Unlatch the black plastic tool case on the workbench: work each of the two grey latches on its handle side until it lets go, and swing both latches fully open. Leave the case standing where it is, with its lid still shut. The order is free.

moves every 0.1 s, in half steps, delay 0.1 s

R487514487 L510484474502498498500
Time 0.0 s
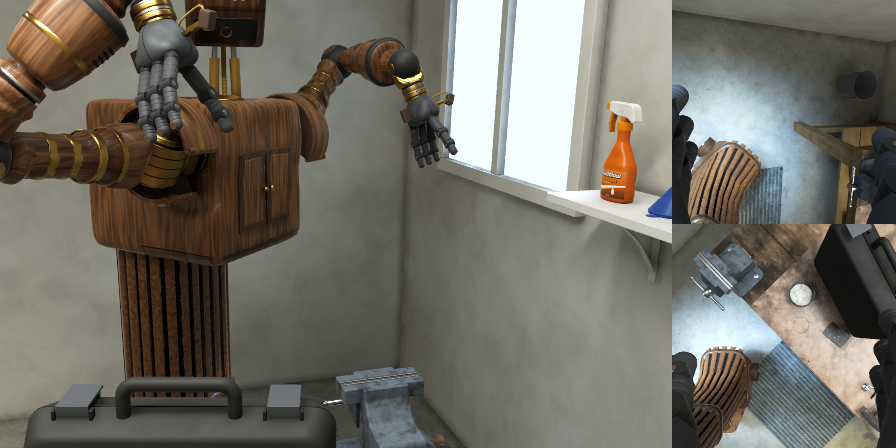C514 R451519480537590479460495409126t500425645i523574647m500574647r477574647e376533465 L564550641540590481524470408126t500576645i523426647m500426647r477426647e502495721

Ri500503499r500503499
Ri500511495r500511495
R486514491i500517491r500517491 L506484475500500498500
Ri500519489r500519489
Ri500514491r500514491
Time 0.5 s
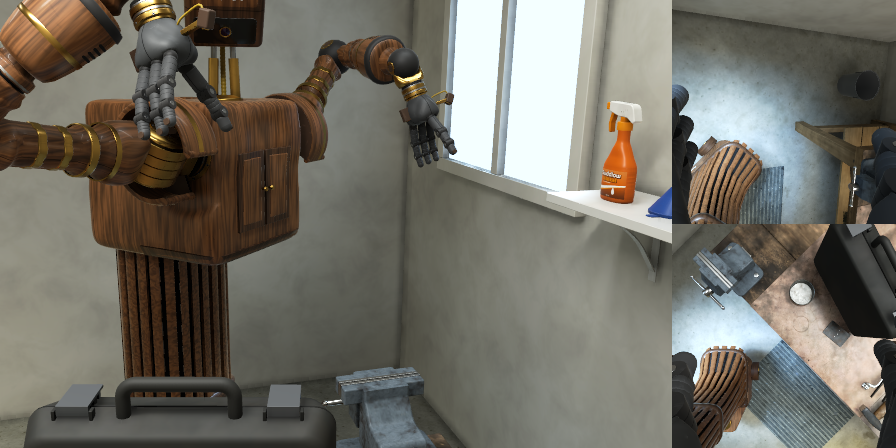C514 R451519480537591479460495409126t500425645i523588640m500574647r477588640e370528469 L564550641538590482524471407126t500576645i523426647m500426647r477426647e500492719

Ri500512491r500512491
Ri500509493r500509493
hold
Ri500504497r500504497
R487518487e443450553 L510488476
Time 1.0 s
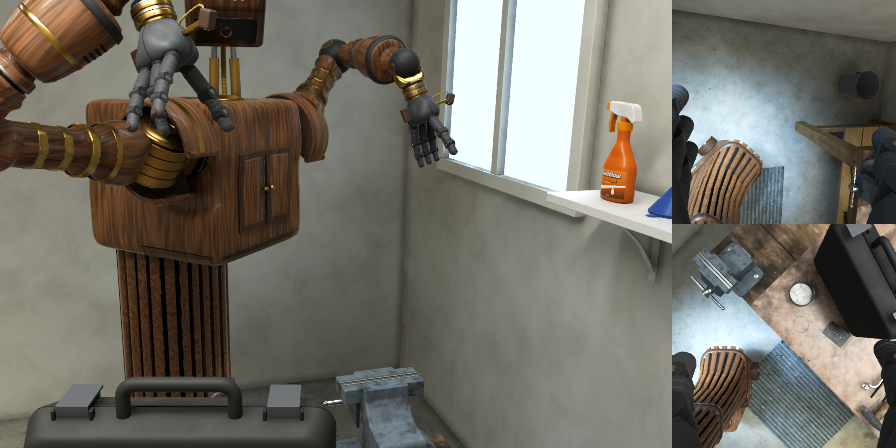C514 R451519480537591479460495409126t500424645i523601630m500574647r477601630e370528469 L564550641539590482524471407126t500576645i523426647m500426647r477426647e500492719

R489526487e443456553 L510494474e530598542
R487536487e445468551 L510504474e530606542
R485544486e446478549 L508512473e532618542
R485550486e445484551 L508520475e533630544
R484558488e454500541 L507530477e537642547
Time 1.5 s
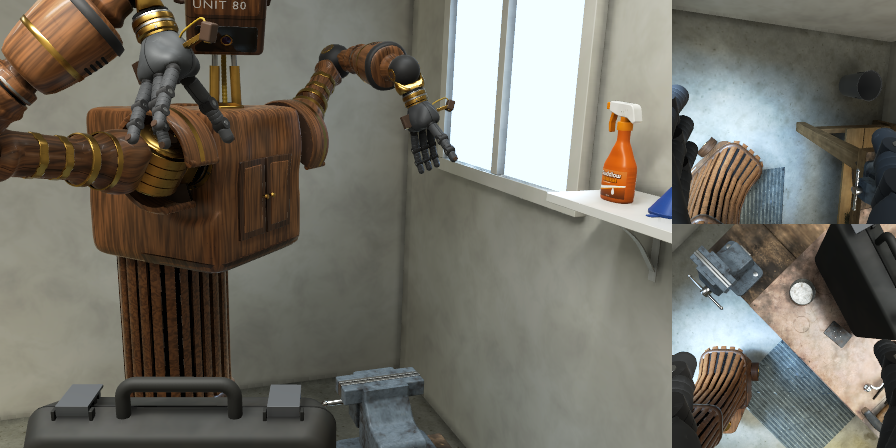C514 R451524480537591479460495409126t500424645i523603629m500574647r477603629e370532470 L564555641539590482524471407126t500576645i523426647m500426647r477426647e500495719

R486566489e472524522 L507538477e544656549
R487570487e500548498 L508542475e549664548
R485568484e490538506 L508540473500500500500e546656543
R485564484e449506534 L508534473e537640537
R480566487e469520520 L506534475e539642535
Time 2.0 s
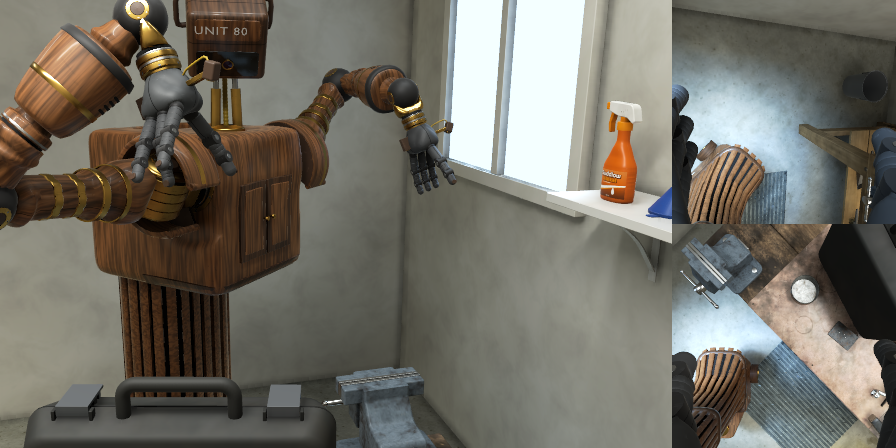C514 R452538480536591479460495409126t500424645i523603629m500574647r477603629e375550466 L565570641539590482524471407126t500576645i523426647m500426647r477426647e502514721

R480564489e476528515 L503534476e539644535
R485564486e464520523 L506534475e537640535
R487562485e442500538 L508532475e532628532
R485562484e454508531 L508532475e534630532
R482564488e476526515 L505532477e538638533
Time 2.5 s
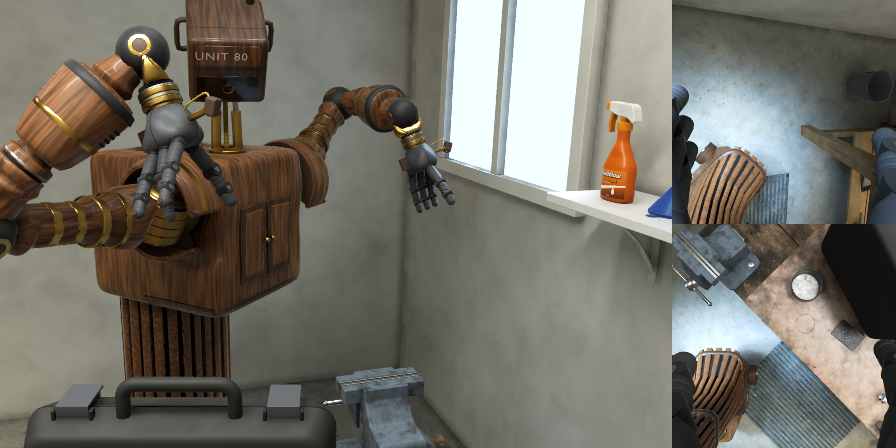C514 R452550480537591479460495409126t500424645i523603629m500574647r477603629e375563466 L564582641539590482524471407126t500576645i523426647m500426647r477426647e503527722

R485564486e473524519 L506534475e538640533
R485562486e445502537 L508532473e532628530
R485562486e447502537 L508532475e533624528
R482562488e456510531 L505532477e532628530
R485564486e468520522 L506536475e536636531
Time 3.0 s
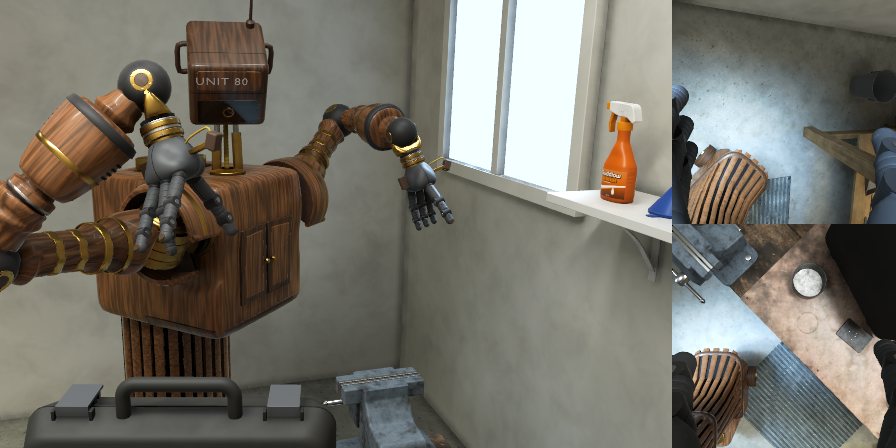C514 R452561480537591479460495409126t500424645i523603629m500574647r477603629e374572466 L564593641539590482524471407126t500576645i523426647m500426647r477426647e503537722

R485564486e481530512 L508536475e538638531
R485562486e454510531 L508534475e532628530
R485564486e454510531 L507534477e533626528
R484564490e461516526 L503532478e533628528
R484562488e461516526 L506534475e533628528
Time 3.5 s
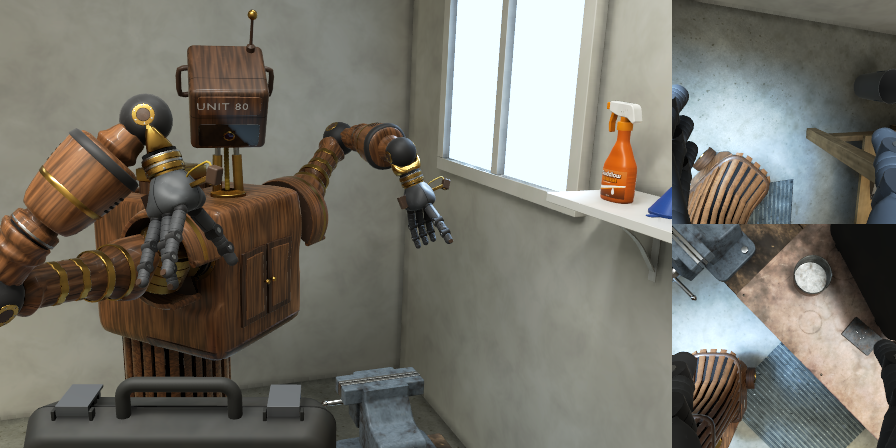C514 R452573480537591479460495409126t500424645i523603629m500574647r477603629e375584466 L564605641539590482524471407126t500576645i523426647m500426647r477426647e503550722

R485562486e454508533 L508534475e531622527
R487556487e423480559 L507528477502500502500e523610524
R484548488e406456579 L505520479e516594522
R484536490e428460564 L503510478e521594525
R486526489e448464548 L505502479e529594533
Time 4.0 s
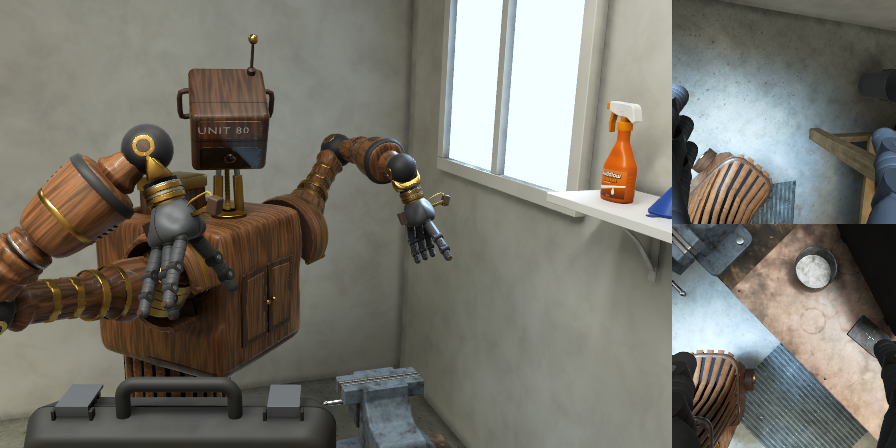C514 R451583480536591479460495409126t500424645i523603629m500574647r477603629e369591470 L564614641538591482524472407126t500576645i523426647m500426647r477426647e502559721

Re456460541 Le535590535
hold
hold
hold
hold
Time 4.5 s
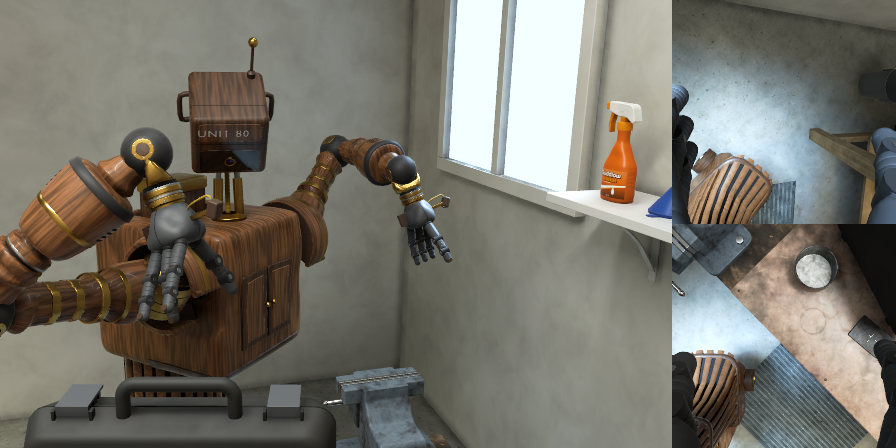C514 R451584480537591479460495409126t500424645i523603629m500574647r477603629e368592471 L564615641538591482524471407126t500576645i523426647m500426647r477426647e501560721

R491514486503506497500t500508500m500492500
R494514480507516495500t500512500m500488500
R497512475512532490500t500511500m500489500 L505492479
R501508469515546487500t500509499m500490499
R504506466518554486500t500508499m500489499
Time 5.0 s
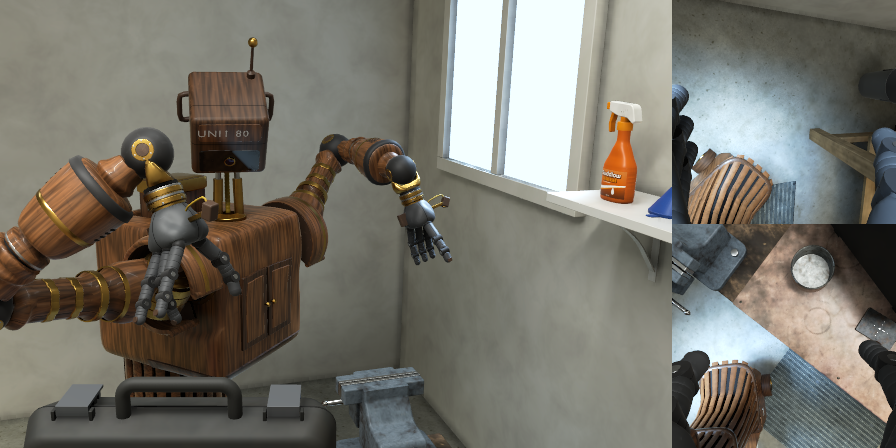C514 R453584477538590478444504417109t500435645i523603629m500562647r477603629e368590471 L564615641538591482524472407126t500576645i523426647m500426647r477426647e501559720

R506504466520556484500t500507500m500489500
R509502467518556484500t500506500m500488500
R510502465518556484500t500507500m500487500
R510500465518556484500t500508500m500488500
R512500466516554483500t500508500m500488500
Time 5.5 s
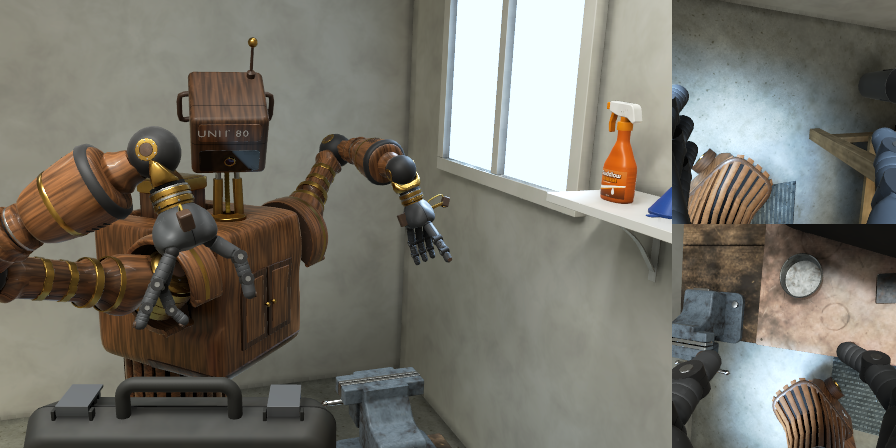C514 R457582469538589475412526461082t500444645i523603629m500544647r477603629e363580478 L564615641538591482524471407126t500576645i523426647m500426647r477426647e501559720

R511500468514556483500t500509500m500494500
R511498468514556483500t500509500m500495500
R513498468514556483500t500509500m500496500
R515498469515556481500t500509500m500496500
R516498467513556480500t500509500
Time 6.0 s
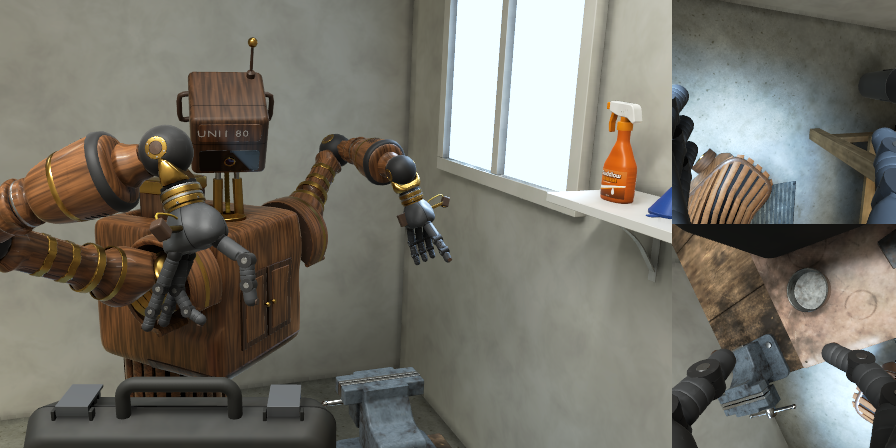C514 R462580461536587467413544522060t500457645i523603629m500534647r477603629e363565486 L564615641538591482524471407126t500576645i523426647m500426647r477426647e501559720

R516496465513556480500t500502499m500495499
R516496467513556478500t500511498i500497503m500481496r500497503
R515496469511556478500t500505500i500500499m500500501r500500499
R516498467509554477500t500511499i500498501m500490498r500498501
R518498465510554476500t500501501i500501499m500510502r500501499
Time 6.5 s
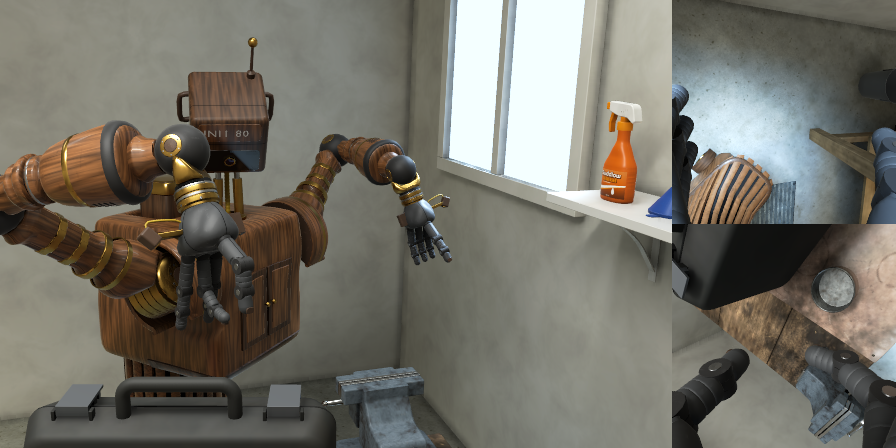C514 R467578453533585459443553564042t500466645i523601631m500525646r477601631e367556490 L564615641538591482524471407126t500576645i523426647m500426647r477426647e501559720

R518496465508554475500
R518496465508554475500i500503498r500503498
R520496466506554473500t500498500i500504496m500504500r500504496
R520496466507554471500i500502498r500502498
R520496466505552468500
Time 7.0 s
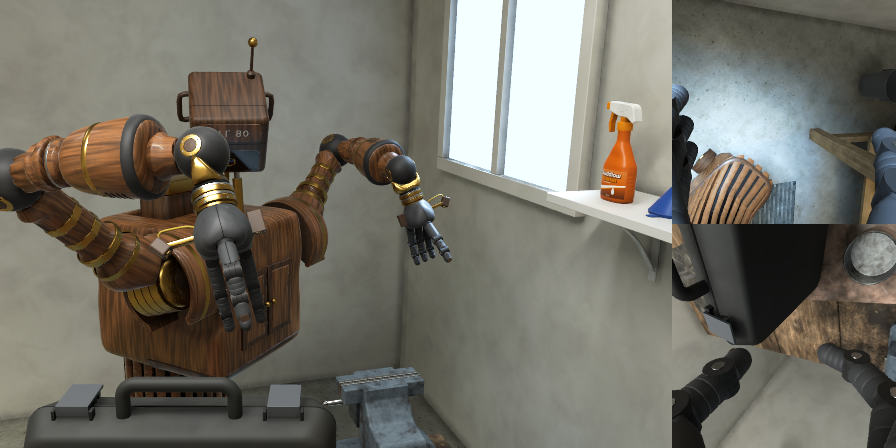C514 R472576445529581449497554584048t500466645i523601630m500532647r477601630e374546493 L564615641538591482524471407126t500576645i523426647m500426647r477426647e501559720

R521496464503552468500
R521496462504552466500
R521496462504550466500
R521496462502548464500
R521494462501548461500
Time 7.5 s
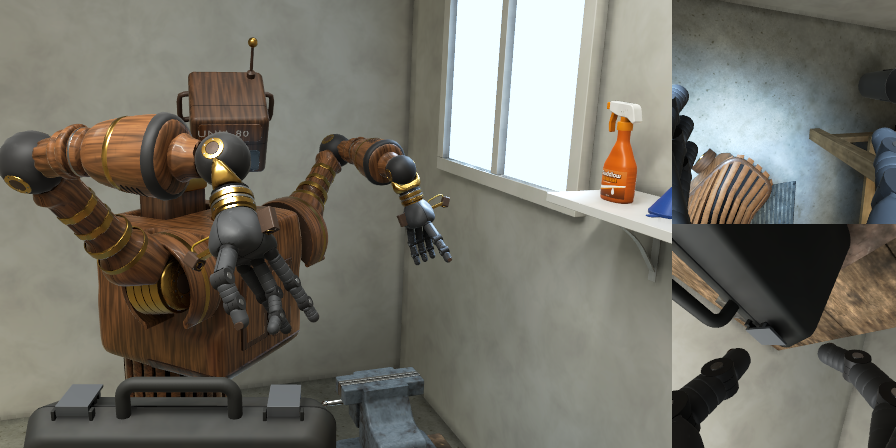C514 R478574434526573437558540571049t500466645i523602629m500533646r477602629e384539495 L564615641538591482524471407126t500576645i523426647m500426647r477426647e501559720

R523494462501546459500
R523496460501544459500
R521498464500538463500
R517498471501530469500
R513498478501520478500
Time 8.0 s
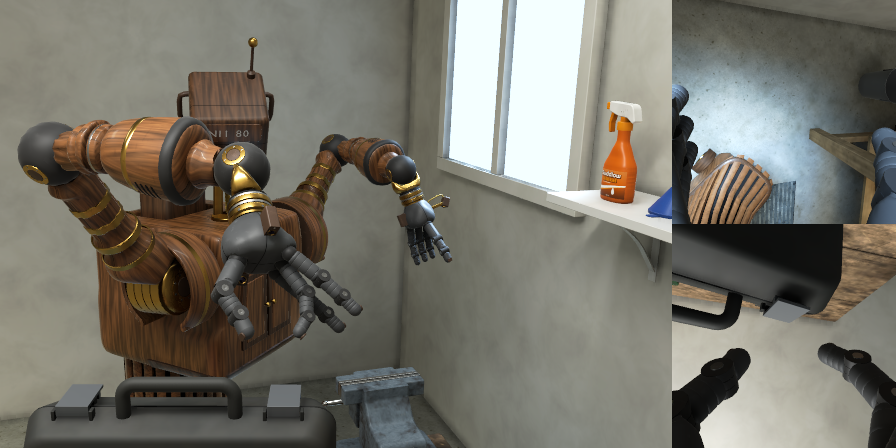C514 R484572425524565428590512541049t500466645i523602629m500533646r477602629e392536495 L564615641538591482524471407126t500576645i523426647m500426647r477426647e501559720

R509500486499510485500
hold
R501502494500500498500
hold
R501504496500500500500
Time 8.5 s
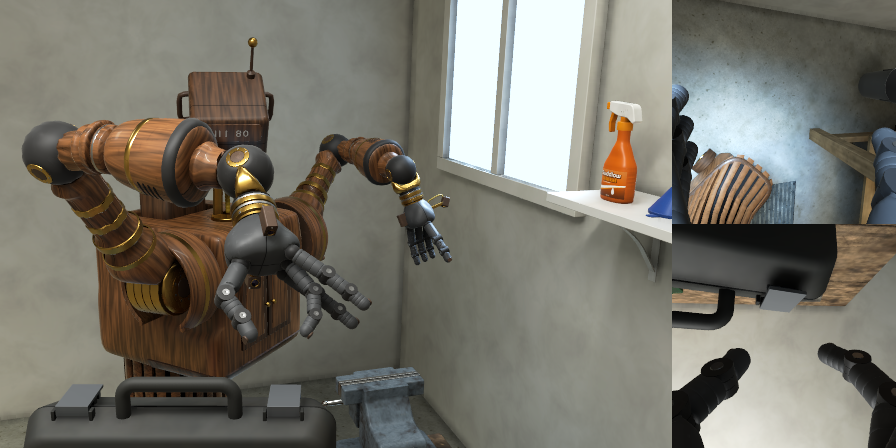C514 R485571423525564427593506537049t500466645i523602629m500533646r477602629e392536495 L564615641538591482524471407126t500576645i523426647m500426647r477426647e501559720

hold
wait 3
R503504495
R504506493
hold
hold
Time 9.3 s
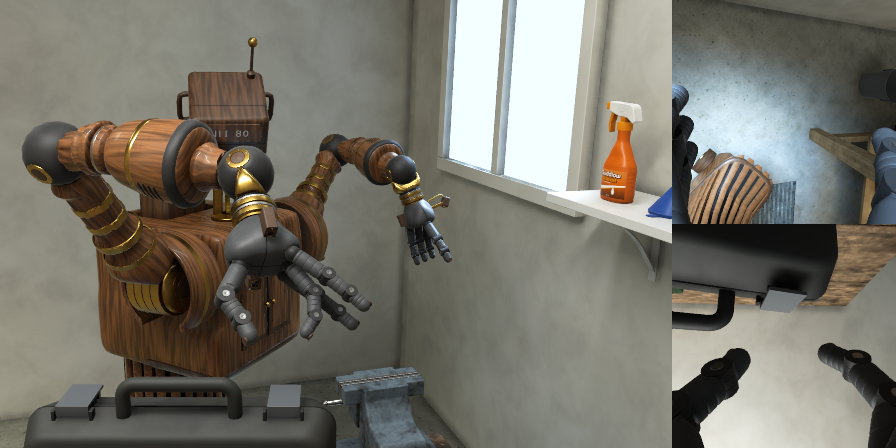C514 R485572423524564427593506537049t500466645i523602629m500533646r477602629e393536494 L564615641538591482524471407126t500576645i523426647m500426647r477426647e501559720

hold
R503512495
R504522493
R507530487
R510534484500502502500
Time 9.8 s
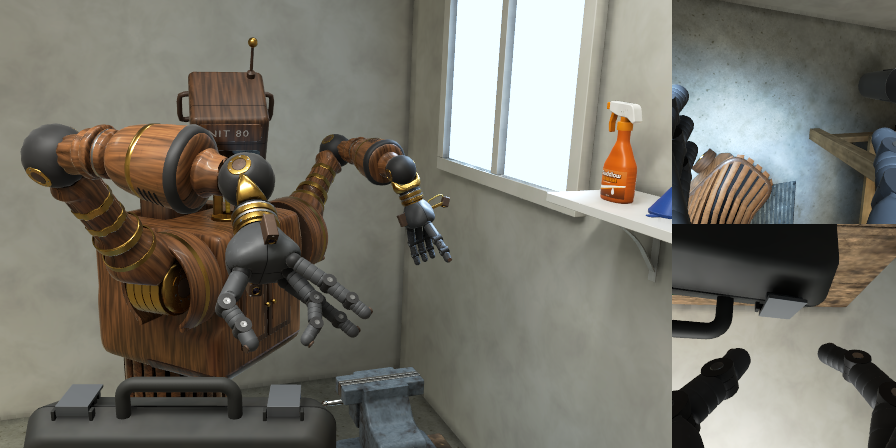C514 R485575422524564427593506536049t500466645i523602629m500533646r477602629e393537492 L564615641538591482524471407126t500576645i523426647m500426647r477426647e501559720

R512534482
R512532484500500502500
R509532486
R507532487
R504530491502500500500
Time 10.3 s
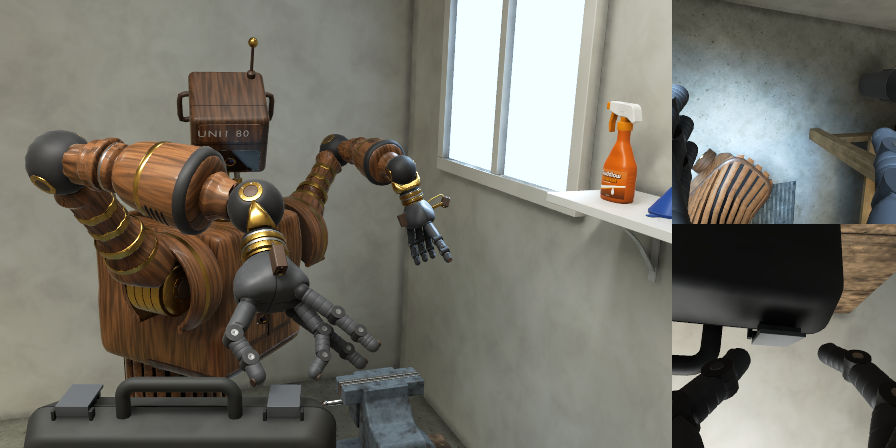C514 R488583419523564426593508536049t500466645i523602629m500533646r477602629e396539489 L564615641538591482524471407126t500576645i523426647m500426647r477426647e501559720

R503524497
R502518498t500505499i500499501m500494499r500499501
R502514498t500502500i500501500m500498500r500501500
R501508496t500506499i500499501m500492499r500499501
R501506494500500500500t500500501i500500499m500501500r500500499
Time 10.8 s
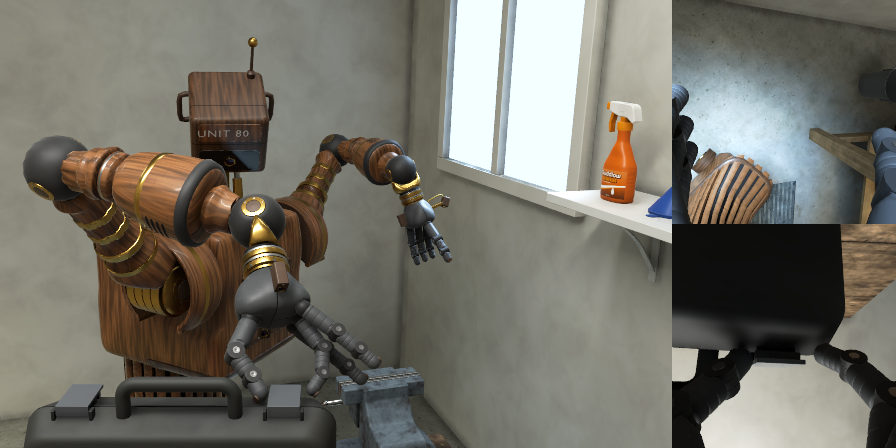C514 R488587419522564426593508535044t500468645i523603629m500530646r477603629e396541487 L564615641538591482524471407126t500576645i523426647m500426647r477426647e501559720

hold
Rt500503501m500497501
Rt500505500m500493501
Rm500491501
Rt500506500m500495500
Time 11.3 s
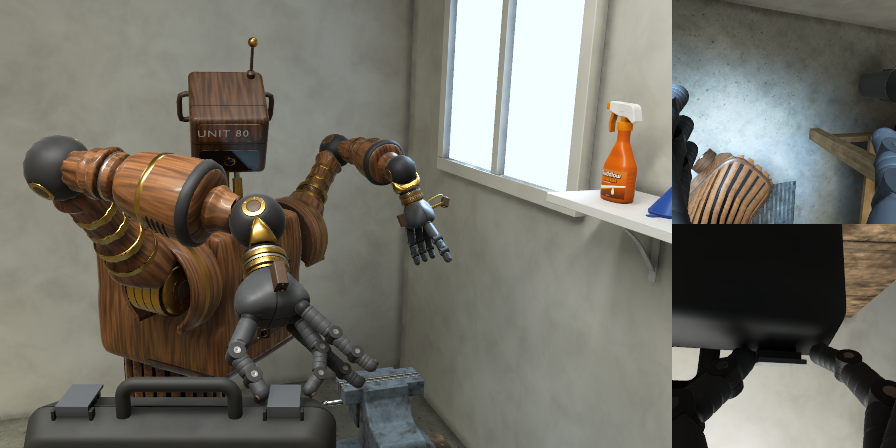C514 R487587419522564426593509535037t500470645i523598633m500525647r477598633e396541487 L564615641538591482524471407126t500576645i523426647m500426647r477426647e501559720

Rt500503499i500504496m500497499r500504496
Rt500511497i500502498m500485494r500502498
Rt500519493i500499501m500474488r500499501
Rt500523491i500496503m500469485r500496503
Rt500522492i500495504r500495504
R505504497504500493500t500522493i500495504m500470486r500495504
R505502497505500487500t500517494i500494504m500484493r500494504
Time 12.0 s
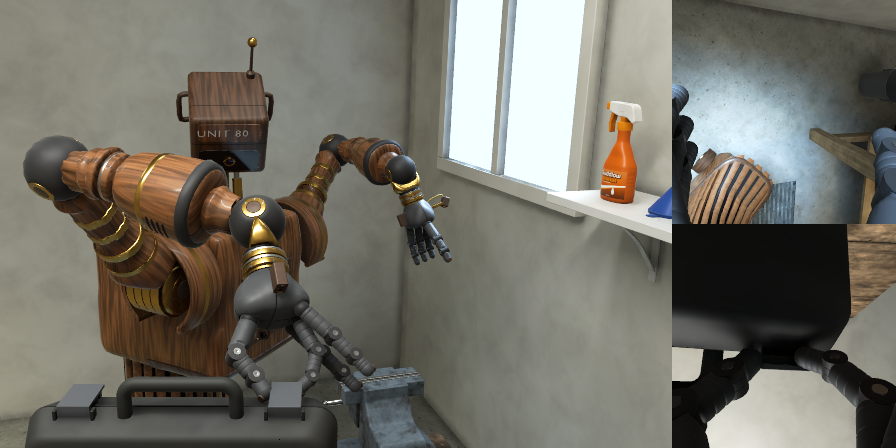C514 R487588419521564426593509535008t500480642i523594636m500506640r477594636e396541487 L564615641538591482524471407126t500576645i523426647m500426647r477426647e501559720

R503500497505498485500t500508499m500498502
R501500496505498485500t500502502i500496503m500504505r500496503
R501502494505500485500t500499502i500495503m500506505r500495503
R503502495505500487500t500498502m500507505
R503504495504500493500t500496502i500501499m500510504r500501499
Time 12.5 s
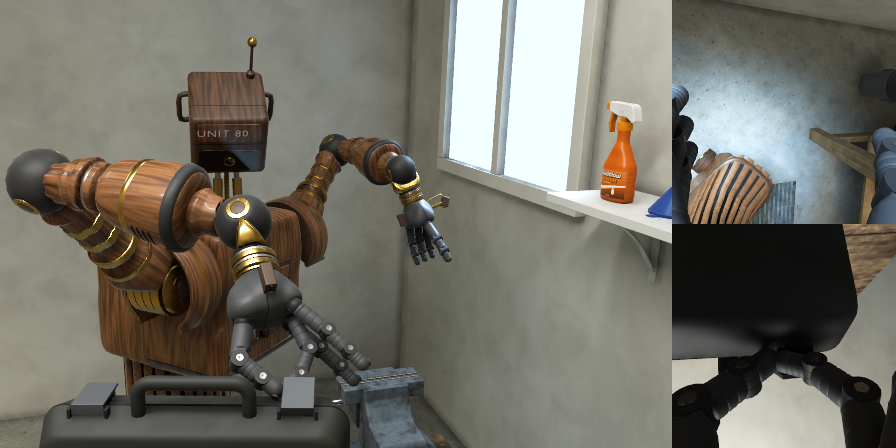C514 R487587419531564429593493535000t500487642i523587641m500502642r477587641e389547483 L564615641538591482524471407126t500576645i523426647m500426647r477426647e501559720

Rt500491502i500511492m500515504r500511492
Rt500488502i500513491m500518503r500513491
Rt500487502i500511492r500511492
Rt500487502i500509492r500509492
Rt500488502i500506495r500506495
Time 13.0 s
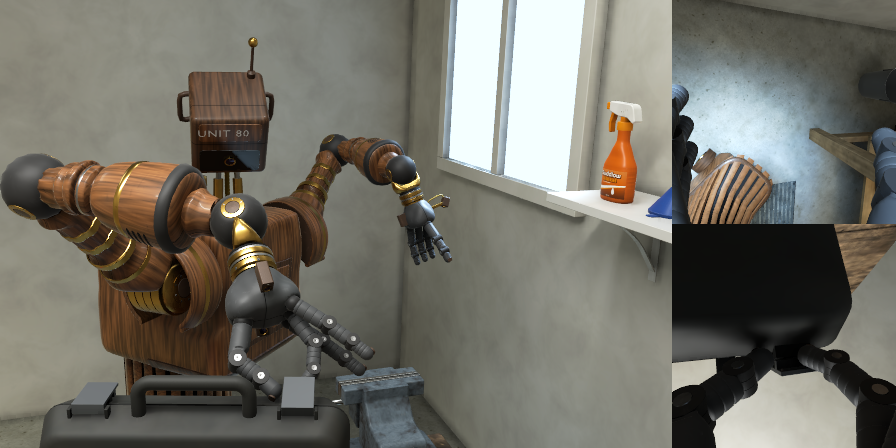C514 R488587419532564430593491535020t500482643i523597634m500520646r477597634e389547483 L564615641538591482524471407126t500576645i523426647m500426647r477426647e501559720

Rt500488502
Rt500489503
Rt500489503
hold
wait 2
R500512492502498498500t500490502m500501500
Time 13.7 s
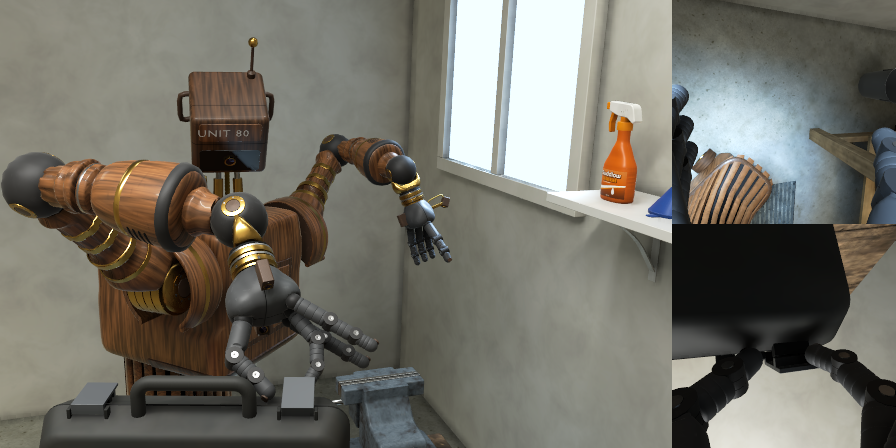C514 R488586419532563430593491535031t500475644i523603629m500523647r477603629e389547483 L564615641538591482524471407126t500576645i523426647m500426647r477426647e501559720

R500514492502500498500
R502516490500506508500
R507518489498510518500t500490502
R510516490499510514500
R506514491503510503500t500490503
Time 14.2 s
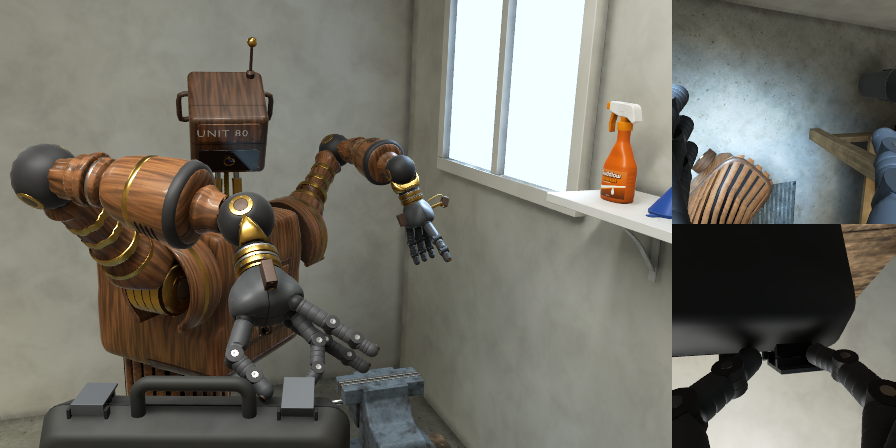C514 R488587419524564427595499531033t500473645i523603629m500524647r477603629e396541487 L564615641538591482524471407126t500576645i523426647m500426647r477426647e501559720

R498510489509506488500t500492502
R493508486512502474500t500493502
R493508484519500471500t500494502
R495508485522500474500
R497508485524502475500t500493502
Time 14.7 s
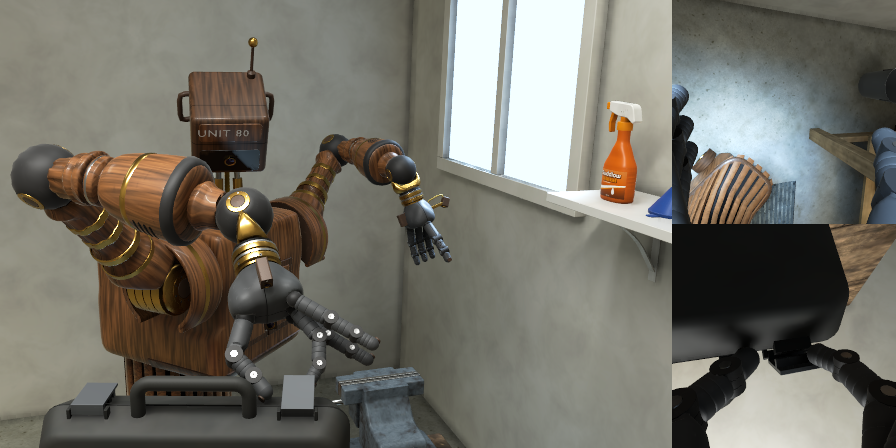C514 R487585419531566432595484527034t500473645i523603629m500525647r477603629e391545485 L564615641538591482524471407126t500576645i523426647m500426647r477426647e501559720

R497510485524502475500
R496510483526502475500
R496510483527502473500t500492501
R498510481526502475500t500492501
R500512484526502477500t500491501m500501500
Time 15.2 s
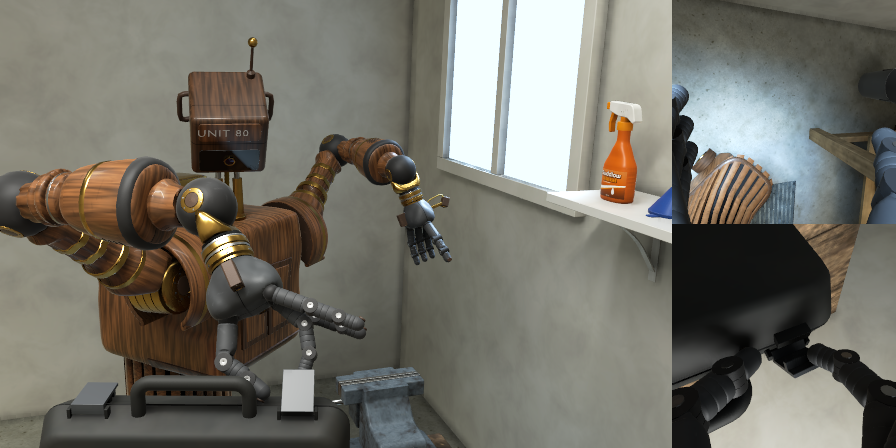C514 R486583417546570446588457518033t500474645i523603629m500525647r477603629e383555479 L564615641538591482524471407126t500576645i523426647m500426647r477426647e501559720

R504512484520504482500
R505512487515502489500t500490502
R506514491503494497500
R507516495489486502500
R509518498485484513500
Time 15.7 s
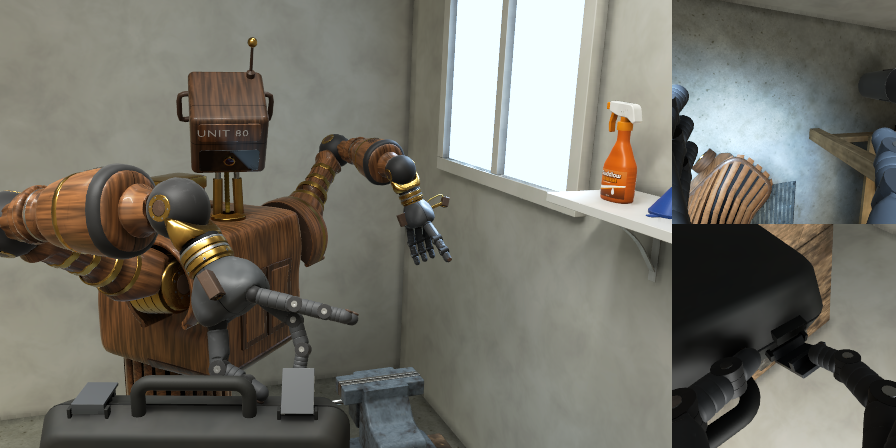C514 R485583417555570455582444513034t500474644i523603629m500526647r477603629e379563476 L564615641538591482524471407126t500576645i523426647m500426647r477426647e501559720

R511518496485486521500
R512516494491492514500t500490502
hold
hold
hold
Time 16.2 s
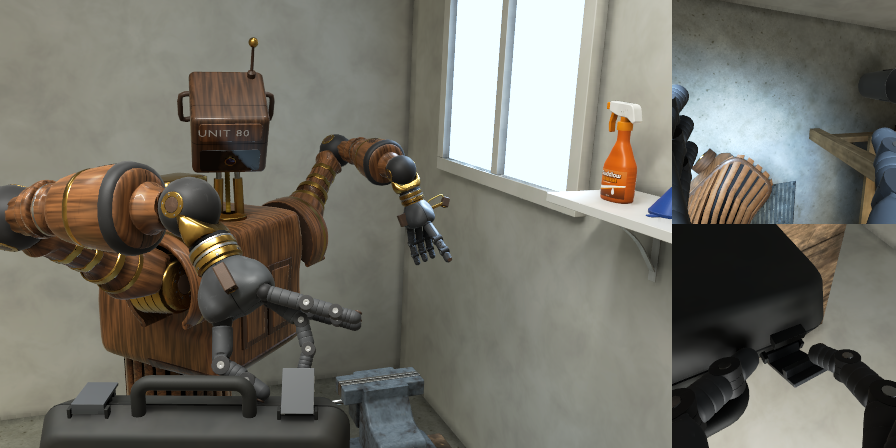C514 R486583418552571452586455525036t500472645i523603629m500526647r477603629e381559478 L564615641538591482524471407126t500576645i523426647m500426647r477426647e501559720

R508516490503506513500
R513518489504512528500
R517516489505514532500
R517516489506516528500
R512518484509520525500
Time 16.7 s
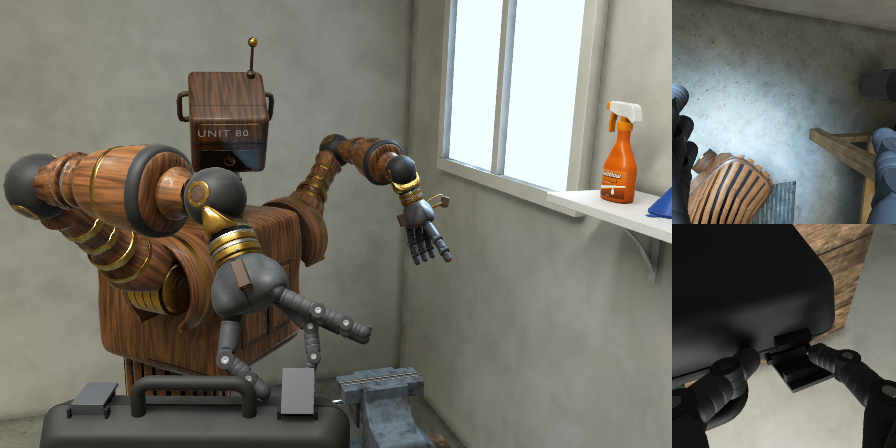C514 R487584417536579450593468517036t500472645i523603629m500526647r477603629e393545483 L564615641538591482524471407126t500576645i523426647m500426647r477426647e501559720

R508518481512524519500t500493501
R508514483517520506500
R504512484521514490500
R498510483520510482500t500496501
R494510482521510480500t500501500i500499501m500496499r500499501
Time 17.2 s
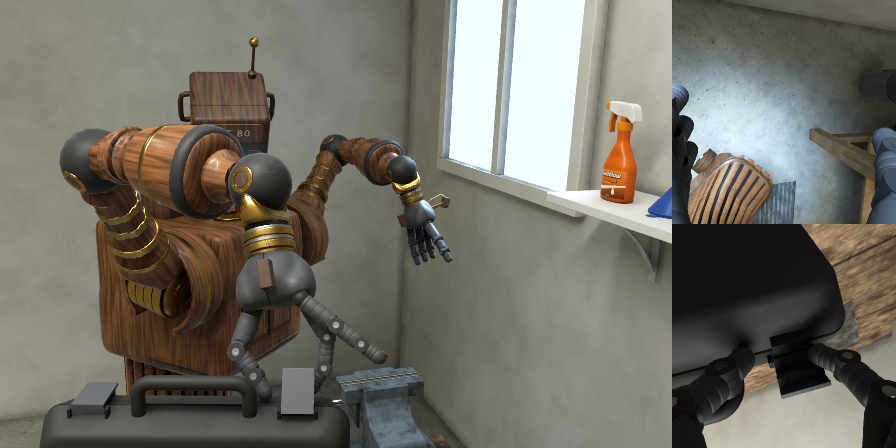C514 R489584415519588456597477497039t500469645i523603629m500526647r477603629e409538486 L565615641538591482524471407126t500576645i523426647m500426647r477426647e501559721

R496510483521508478500t500502500i500497503m500494499r500497503 L503492478
R497510485521506478500t500501500i500496504r500496504
R501510486521508478500t500501500i500495504r500495504 L507494477
R503510486523510481500 L507492477
R505510487525512481500t500499501i500501499m500501500r500501499
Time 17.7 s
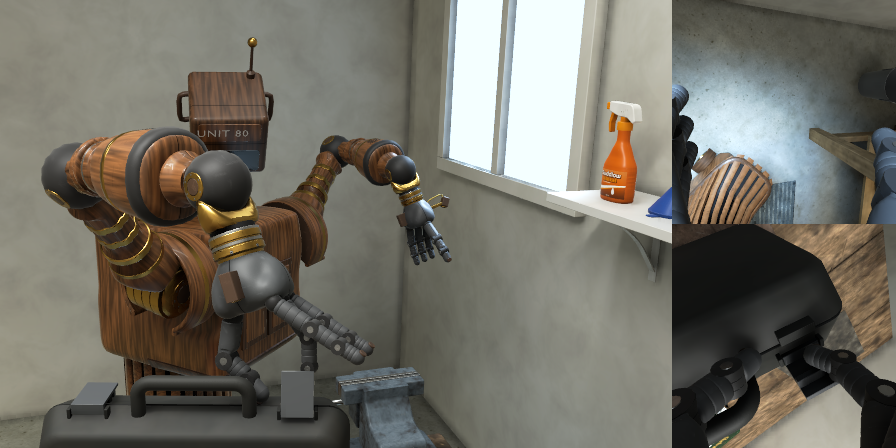C514 R486584414533590471590461483030t500474644i523598633m500522646r477598633e404543482 L564615641538591482524471407126t500576645i523426647m500426647r477426647e501559720

R505510489527516481500t500497501m500504500
R507510489526518485500t500495502m500506501
R505510489525518487500t500493502m500507501 L507494477
R505508487525516487500t500492502i500504497m500507501r500504497
R505508485525512487500t500490502m500507500
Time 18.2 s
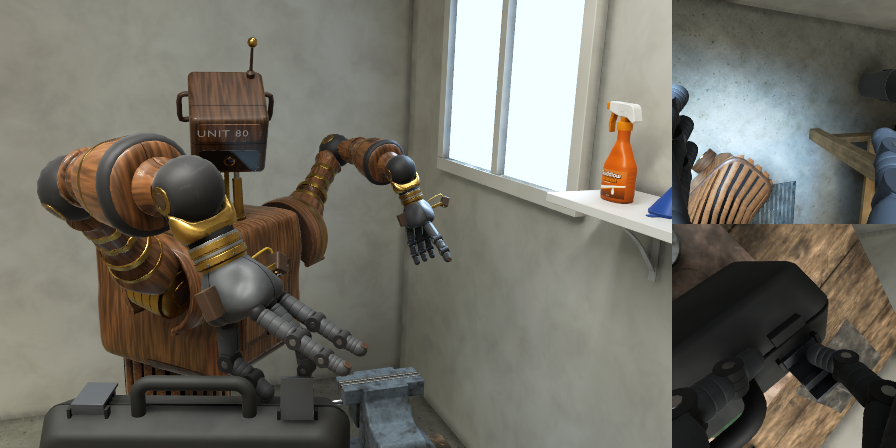C514 R486583413545588487578454458033t500475644i523597634m500526647r477597634e405548478 L564615641538591482524471407126t500576645i523426647m500426647r477426647e501559720

R504508484523510491500t500489502i500504497m500506500r500504497
R504510484518508494500t500488502i500504496m500506500r500504496
R505510485511508496500
R505510487509508498500t500489501i500503497r500503497
R505512487506508499500t500489501m500504500
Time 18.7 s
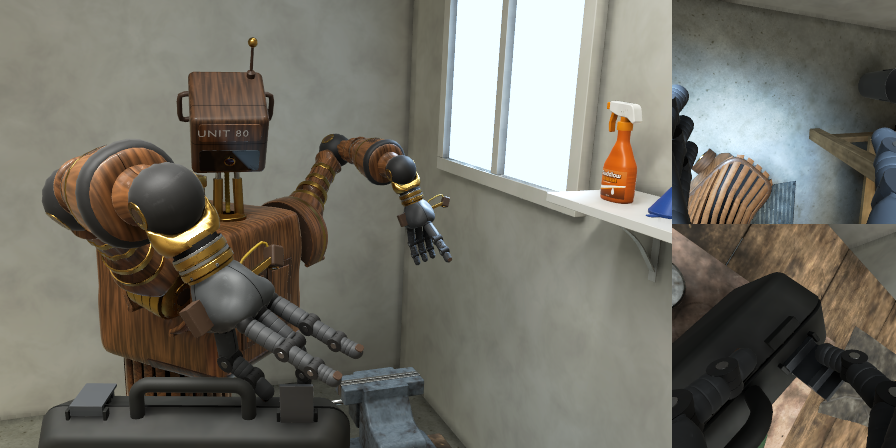C514 R487583412550587496572456446043t500470645i523600632m500531646r477600632e407550476 L564615641538591482524471407126t500576645i523426647m500426647r477426647e501559720

R505512487504504501500t500489501m500505500
R508512490499492506500t500489501m500505500
R512512492494482509500i500504496r500504496
R512512492491478512500
R510512494489476512500t500501500i500502498m500496500r500502498
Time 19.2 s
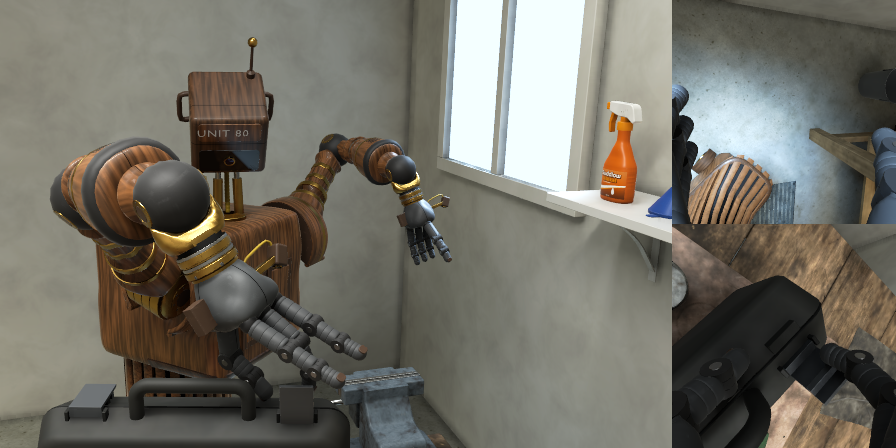C514 R488583412547588498576459450054t500464645i523600632m500536646r477600632e413549476 L564615641538591482524471407126t500576645i523426647m500426647r477426647e501558720

R508514494490478508500t500504500i500499500m500493500r500499500
R506514493492482506500t500505500i500498501r500498501
R506512491495488505500i500499501r500499501
Rt500498500i500503497m500502500r500503497
Ri500505496r500505496
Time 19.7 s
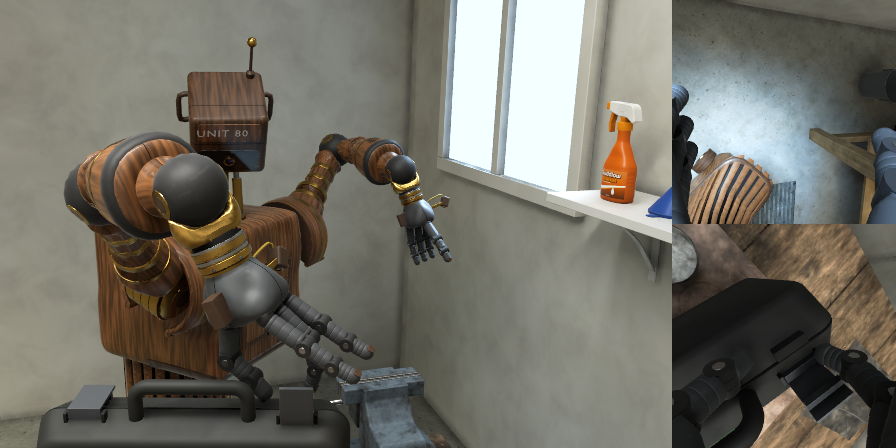C514 R488583413541591498585461465044t500468645i523595636m500530646r477595636e415548477 L564615641538591482524471407126t500576645i523426647m500426647r477426647e501559720

Rt500496501
Ri500504496r500504496
R506502491i500504496r500504496
R506492493t500496501i500504496r500504496
R501482496498496502500i500504496r500504496
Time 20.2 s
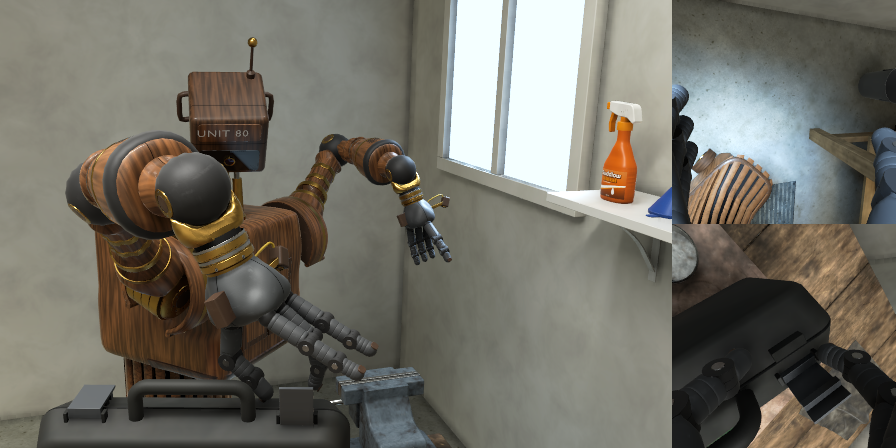C514 R488583413541591498585461465048t500466645i523598633m500532646r477598633e416548477 L564615641538591482524471407126t500576645i523426647m500426647r477426647e501559720

R494474499495488503500t500499500i500504496r500504496
R483466502488474510500t500501500
R472462504480460514500i500505496m500499500r500505496
R468462505480454516500t500505499i500504496m500494499r500504496
R466468505480452518500t500501499i500505495m500499500r500505495
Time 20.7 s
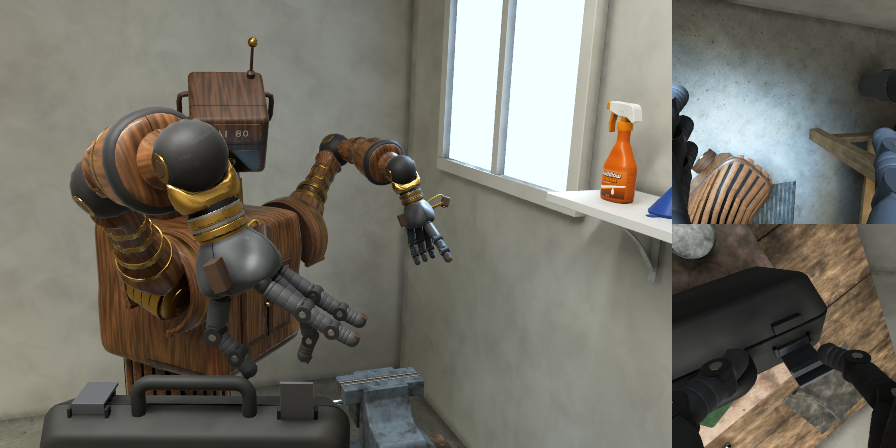C514 R484575414535593496592464486050t500465645i523598634m500532646r477598634e416545479 L564615641538591482524471407126t500576645i523426647m500426647r477426647e501559720

R467472503479452520500t500501500
R469474503480450518500i500502498r500502498
R469476503482450518500
R469478503481452520500m500501500
R470480504483452521500i500505495r500505495
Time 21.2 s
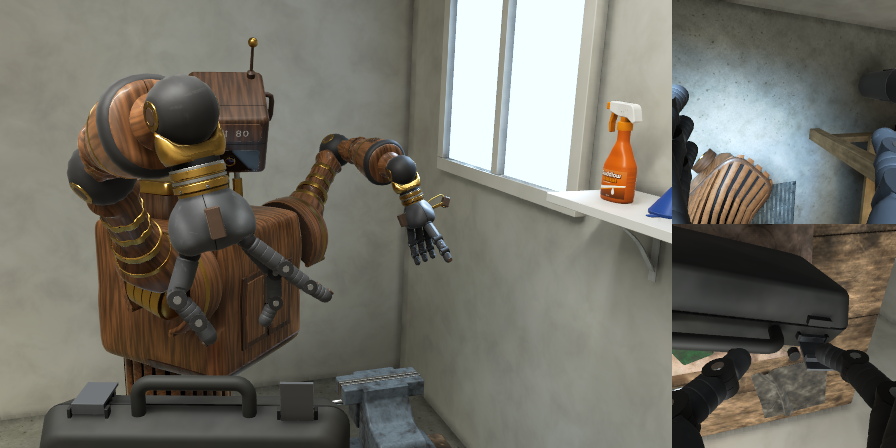C514 R472566417521597489590485541047t500466645i523597634m500531646r477597634e413540484 L564615641538591482524472407126t500576645i523426647m500426647r477426647e501559720

R470482504483450521500
R469484499483450521500
R469484499485452521500
R471486500485452523500
R473486500485452523500
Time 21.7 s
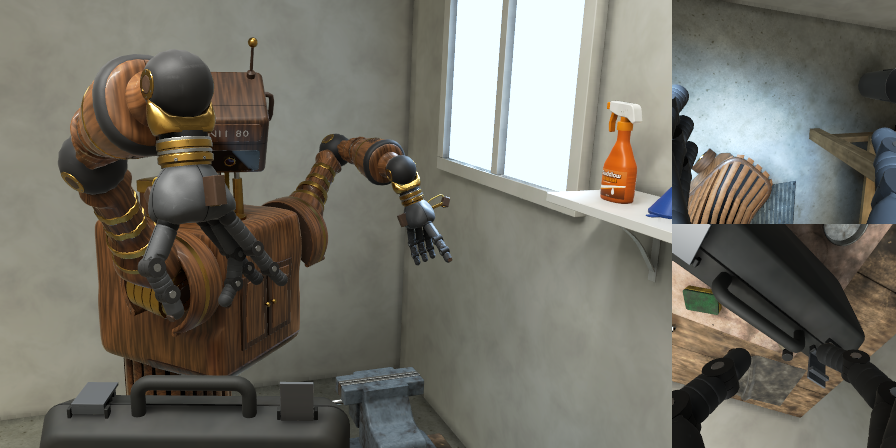C514 R463561419510598480566509575048t500466645i523598633m500532646r477598633e409538487 L564615641538591482524471407126t500576645i523426647m500426647r477426647e501559720

R475486501485452523500
R476488499486452526500
R474490498486452528500
R476490499486452528500
R478490499486454528500
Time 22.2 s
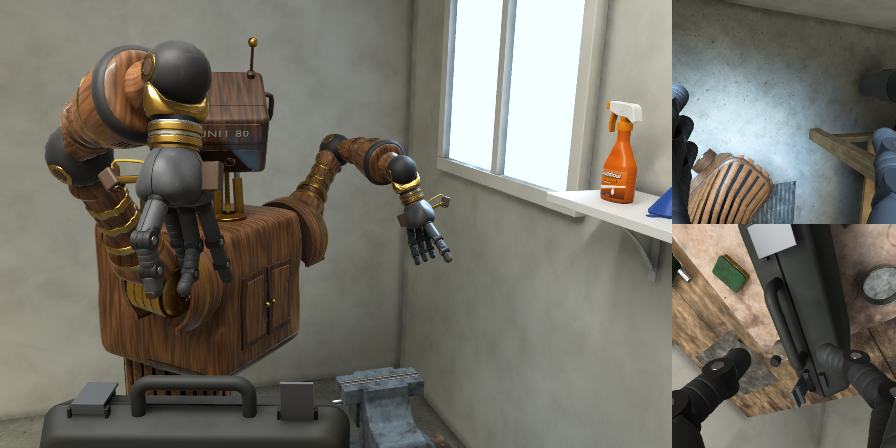C514 R455556420499594467520532592048t500466645i523598633m500532646r477598633e402535491 L564615641538591482524472407126t500576645i523426647m500426647r477426647e501559720

R478492497486454528500
R478494497487456530500
R478496497487456532500
R480496498487456532500
R482496500487458532500
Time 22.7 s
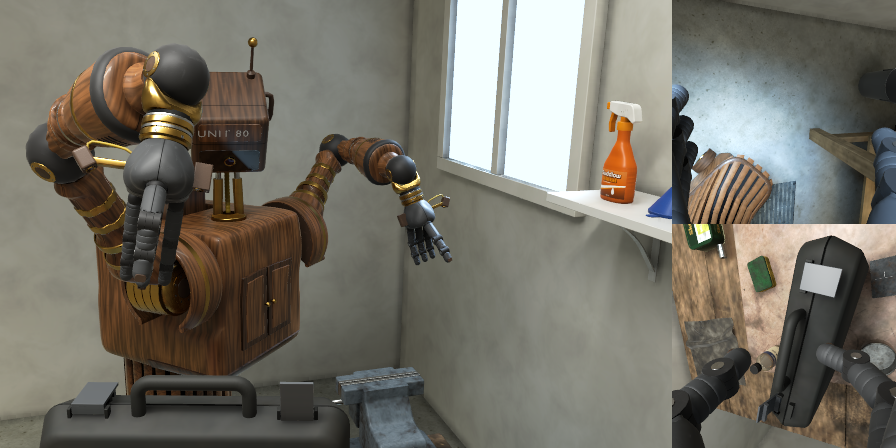C514 R447553420490586450464544582048t500466645i523598633m500532646r477598633e391536495 L564615641538591482524472407126t500576645i523426647m500426647r477426647e501559720

R482498500486460534500
R482500500486460536500
R484502500485460538500
R485506501485462538500
R485508503485464538500
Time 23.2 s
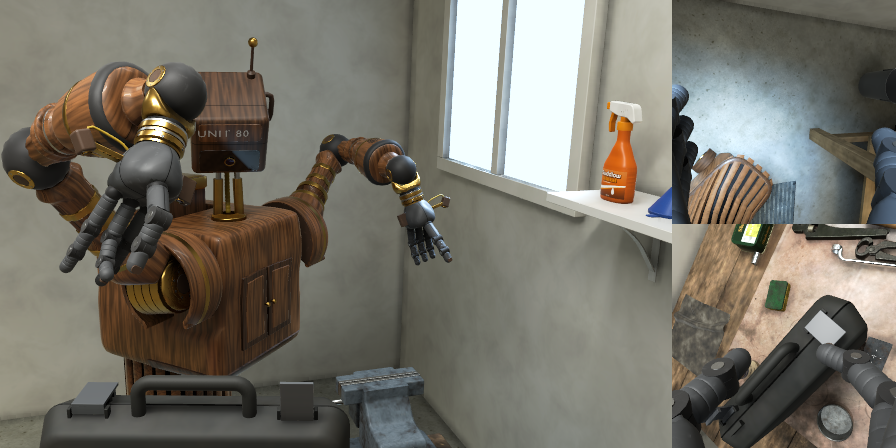C514 R442552421486575435426535557048t500466645i523598633m500532646r477598633e382539497 L564615641538591482524471407126t500576645i523426647m500426647r477426647e501559720

R485512503485466540500
R487516503486472536500
R489520502489478528500
R494522501494486519500
R497522497495492511500
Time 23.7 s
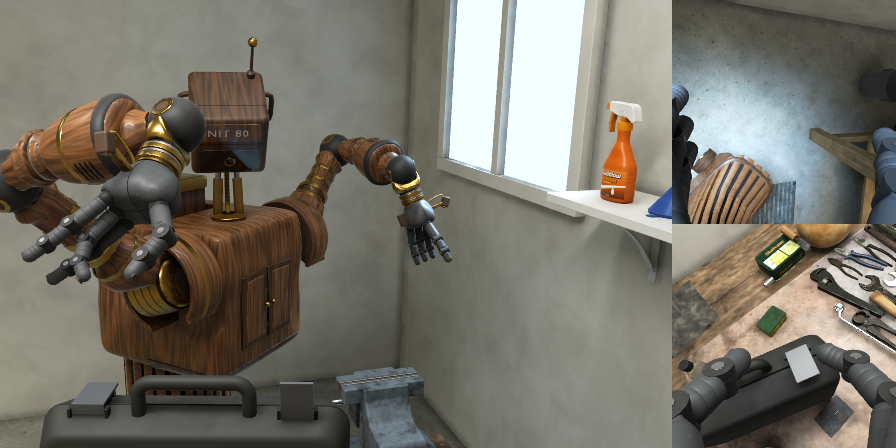C514 R438555423484559421404510527048t500466645i523598633m500532646r477598633e371550492 L564615641538591482524471407126t500576645i523426647m500426647r477426647e501559720

R498514498
hold
hold
hold
R499504494
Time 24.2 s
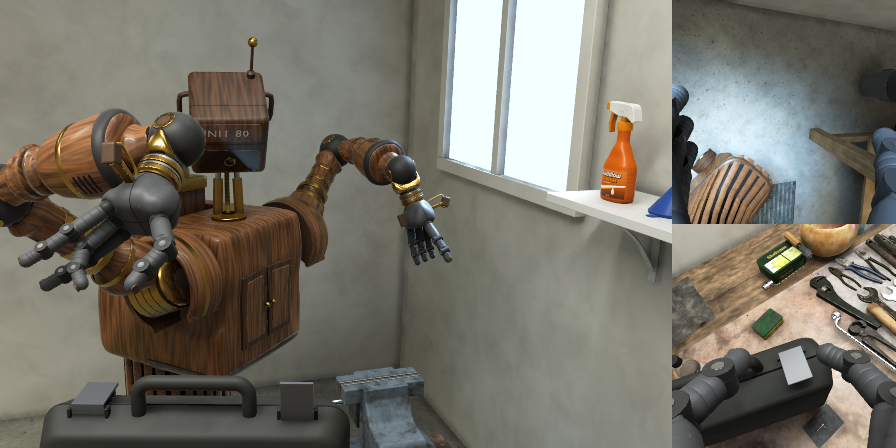C514 R438557423484557419403507525048t500466645i523598633m500532646r477598633e370552491 L564615641538591482524471407126t500576645i523426647m500426647r477426647e501559720

R499508494 L505496479
R499520494e493484539 L505508479e535608537
R501536496e495500540 L505526479e535624537
R501548496e494512538 L507538479e541642538
R499552496e491518533 L507542479e547654537
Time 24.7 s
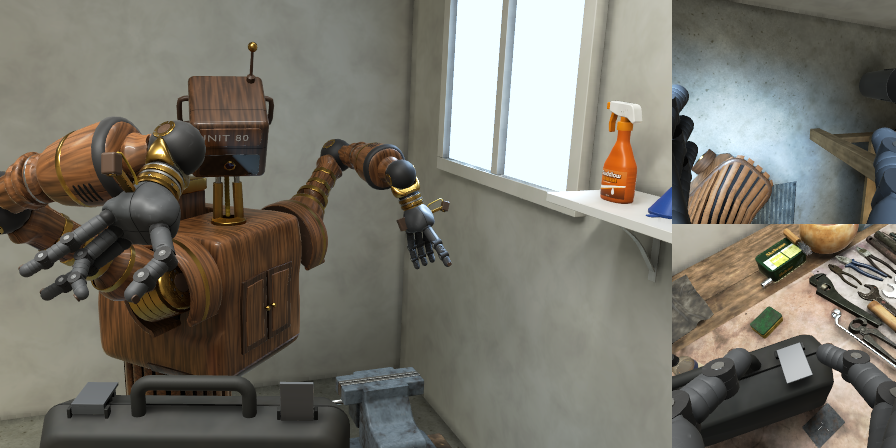C514 R438563423484557420403507525048t500466645i523598633m500532646r477598633e370559490 L564620641538591482524471407126t500576645i523426647m500426647r477426647e503568722

R499548494e492514535 L505538479e542640534
R499542494e495506540 L505532479e531622525
R499542496e495506542 L505530479e530618523
R499540496e495504542 L507530477e526612522
R501530496e497496549 L507520477e513586517
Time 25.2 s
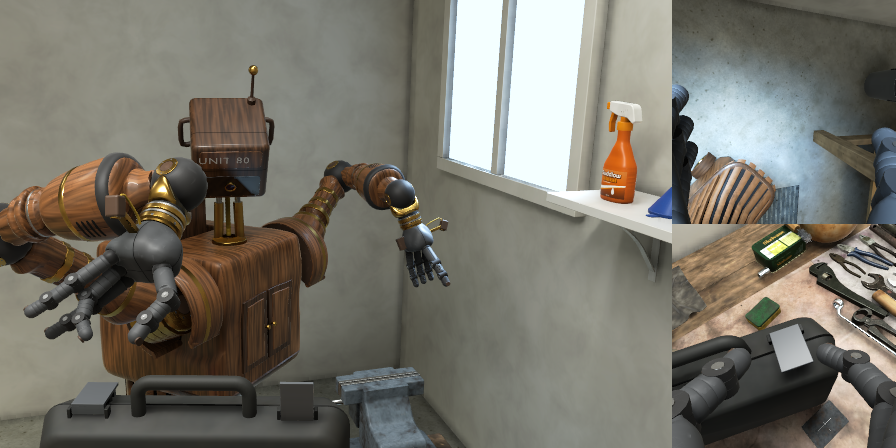C514 R438574423484557420403507525048t500466645i523598633m500532646r477598633e369569489 L564632641538591482524471407126t500576645i523426647m500426647r477426647e504580723

Re497480549 Le514572520
hold
R499504496
R501506496
hold
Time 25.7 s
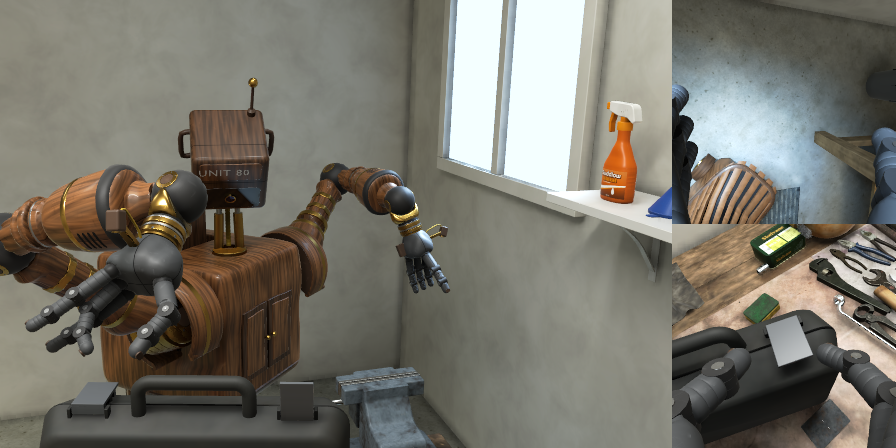C514 R438577423484557420403508525048t500466645i523598633m500532646r477598633e370572491 L564635641538591482524471407126t500576645i523426647m500426647r477426647e502580721

R499506496
R497512493
R496520491
R491526486
R488528481 L505494479
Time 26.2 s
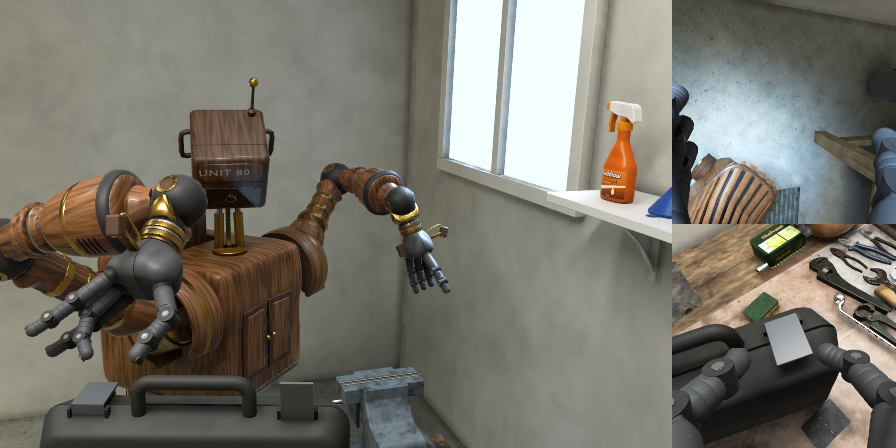C514 R437579423484557420403507525048t500466645i523598633m500532646r477598633e369575489 L564635641538591482524471407126t500576645i523426647m500426647r477426647e502580721

R488530481500502500500
R489530485
R494528490
R497524493t500501500
R497520495t500505499i500504497m500494499r500504497
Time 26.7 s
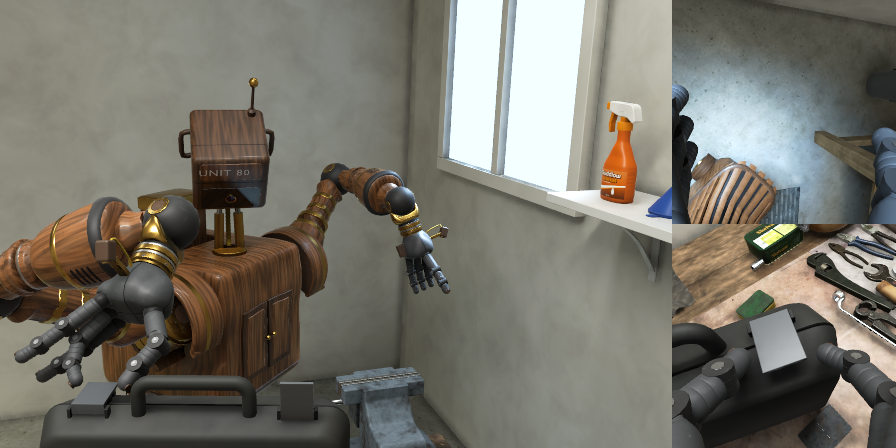C514 R435586420483557420404508525048t500466645i523598633m500532646r477598633e368590479 L564635641538591482524471407126t500576645i523426647m500426647r477426647e502581721

R497516495t500502500i500505496m500498500r500505496
Rt500506499i500503497m500493499r500503497
Rt500501500i500502498m500501501r500502498
Rt500504500m500497501
Rt500510500m500496501
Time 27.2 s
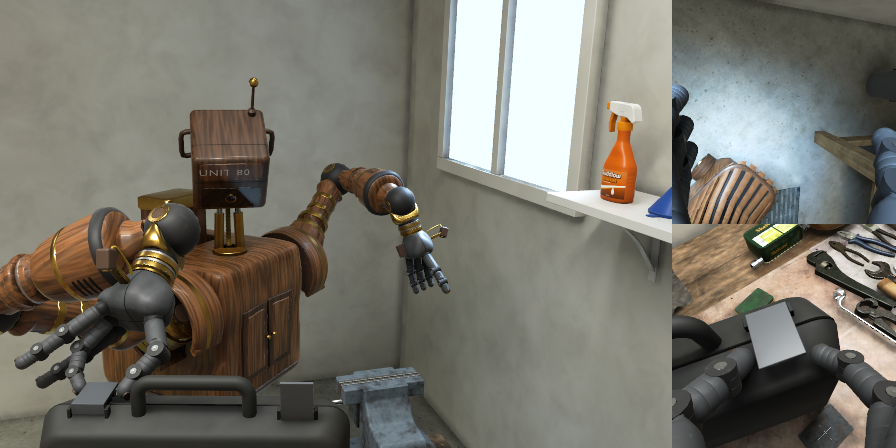C514 R435588420483557419404508525041t500469645i523600632m500527646r477600632e368592477 L564635641538591482524471407126t500576645i523426647m500426647r477426647e502581721

hold
Rt500505500m500495500
Rt500499500m500495500
Rt500508497i500502498m500488496r500502498
Rt500517494i500499501m500477490r500499501
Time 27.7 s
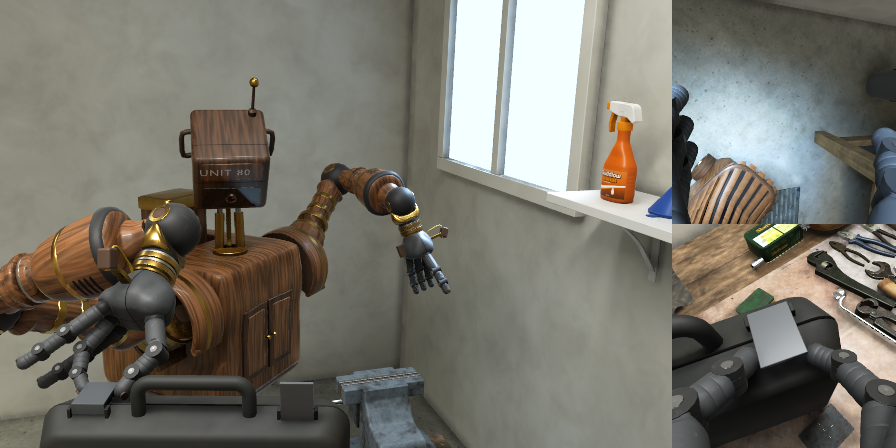C514 R435588420483557419404508525032t500472645i523600632m500522647r477600632e368592477 L564635641538591482524471407126t500576645i523426647m500426647r477426647e502581721

Rt500525490i500495504m500470485r500495504
R497508495502500502500t500524491i500493505m500472486r500493505
R497508495504500509500i500493505m500471486r500493505
R495506495505500515500i500493505m500472486r500493505
R495506495506500518500t500520493i500493504m500478489r500493504
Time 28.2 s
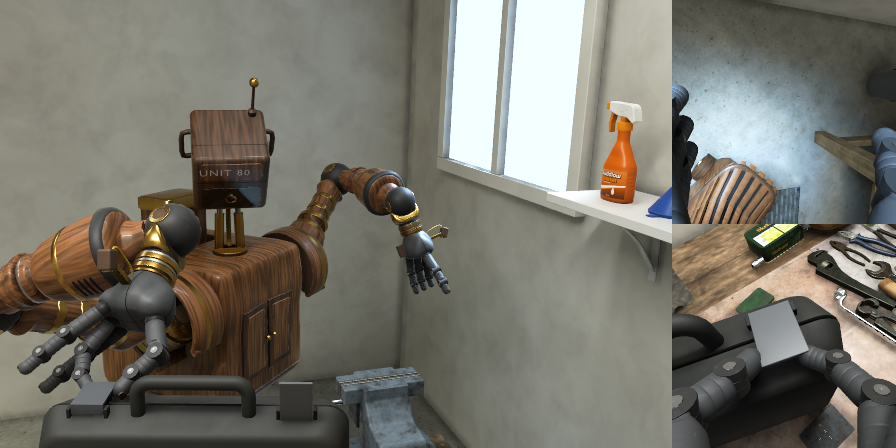C514 R435588420482557420403505525001t500485641i523592637m500503639r477592637e368589479 L564635641538591482524471407126t500576645i523426647m500426647r477426647e502581721

R499504494505500515500t500508499i500493504m500495500r500493504
R501502496505500515500t500502501i500493504m500503504r500493504
R501502496505500515500t500498502i500495503m500507505r500495503
Rt500496502i500501499m500510505r500501499
Rt500491503i500512492m500515505r500512492
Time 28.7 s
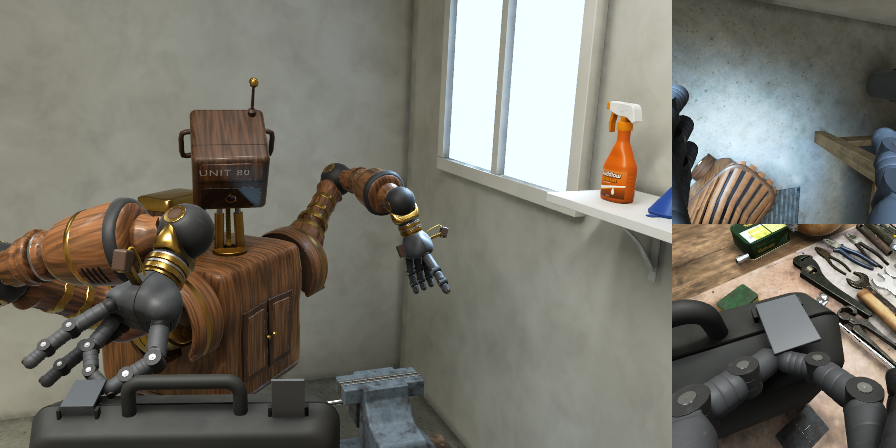C514 R435588420473557422404490526000t500488642i523583643m500504641r477583643e371580483 L564635641538591482524471407126t500576645i523426647m500426647r477426647e502581721

Rt500488503i500517489m500517504r500517489
Rt500487503i500517488m500515503r500517488
Rt500487503m500512502
Rt500487503m500509502
Rt500488503m500505501
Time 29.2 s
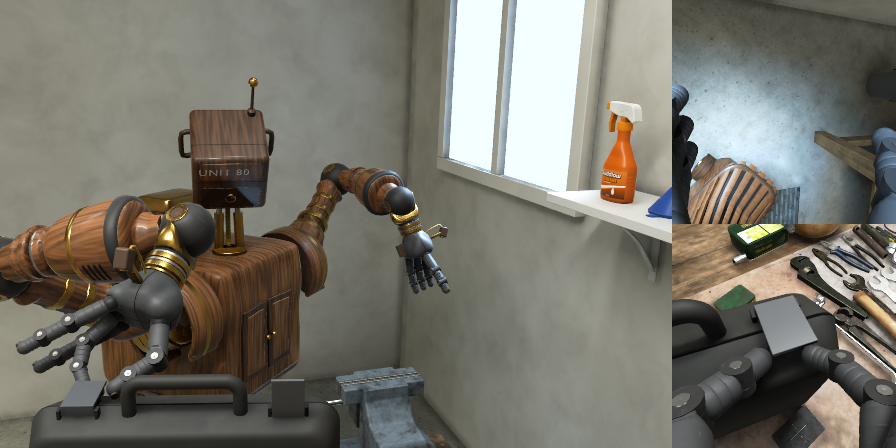C514 R435587420473557422404490526024t500481643i523601631m500522646r477601631e371580483 L564635641538591482524471407126t500576645i523426647m500426647r477426647e502581721

Rt500488503m500499500
Rt500488502m500497499
Rt500488502
Rt500489502
Rm500499500
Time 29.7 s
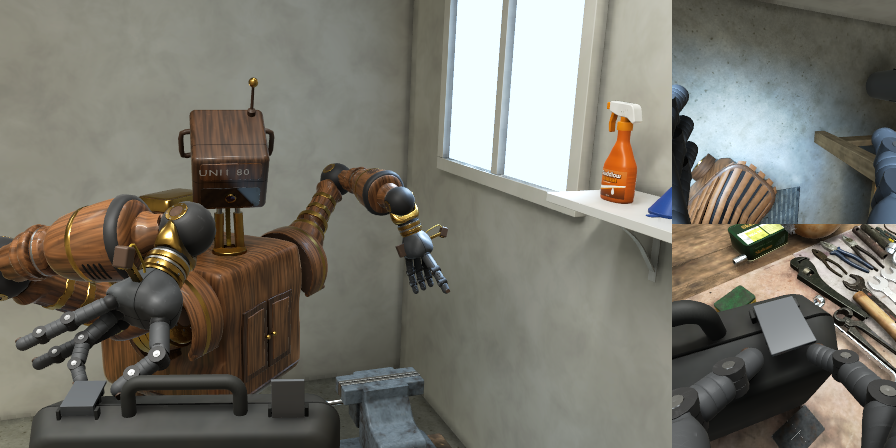C514 R435587420473557422404490526031t500475644i523602629m500524647r477602630e371580483 L564635641538591482524471407126t500576645i523426647m500426647r477426647e502581721

Rt500484502m500505500
R501506494502498498500t500479501m500508500
R498500498503500497500t500478501m500508500
R493500494502500492500t500482500
R489500493503500486500
R484498490504502482500t500505500
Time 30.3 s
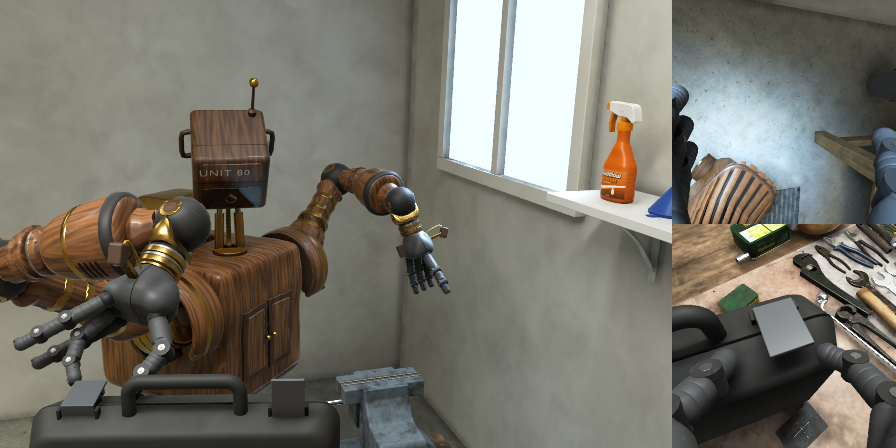C514 R434586420476559423403495525059t500455645i523602629m500532647r477602629e370580483 L564635641538591482524472407126t500576645i523426647m500426647r477426647e502581721

R484500488504502480500t500511500
R491504486504502484500t500512500
R497506487500502490500
R500506490499500494500
R499504494
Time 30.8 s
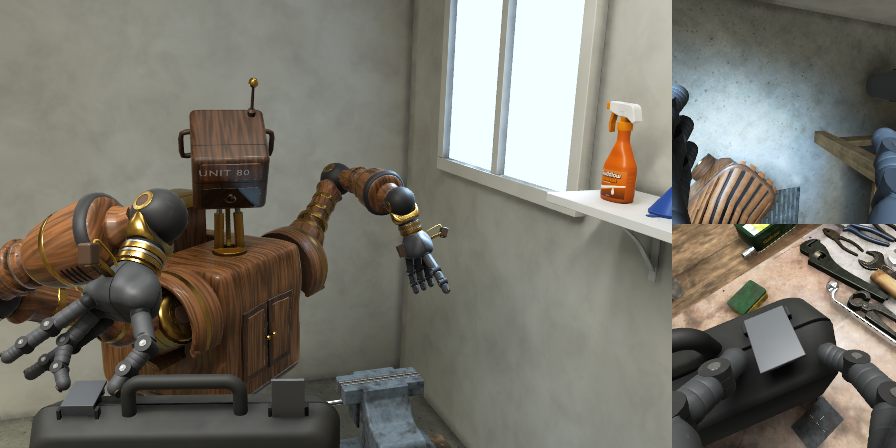C514 R432586418484564425404507527050t500464645i523602629m500532647r477602629e367587480 L564635641538591482524471407126t500576645i523426647m500426647r477426647e502580721

Rt500502500
R499504496 L504494480500498500500
R494502501 L499492485
R494502501500500500500 L502492484
R504506493 L512494476
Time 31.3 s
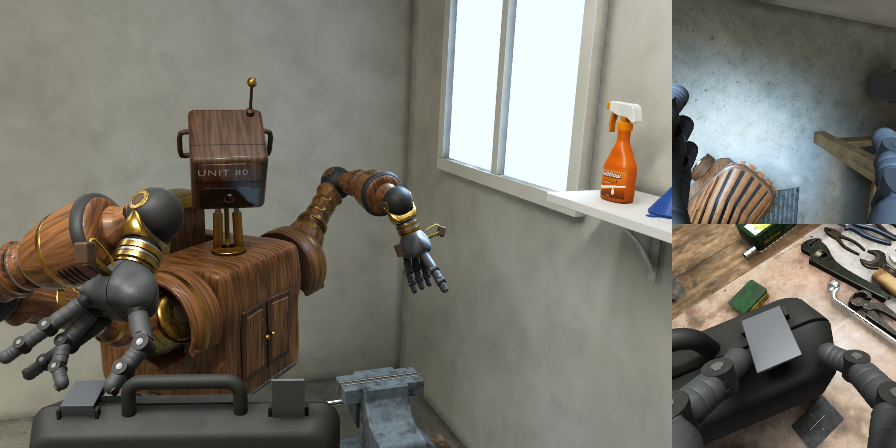C514 R431585419485564425404508527049t500466645i523602629m500532647r477602629e367589480 L563635642539590482525471408126t500576645i523426647m500426647r477426647e502584723

L515494471
hold
hold
R498500500 L504494482
L506494483
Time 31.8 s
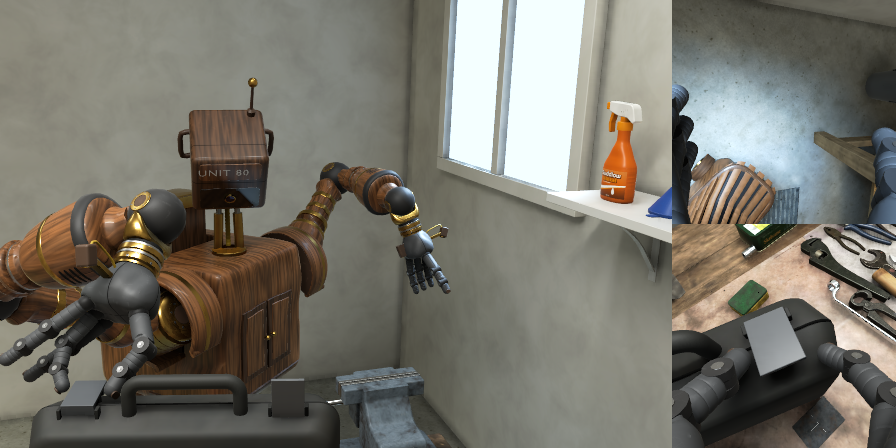C514 R432586418484564425404508527048t500466645i523602629m500532647r477602629e367588480 L564635640539590482524471407126t500576645i523426647m500426647r477426647e502580721

R499504496 L504494480
R497504497
hold
L504492480
hold
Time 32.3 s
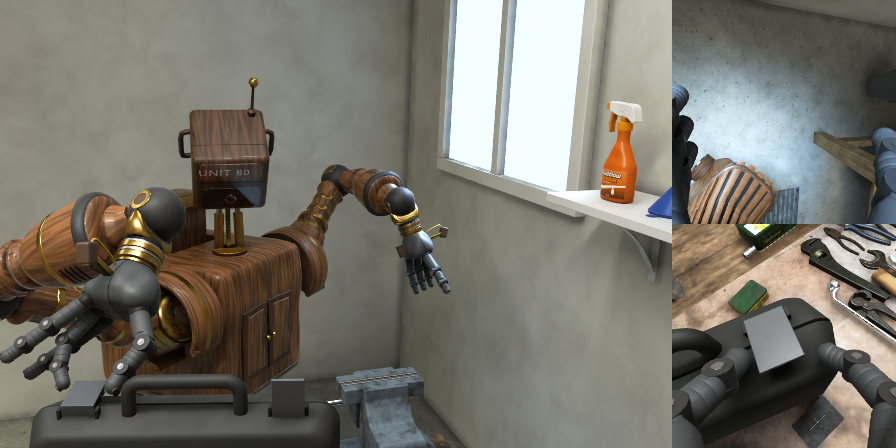C514 R432585419484564425404508527048t500466645i523602629m500532647r477602629e367588480 L564635641539590482524471407126t500576645i523426647m500426647r477426647e502582722

hold
R497510493t500501500m500499500
R499516496t500503500m500497500
R499516496t500506499i500499500m500492499r500499500
R497514495t500502500i500500499m500498500r500500499
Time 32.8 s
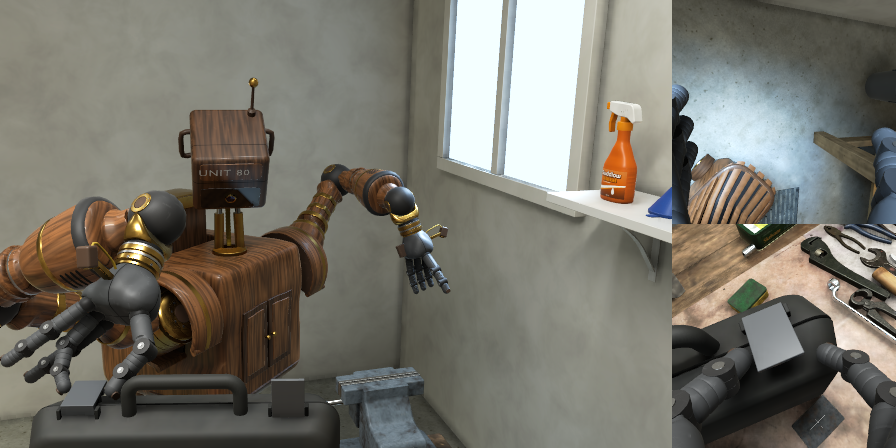C514 R432587419484564425404508527046t500467645i523602629m500531647r477602629e367590479 L564635641539590482524471407126t500576645i523426647m500426647r477426647e502581722

R497510495t500507498i500499500m500491498r500499500
Rt500501500i500502499m500502500r500502499
Ri500501500r500501500
Ri500501500m500497501r500501500
Rm500496501
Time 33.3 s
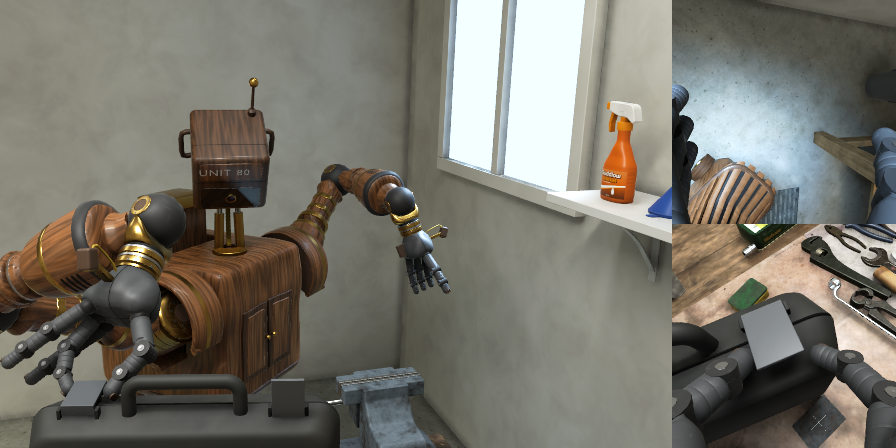C514 R432587419485564425404508527040t500469645i523603629m500527646r477603629e367592478 L564635641539590482524471407126t500576645i523426647m500426647r477426647e502581722

hold
Rm500495500
Rt500503500m500495499
Rt500511497i500497502m500484494r500497502
Rt500520494i500495505m500474488r500495505
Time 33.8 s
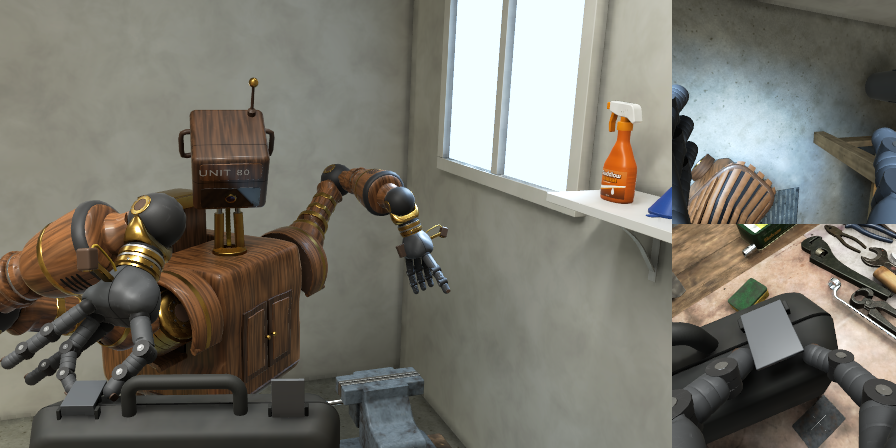C514 R432587419485564425404508527033t500470645i523603629m500520646r477603629e367592478 L564635641539590482524471407126t500576645i523426647m500426647r477426647e502581722

Rt500525491i500492506m500470484r500492506
Ri500493505m500477487r500493505
Rt500520493i500494505m500483492r500494505
R495504495501500504500t500510498i500493504m500496501r500493504
R497502495504500511500t500503502i500493504m500503505r500493504
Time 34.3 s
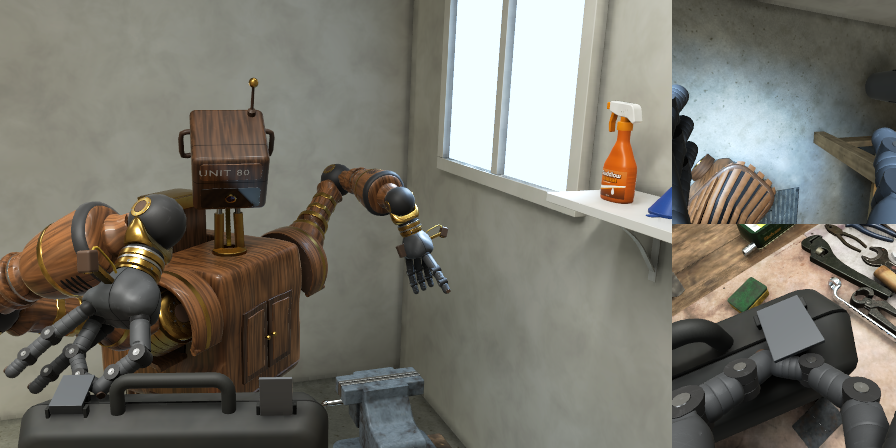C514 R432588419484564425404507527000t500487640i523591638m500497638r477591638e367592478 L564635641539590482524471407126t500576645i523426647m500426647r477426647e502581722

R499504496505500515500t500500502i500493504m500506505r500493504
R501504494505500515500t500500502i500493504r500493504
R502506492505500515500i500493504m500504504r500493504
R502506492507500516500t500499501i500496502m500504503r500496502
R502508492505500513500t500498501i500501499m500504502r500501499
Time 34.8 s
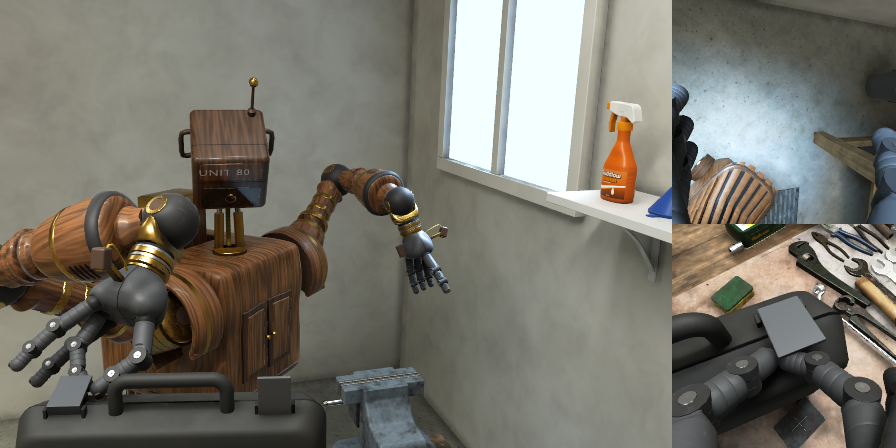C514 R432587419475564427404493527000t500487643i523582643m500503643r477582643e370582482 L564635641539590482524471407126t500576645i523426647m500426647r477426647e502581722

Rt500494502i500510494m500510503r500510494
Rt500490502i500516490m500516503r500516490
Rt500488502i500518488m500517502r500518488
Rt500487502i500514490m500513501r500514490
Rt500486502
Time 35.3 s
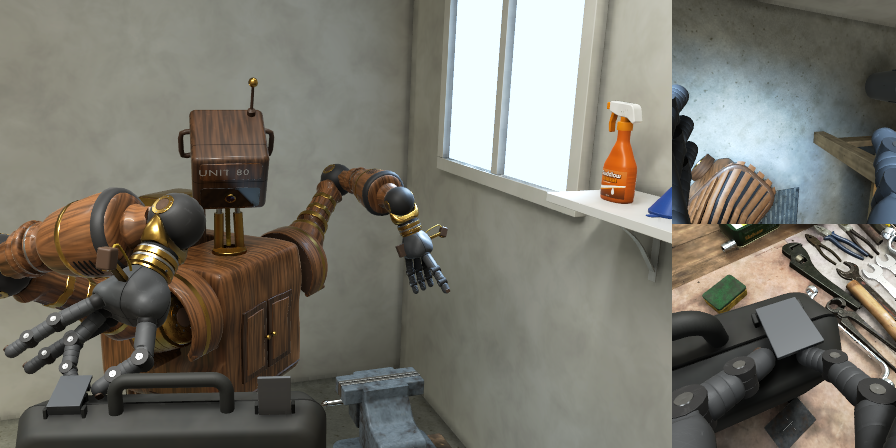C514 R431587419472564428404489527020t500483643i523600632m500521646r477600632e371579483 L564635641539590482524471407126t500576645i523426647m500426647r477426647e502581722

Rt500486503m500503500
Rt500486503
Rt500487503
Rt500487503
R505512489502498500500t500487504
Rt500487504
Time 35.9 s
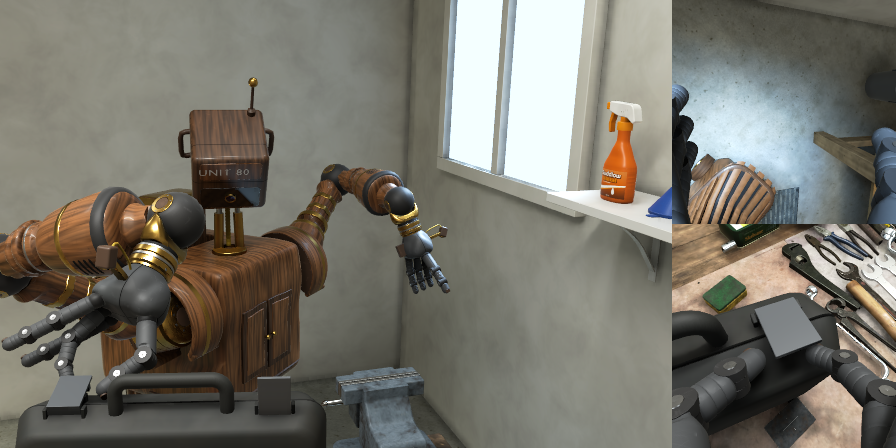C514 R431586419472563428404489527029t500477643i523602630m500524646r477602630e371579483 L564635641539590482524471407126t500576645i523426647m500426647r477426647e502581722

Rt500487504
hold
R502516490499498494500t500486503m500501500
R500520490496496483500
R498520489496498481500t500487502
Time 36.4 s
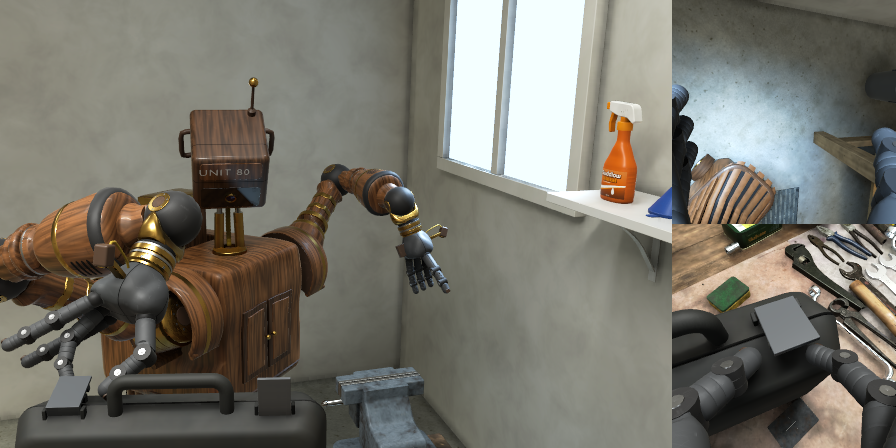C514 R431586419477563426404496526034t500473646i523602630m500524646r477602630e369584481 L564635641539590482524471407126t500576645i523426647m500426647r477426647e502581722

hold
R505514489505500507500t500490501
R511512488509498523500t500492501
R513510489512496529500
R511510486511494531500t500493501
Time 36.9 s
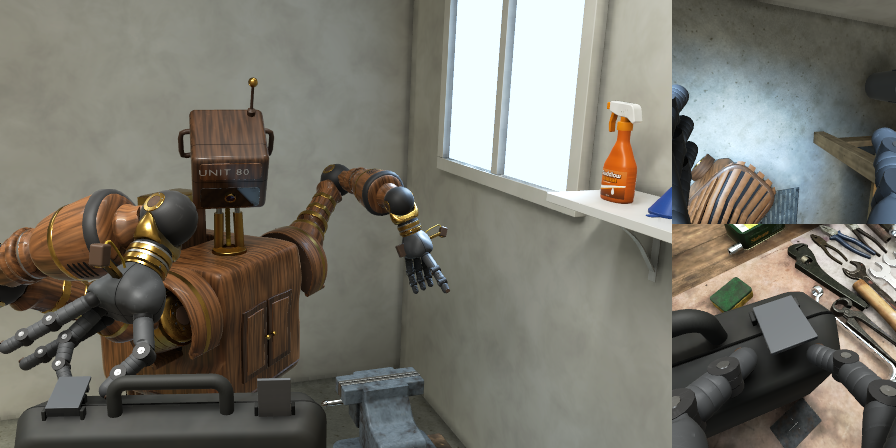C514 R431586419473563428404488526035t500471645i523602630m500524646r477602630e371579484 L564635641539590482524471408126t500576645i523426647m500426647r477426647e502581722

R510510484509492531500
R509510486510492529500
R509512486512492529500t500500501m500496499
R509512486514490530500t500503500i500498502m500494499r500498502
R507512485514486530500i500496503r500496503
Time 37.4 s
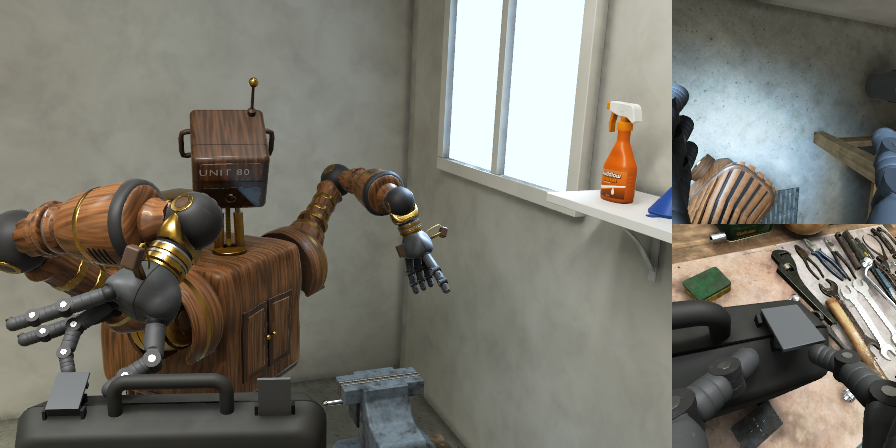C514 R433584419462560430409464518034t500473645i523602630m500525646r477602630e377570487 L564635641539590482524471407126t500576645i523426647m500426647r477426647e502581722

R506510483512486529500t500502499i500496504r500496504
R504508484511488525500
R503508488511488517500t500497501i500501499m500501500r500501499
R502508492504496509500t500495502i500504497m500504501r500504497
R501508496491508502500t500494502i500505496m500505501r500505496
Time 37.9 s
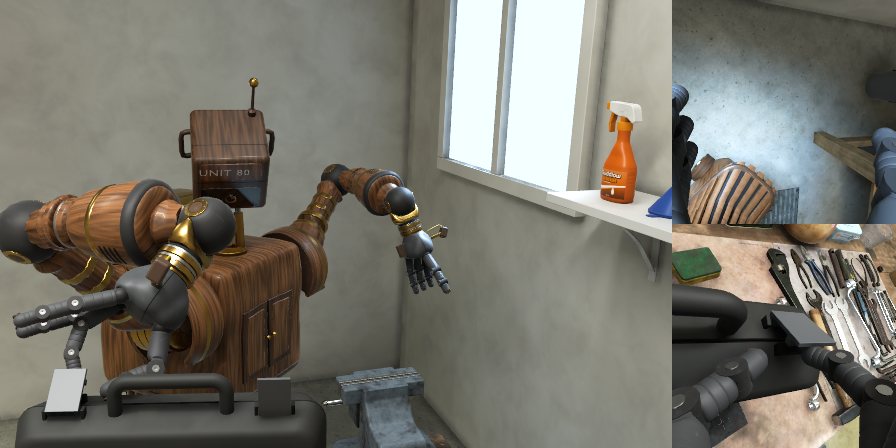C514 R434584417457558431417444505024t500479643i523598633m500521646r477598633e382566488 L564635641539590482524471407126t500576645i523426647m500426647r477426647e502581722

R500510498485514495500t500493502m500505501
R498514498483512484500t500493502
R498514498487508483500t500492502
R499512494494504490500t500490503
Rt500490503
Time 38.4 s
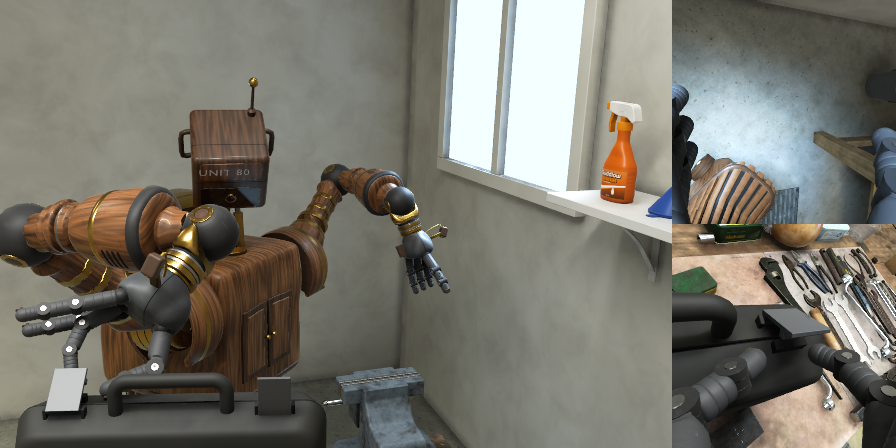C514 R433585419456553428413454519031t500477644i523602630m500526647r477602630e381567487 L564635641539590482524471407126t500576645i523426647m500426647r477426647e502581722

Rt500489503
Rt500489503
R500512490502498492500t500488503
R496514491500492480500t500487503
R492516490500488471500t500487503
R490516488501488469500t500486503
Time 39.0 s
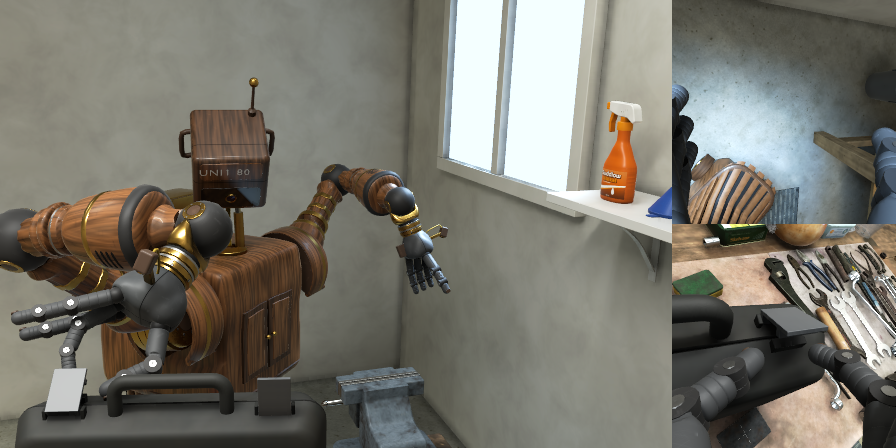C514 R432585419464557426409463517032t500476644i523602630m500526647r477602630e374575485 L564635641538590482524471407126t500576645i523426647m500426647r477426647e502581722

R493516486504486472500t500486502
R495516485507480479500
R500516484508478490500
R500514484508478500500
R502514484506480508500
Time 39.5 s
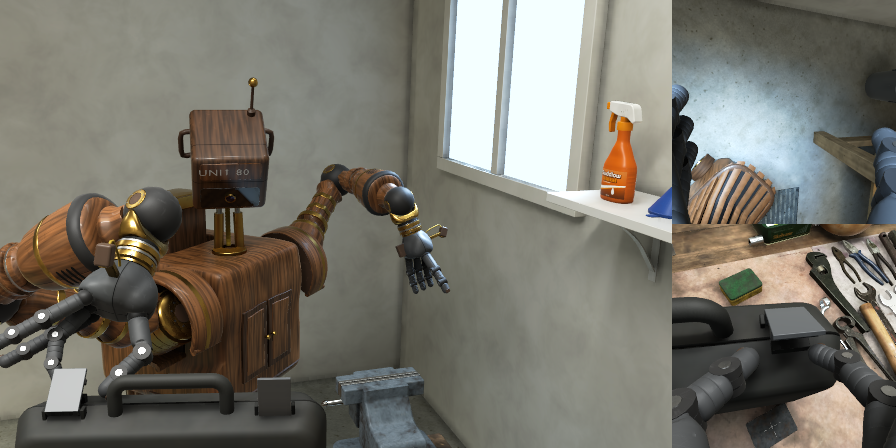C514 R430585417487565425402481500036t500472645i523602630m500526647r477602630e367593478 L564635641539590482524471407126t500576645i523426647m500426647r477426647e502581722

R504512484504482511500
R505512485503484515500
R507512487502484519500
R507512489503486521500m500499500
R507512487503486521500t500491501
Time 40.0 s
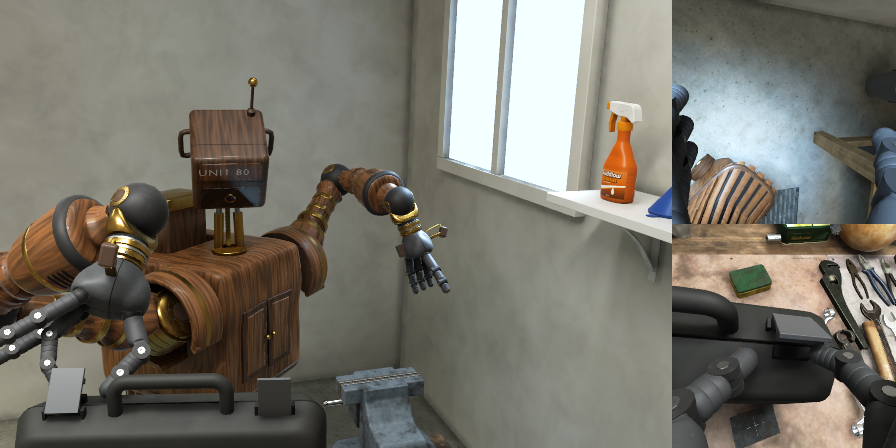C514 R431585416491566425405471486037t500471645i523602630m500526647r477602630e366593478 L564635641539590482524471407126t500576645i523426647m500426647r477426647e502581722

R507512485504484519500
R507512485504482519500t500492501m500499499
R505512485504482519500t500492502
R505512485504482517500
R505512485505482515500t500491502m500502500
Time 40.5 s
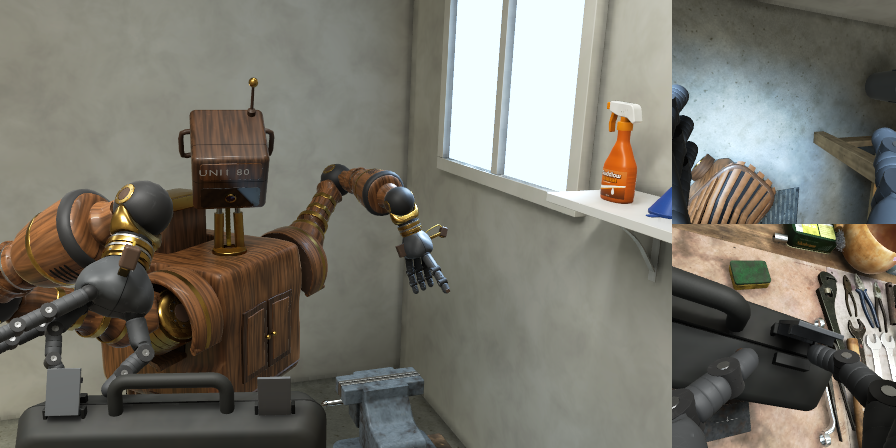C514 R432584416491566425415456472035t500472644i523602630m500525646r477602630e367589480 L564635641539590482524471407126t500576645i523426647m500426647r477426647e502581722

R504512484506482512500
R502512484506484510500t500490502m500504501
R500512484506484508500m500504501
R500514484509484506500t500489502m500506501
R500514482509484506500
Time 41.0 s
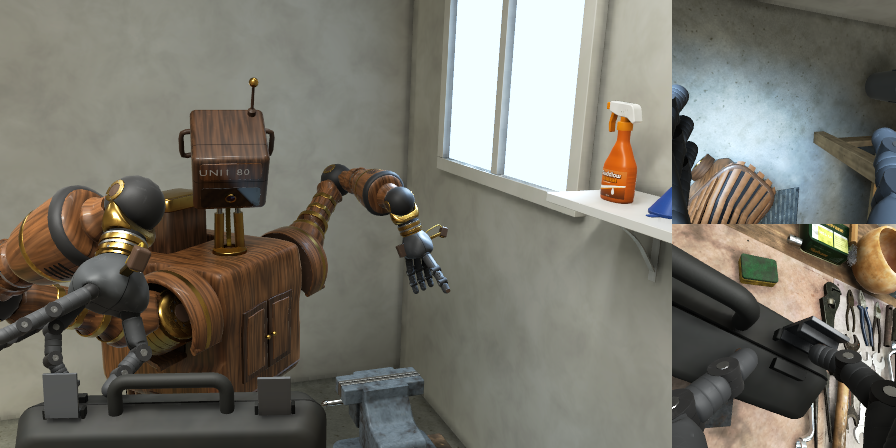C514 R433583414496568427425450457037t500471645i523602630m500526646r477602630e367589480 L564635641539590482524471407126t500576645i523426647m500426647r477426647e502581722

R500514482507486506500t500488501m500506500
R500514482507488504500
R502514484507492504500m500505500
R501516486505494503500
R501516488502500498500t500489501m500506501
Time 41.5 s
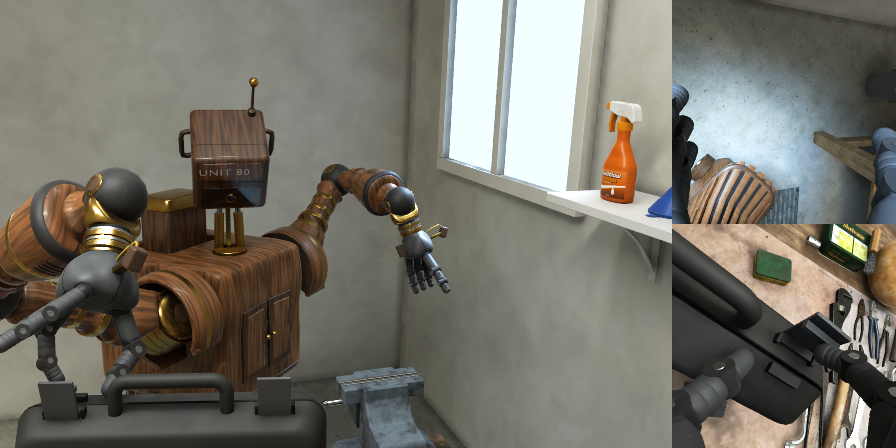C514 R432583413502573432431452445044t500468645i523602630m500530646r477602630e367588481 L564635641539590482524471407126t500576645i523426647m500426647r477426647e502581722

R496516489497510493500m500506501
R496516491492518490500m500506501
R497518495490520490500m500506501
R499518496490520492500t500494501m500502500
R499518494492518492500t500501500i500499501m500493499r500499501
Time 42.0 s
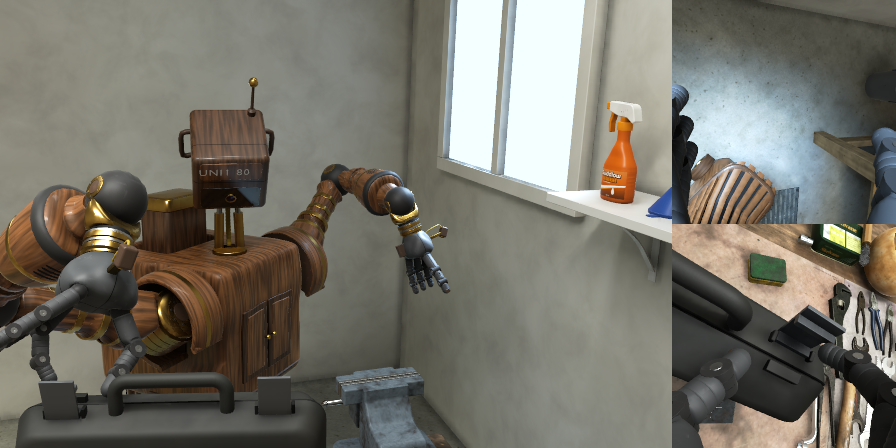C514 R431583414501571429423455455051t500466644i523602630m500534647r477602630e366592479 L564635641539590482524471407126t500576645i523426647m500426647r477426647e502581722

R500516492493512494500t500502500i500497503r500497503
R500516492t500502500i500496504r500496504
Rt500499501i500501499m500501501r500501499
Rm500503501
Rt500497502
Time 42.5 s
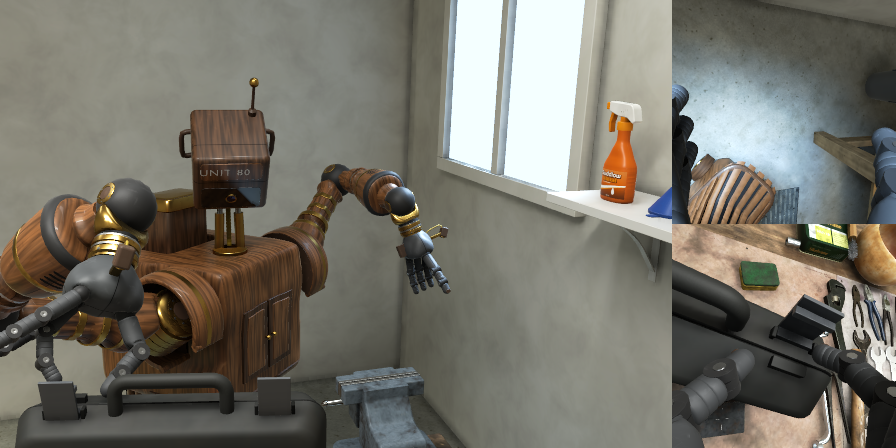C514 R431584415498567426417458464042t500469644i523599633m500528646r477599633e366596477 L564635641538590482524471407126t500576645i523426647m500426647r477426647e502581722

R498508489t500497502i500504496r500504496
R498500491t500496502i500503497r500503497
R499492494i500503497r500503497
R499486496i500504497r500504497
R500472502t500500499
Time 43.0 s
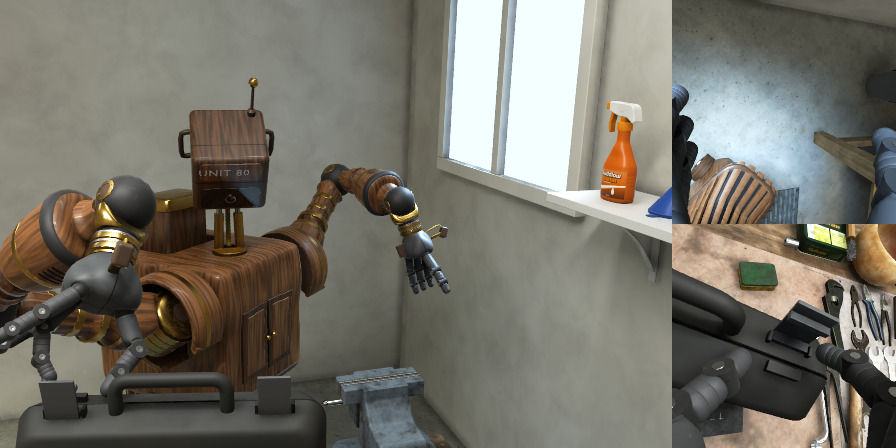C514 R431582414497567426417457464048t500466646i523600632m500531647r477600632e366590481 L564635641539590482524471407126t500576645i523426647m500426647r477426647e502581722

R499452506500500500500t500501499i500503497r500503497
R498444516t500498499i500501499m500504500r500501499
R500444529
R497452538t500494500m500507500
R495464548
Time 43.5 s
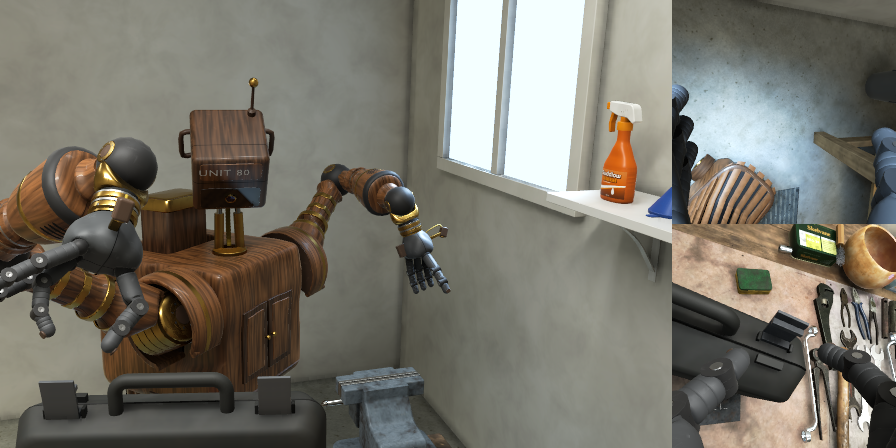C514 R431569419497567426417457464051t500465645i523603629m500533647r477603629e367574492 L564635641539590482524471407126t500576645i523426647m500426647r477426647e502581722

R494478552t500493500m500507500
R495490548
R496498536t500493500m500507500
R498502520t500494500
R500504508
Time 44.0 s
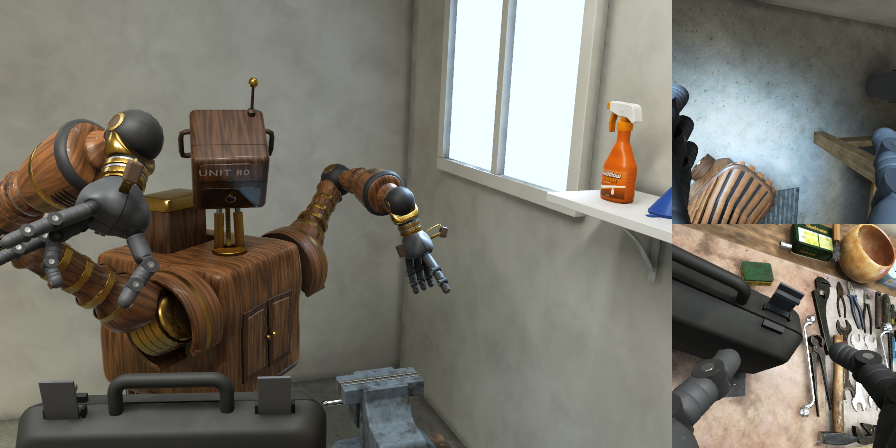C514 R429562433497567426417457464066t500457645i523603629m500542647r477603629e364568502 L564635641539590482524471407126t500576645i523426647m500426647r477426647e502581722

R500504500
hold
hold
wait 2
R500504492
hold
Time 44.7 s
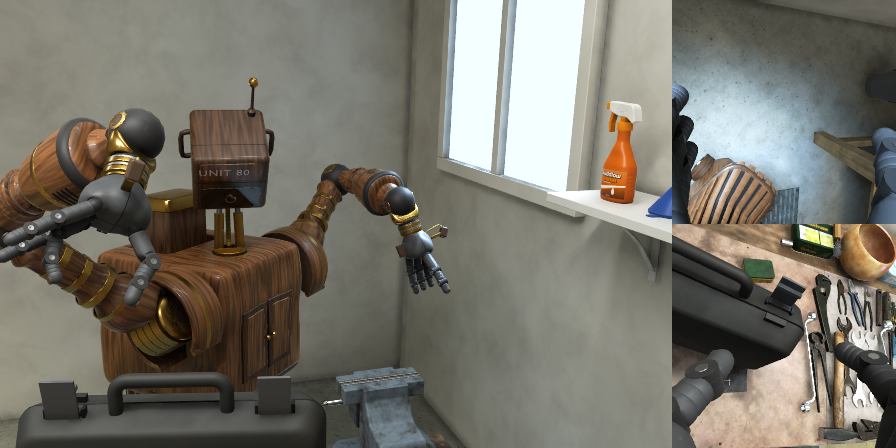C514 R429562434497567426417457464074t500453645i523603629m500545647r477603629e363568502 L564635641539590482524471407126t500576645i523426647m500426647r477426647e502581722

hold
hold
R499504496
hold
hold
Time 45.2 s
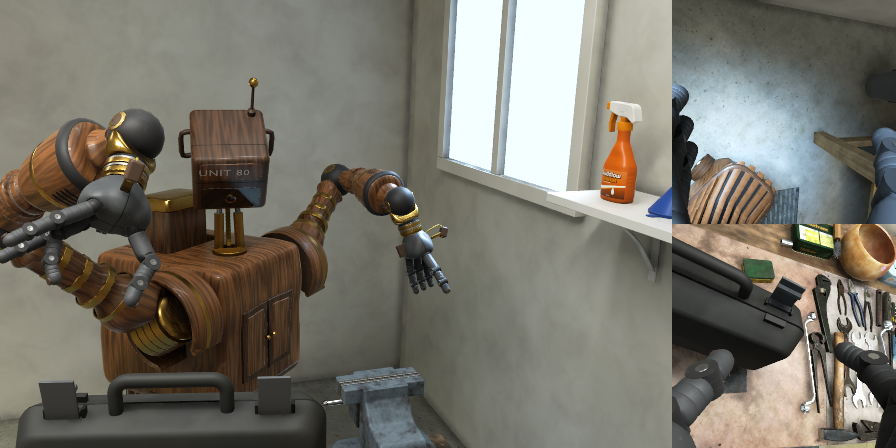C514 R429562434497567426417457464074t500453645i523603629m500545647r477603629e363568502 L564635641539590482524471407126t500576645i523426647m500426647r477426647e502581722

hold
hold
hold
hold
hold
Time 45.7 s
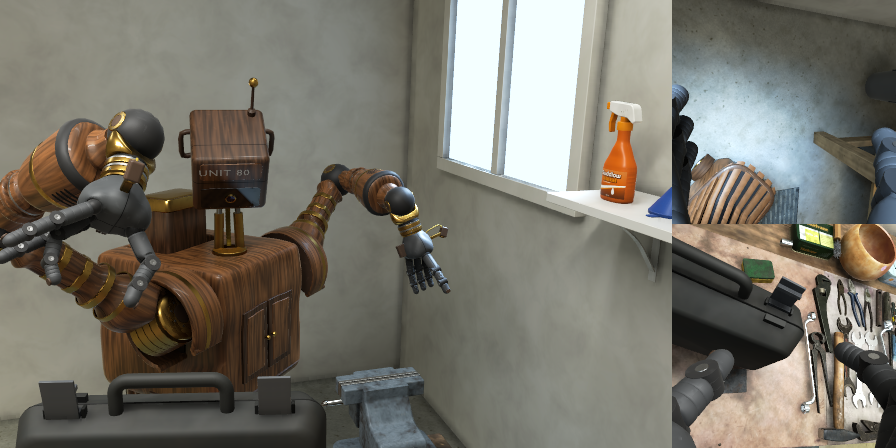C514 R429563434497567426417457464074t500453645i523603629m500545647r477603629e363568502 L564635641539590482524471407126t500576645i523426647m500426647r477426647e502581722

done
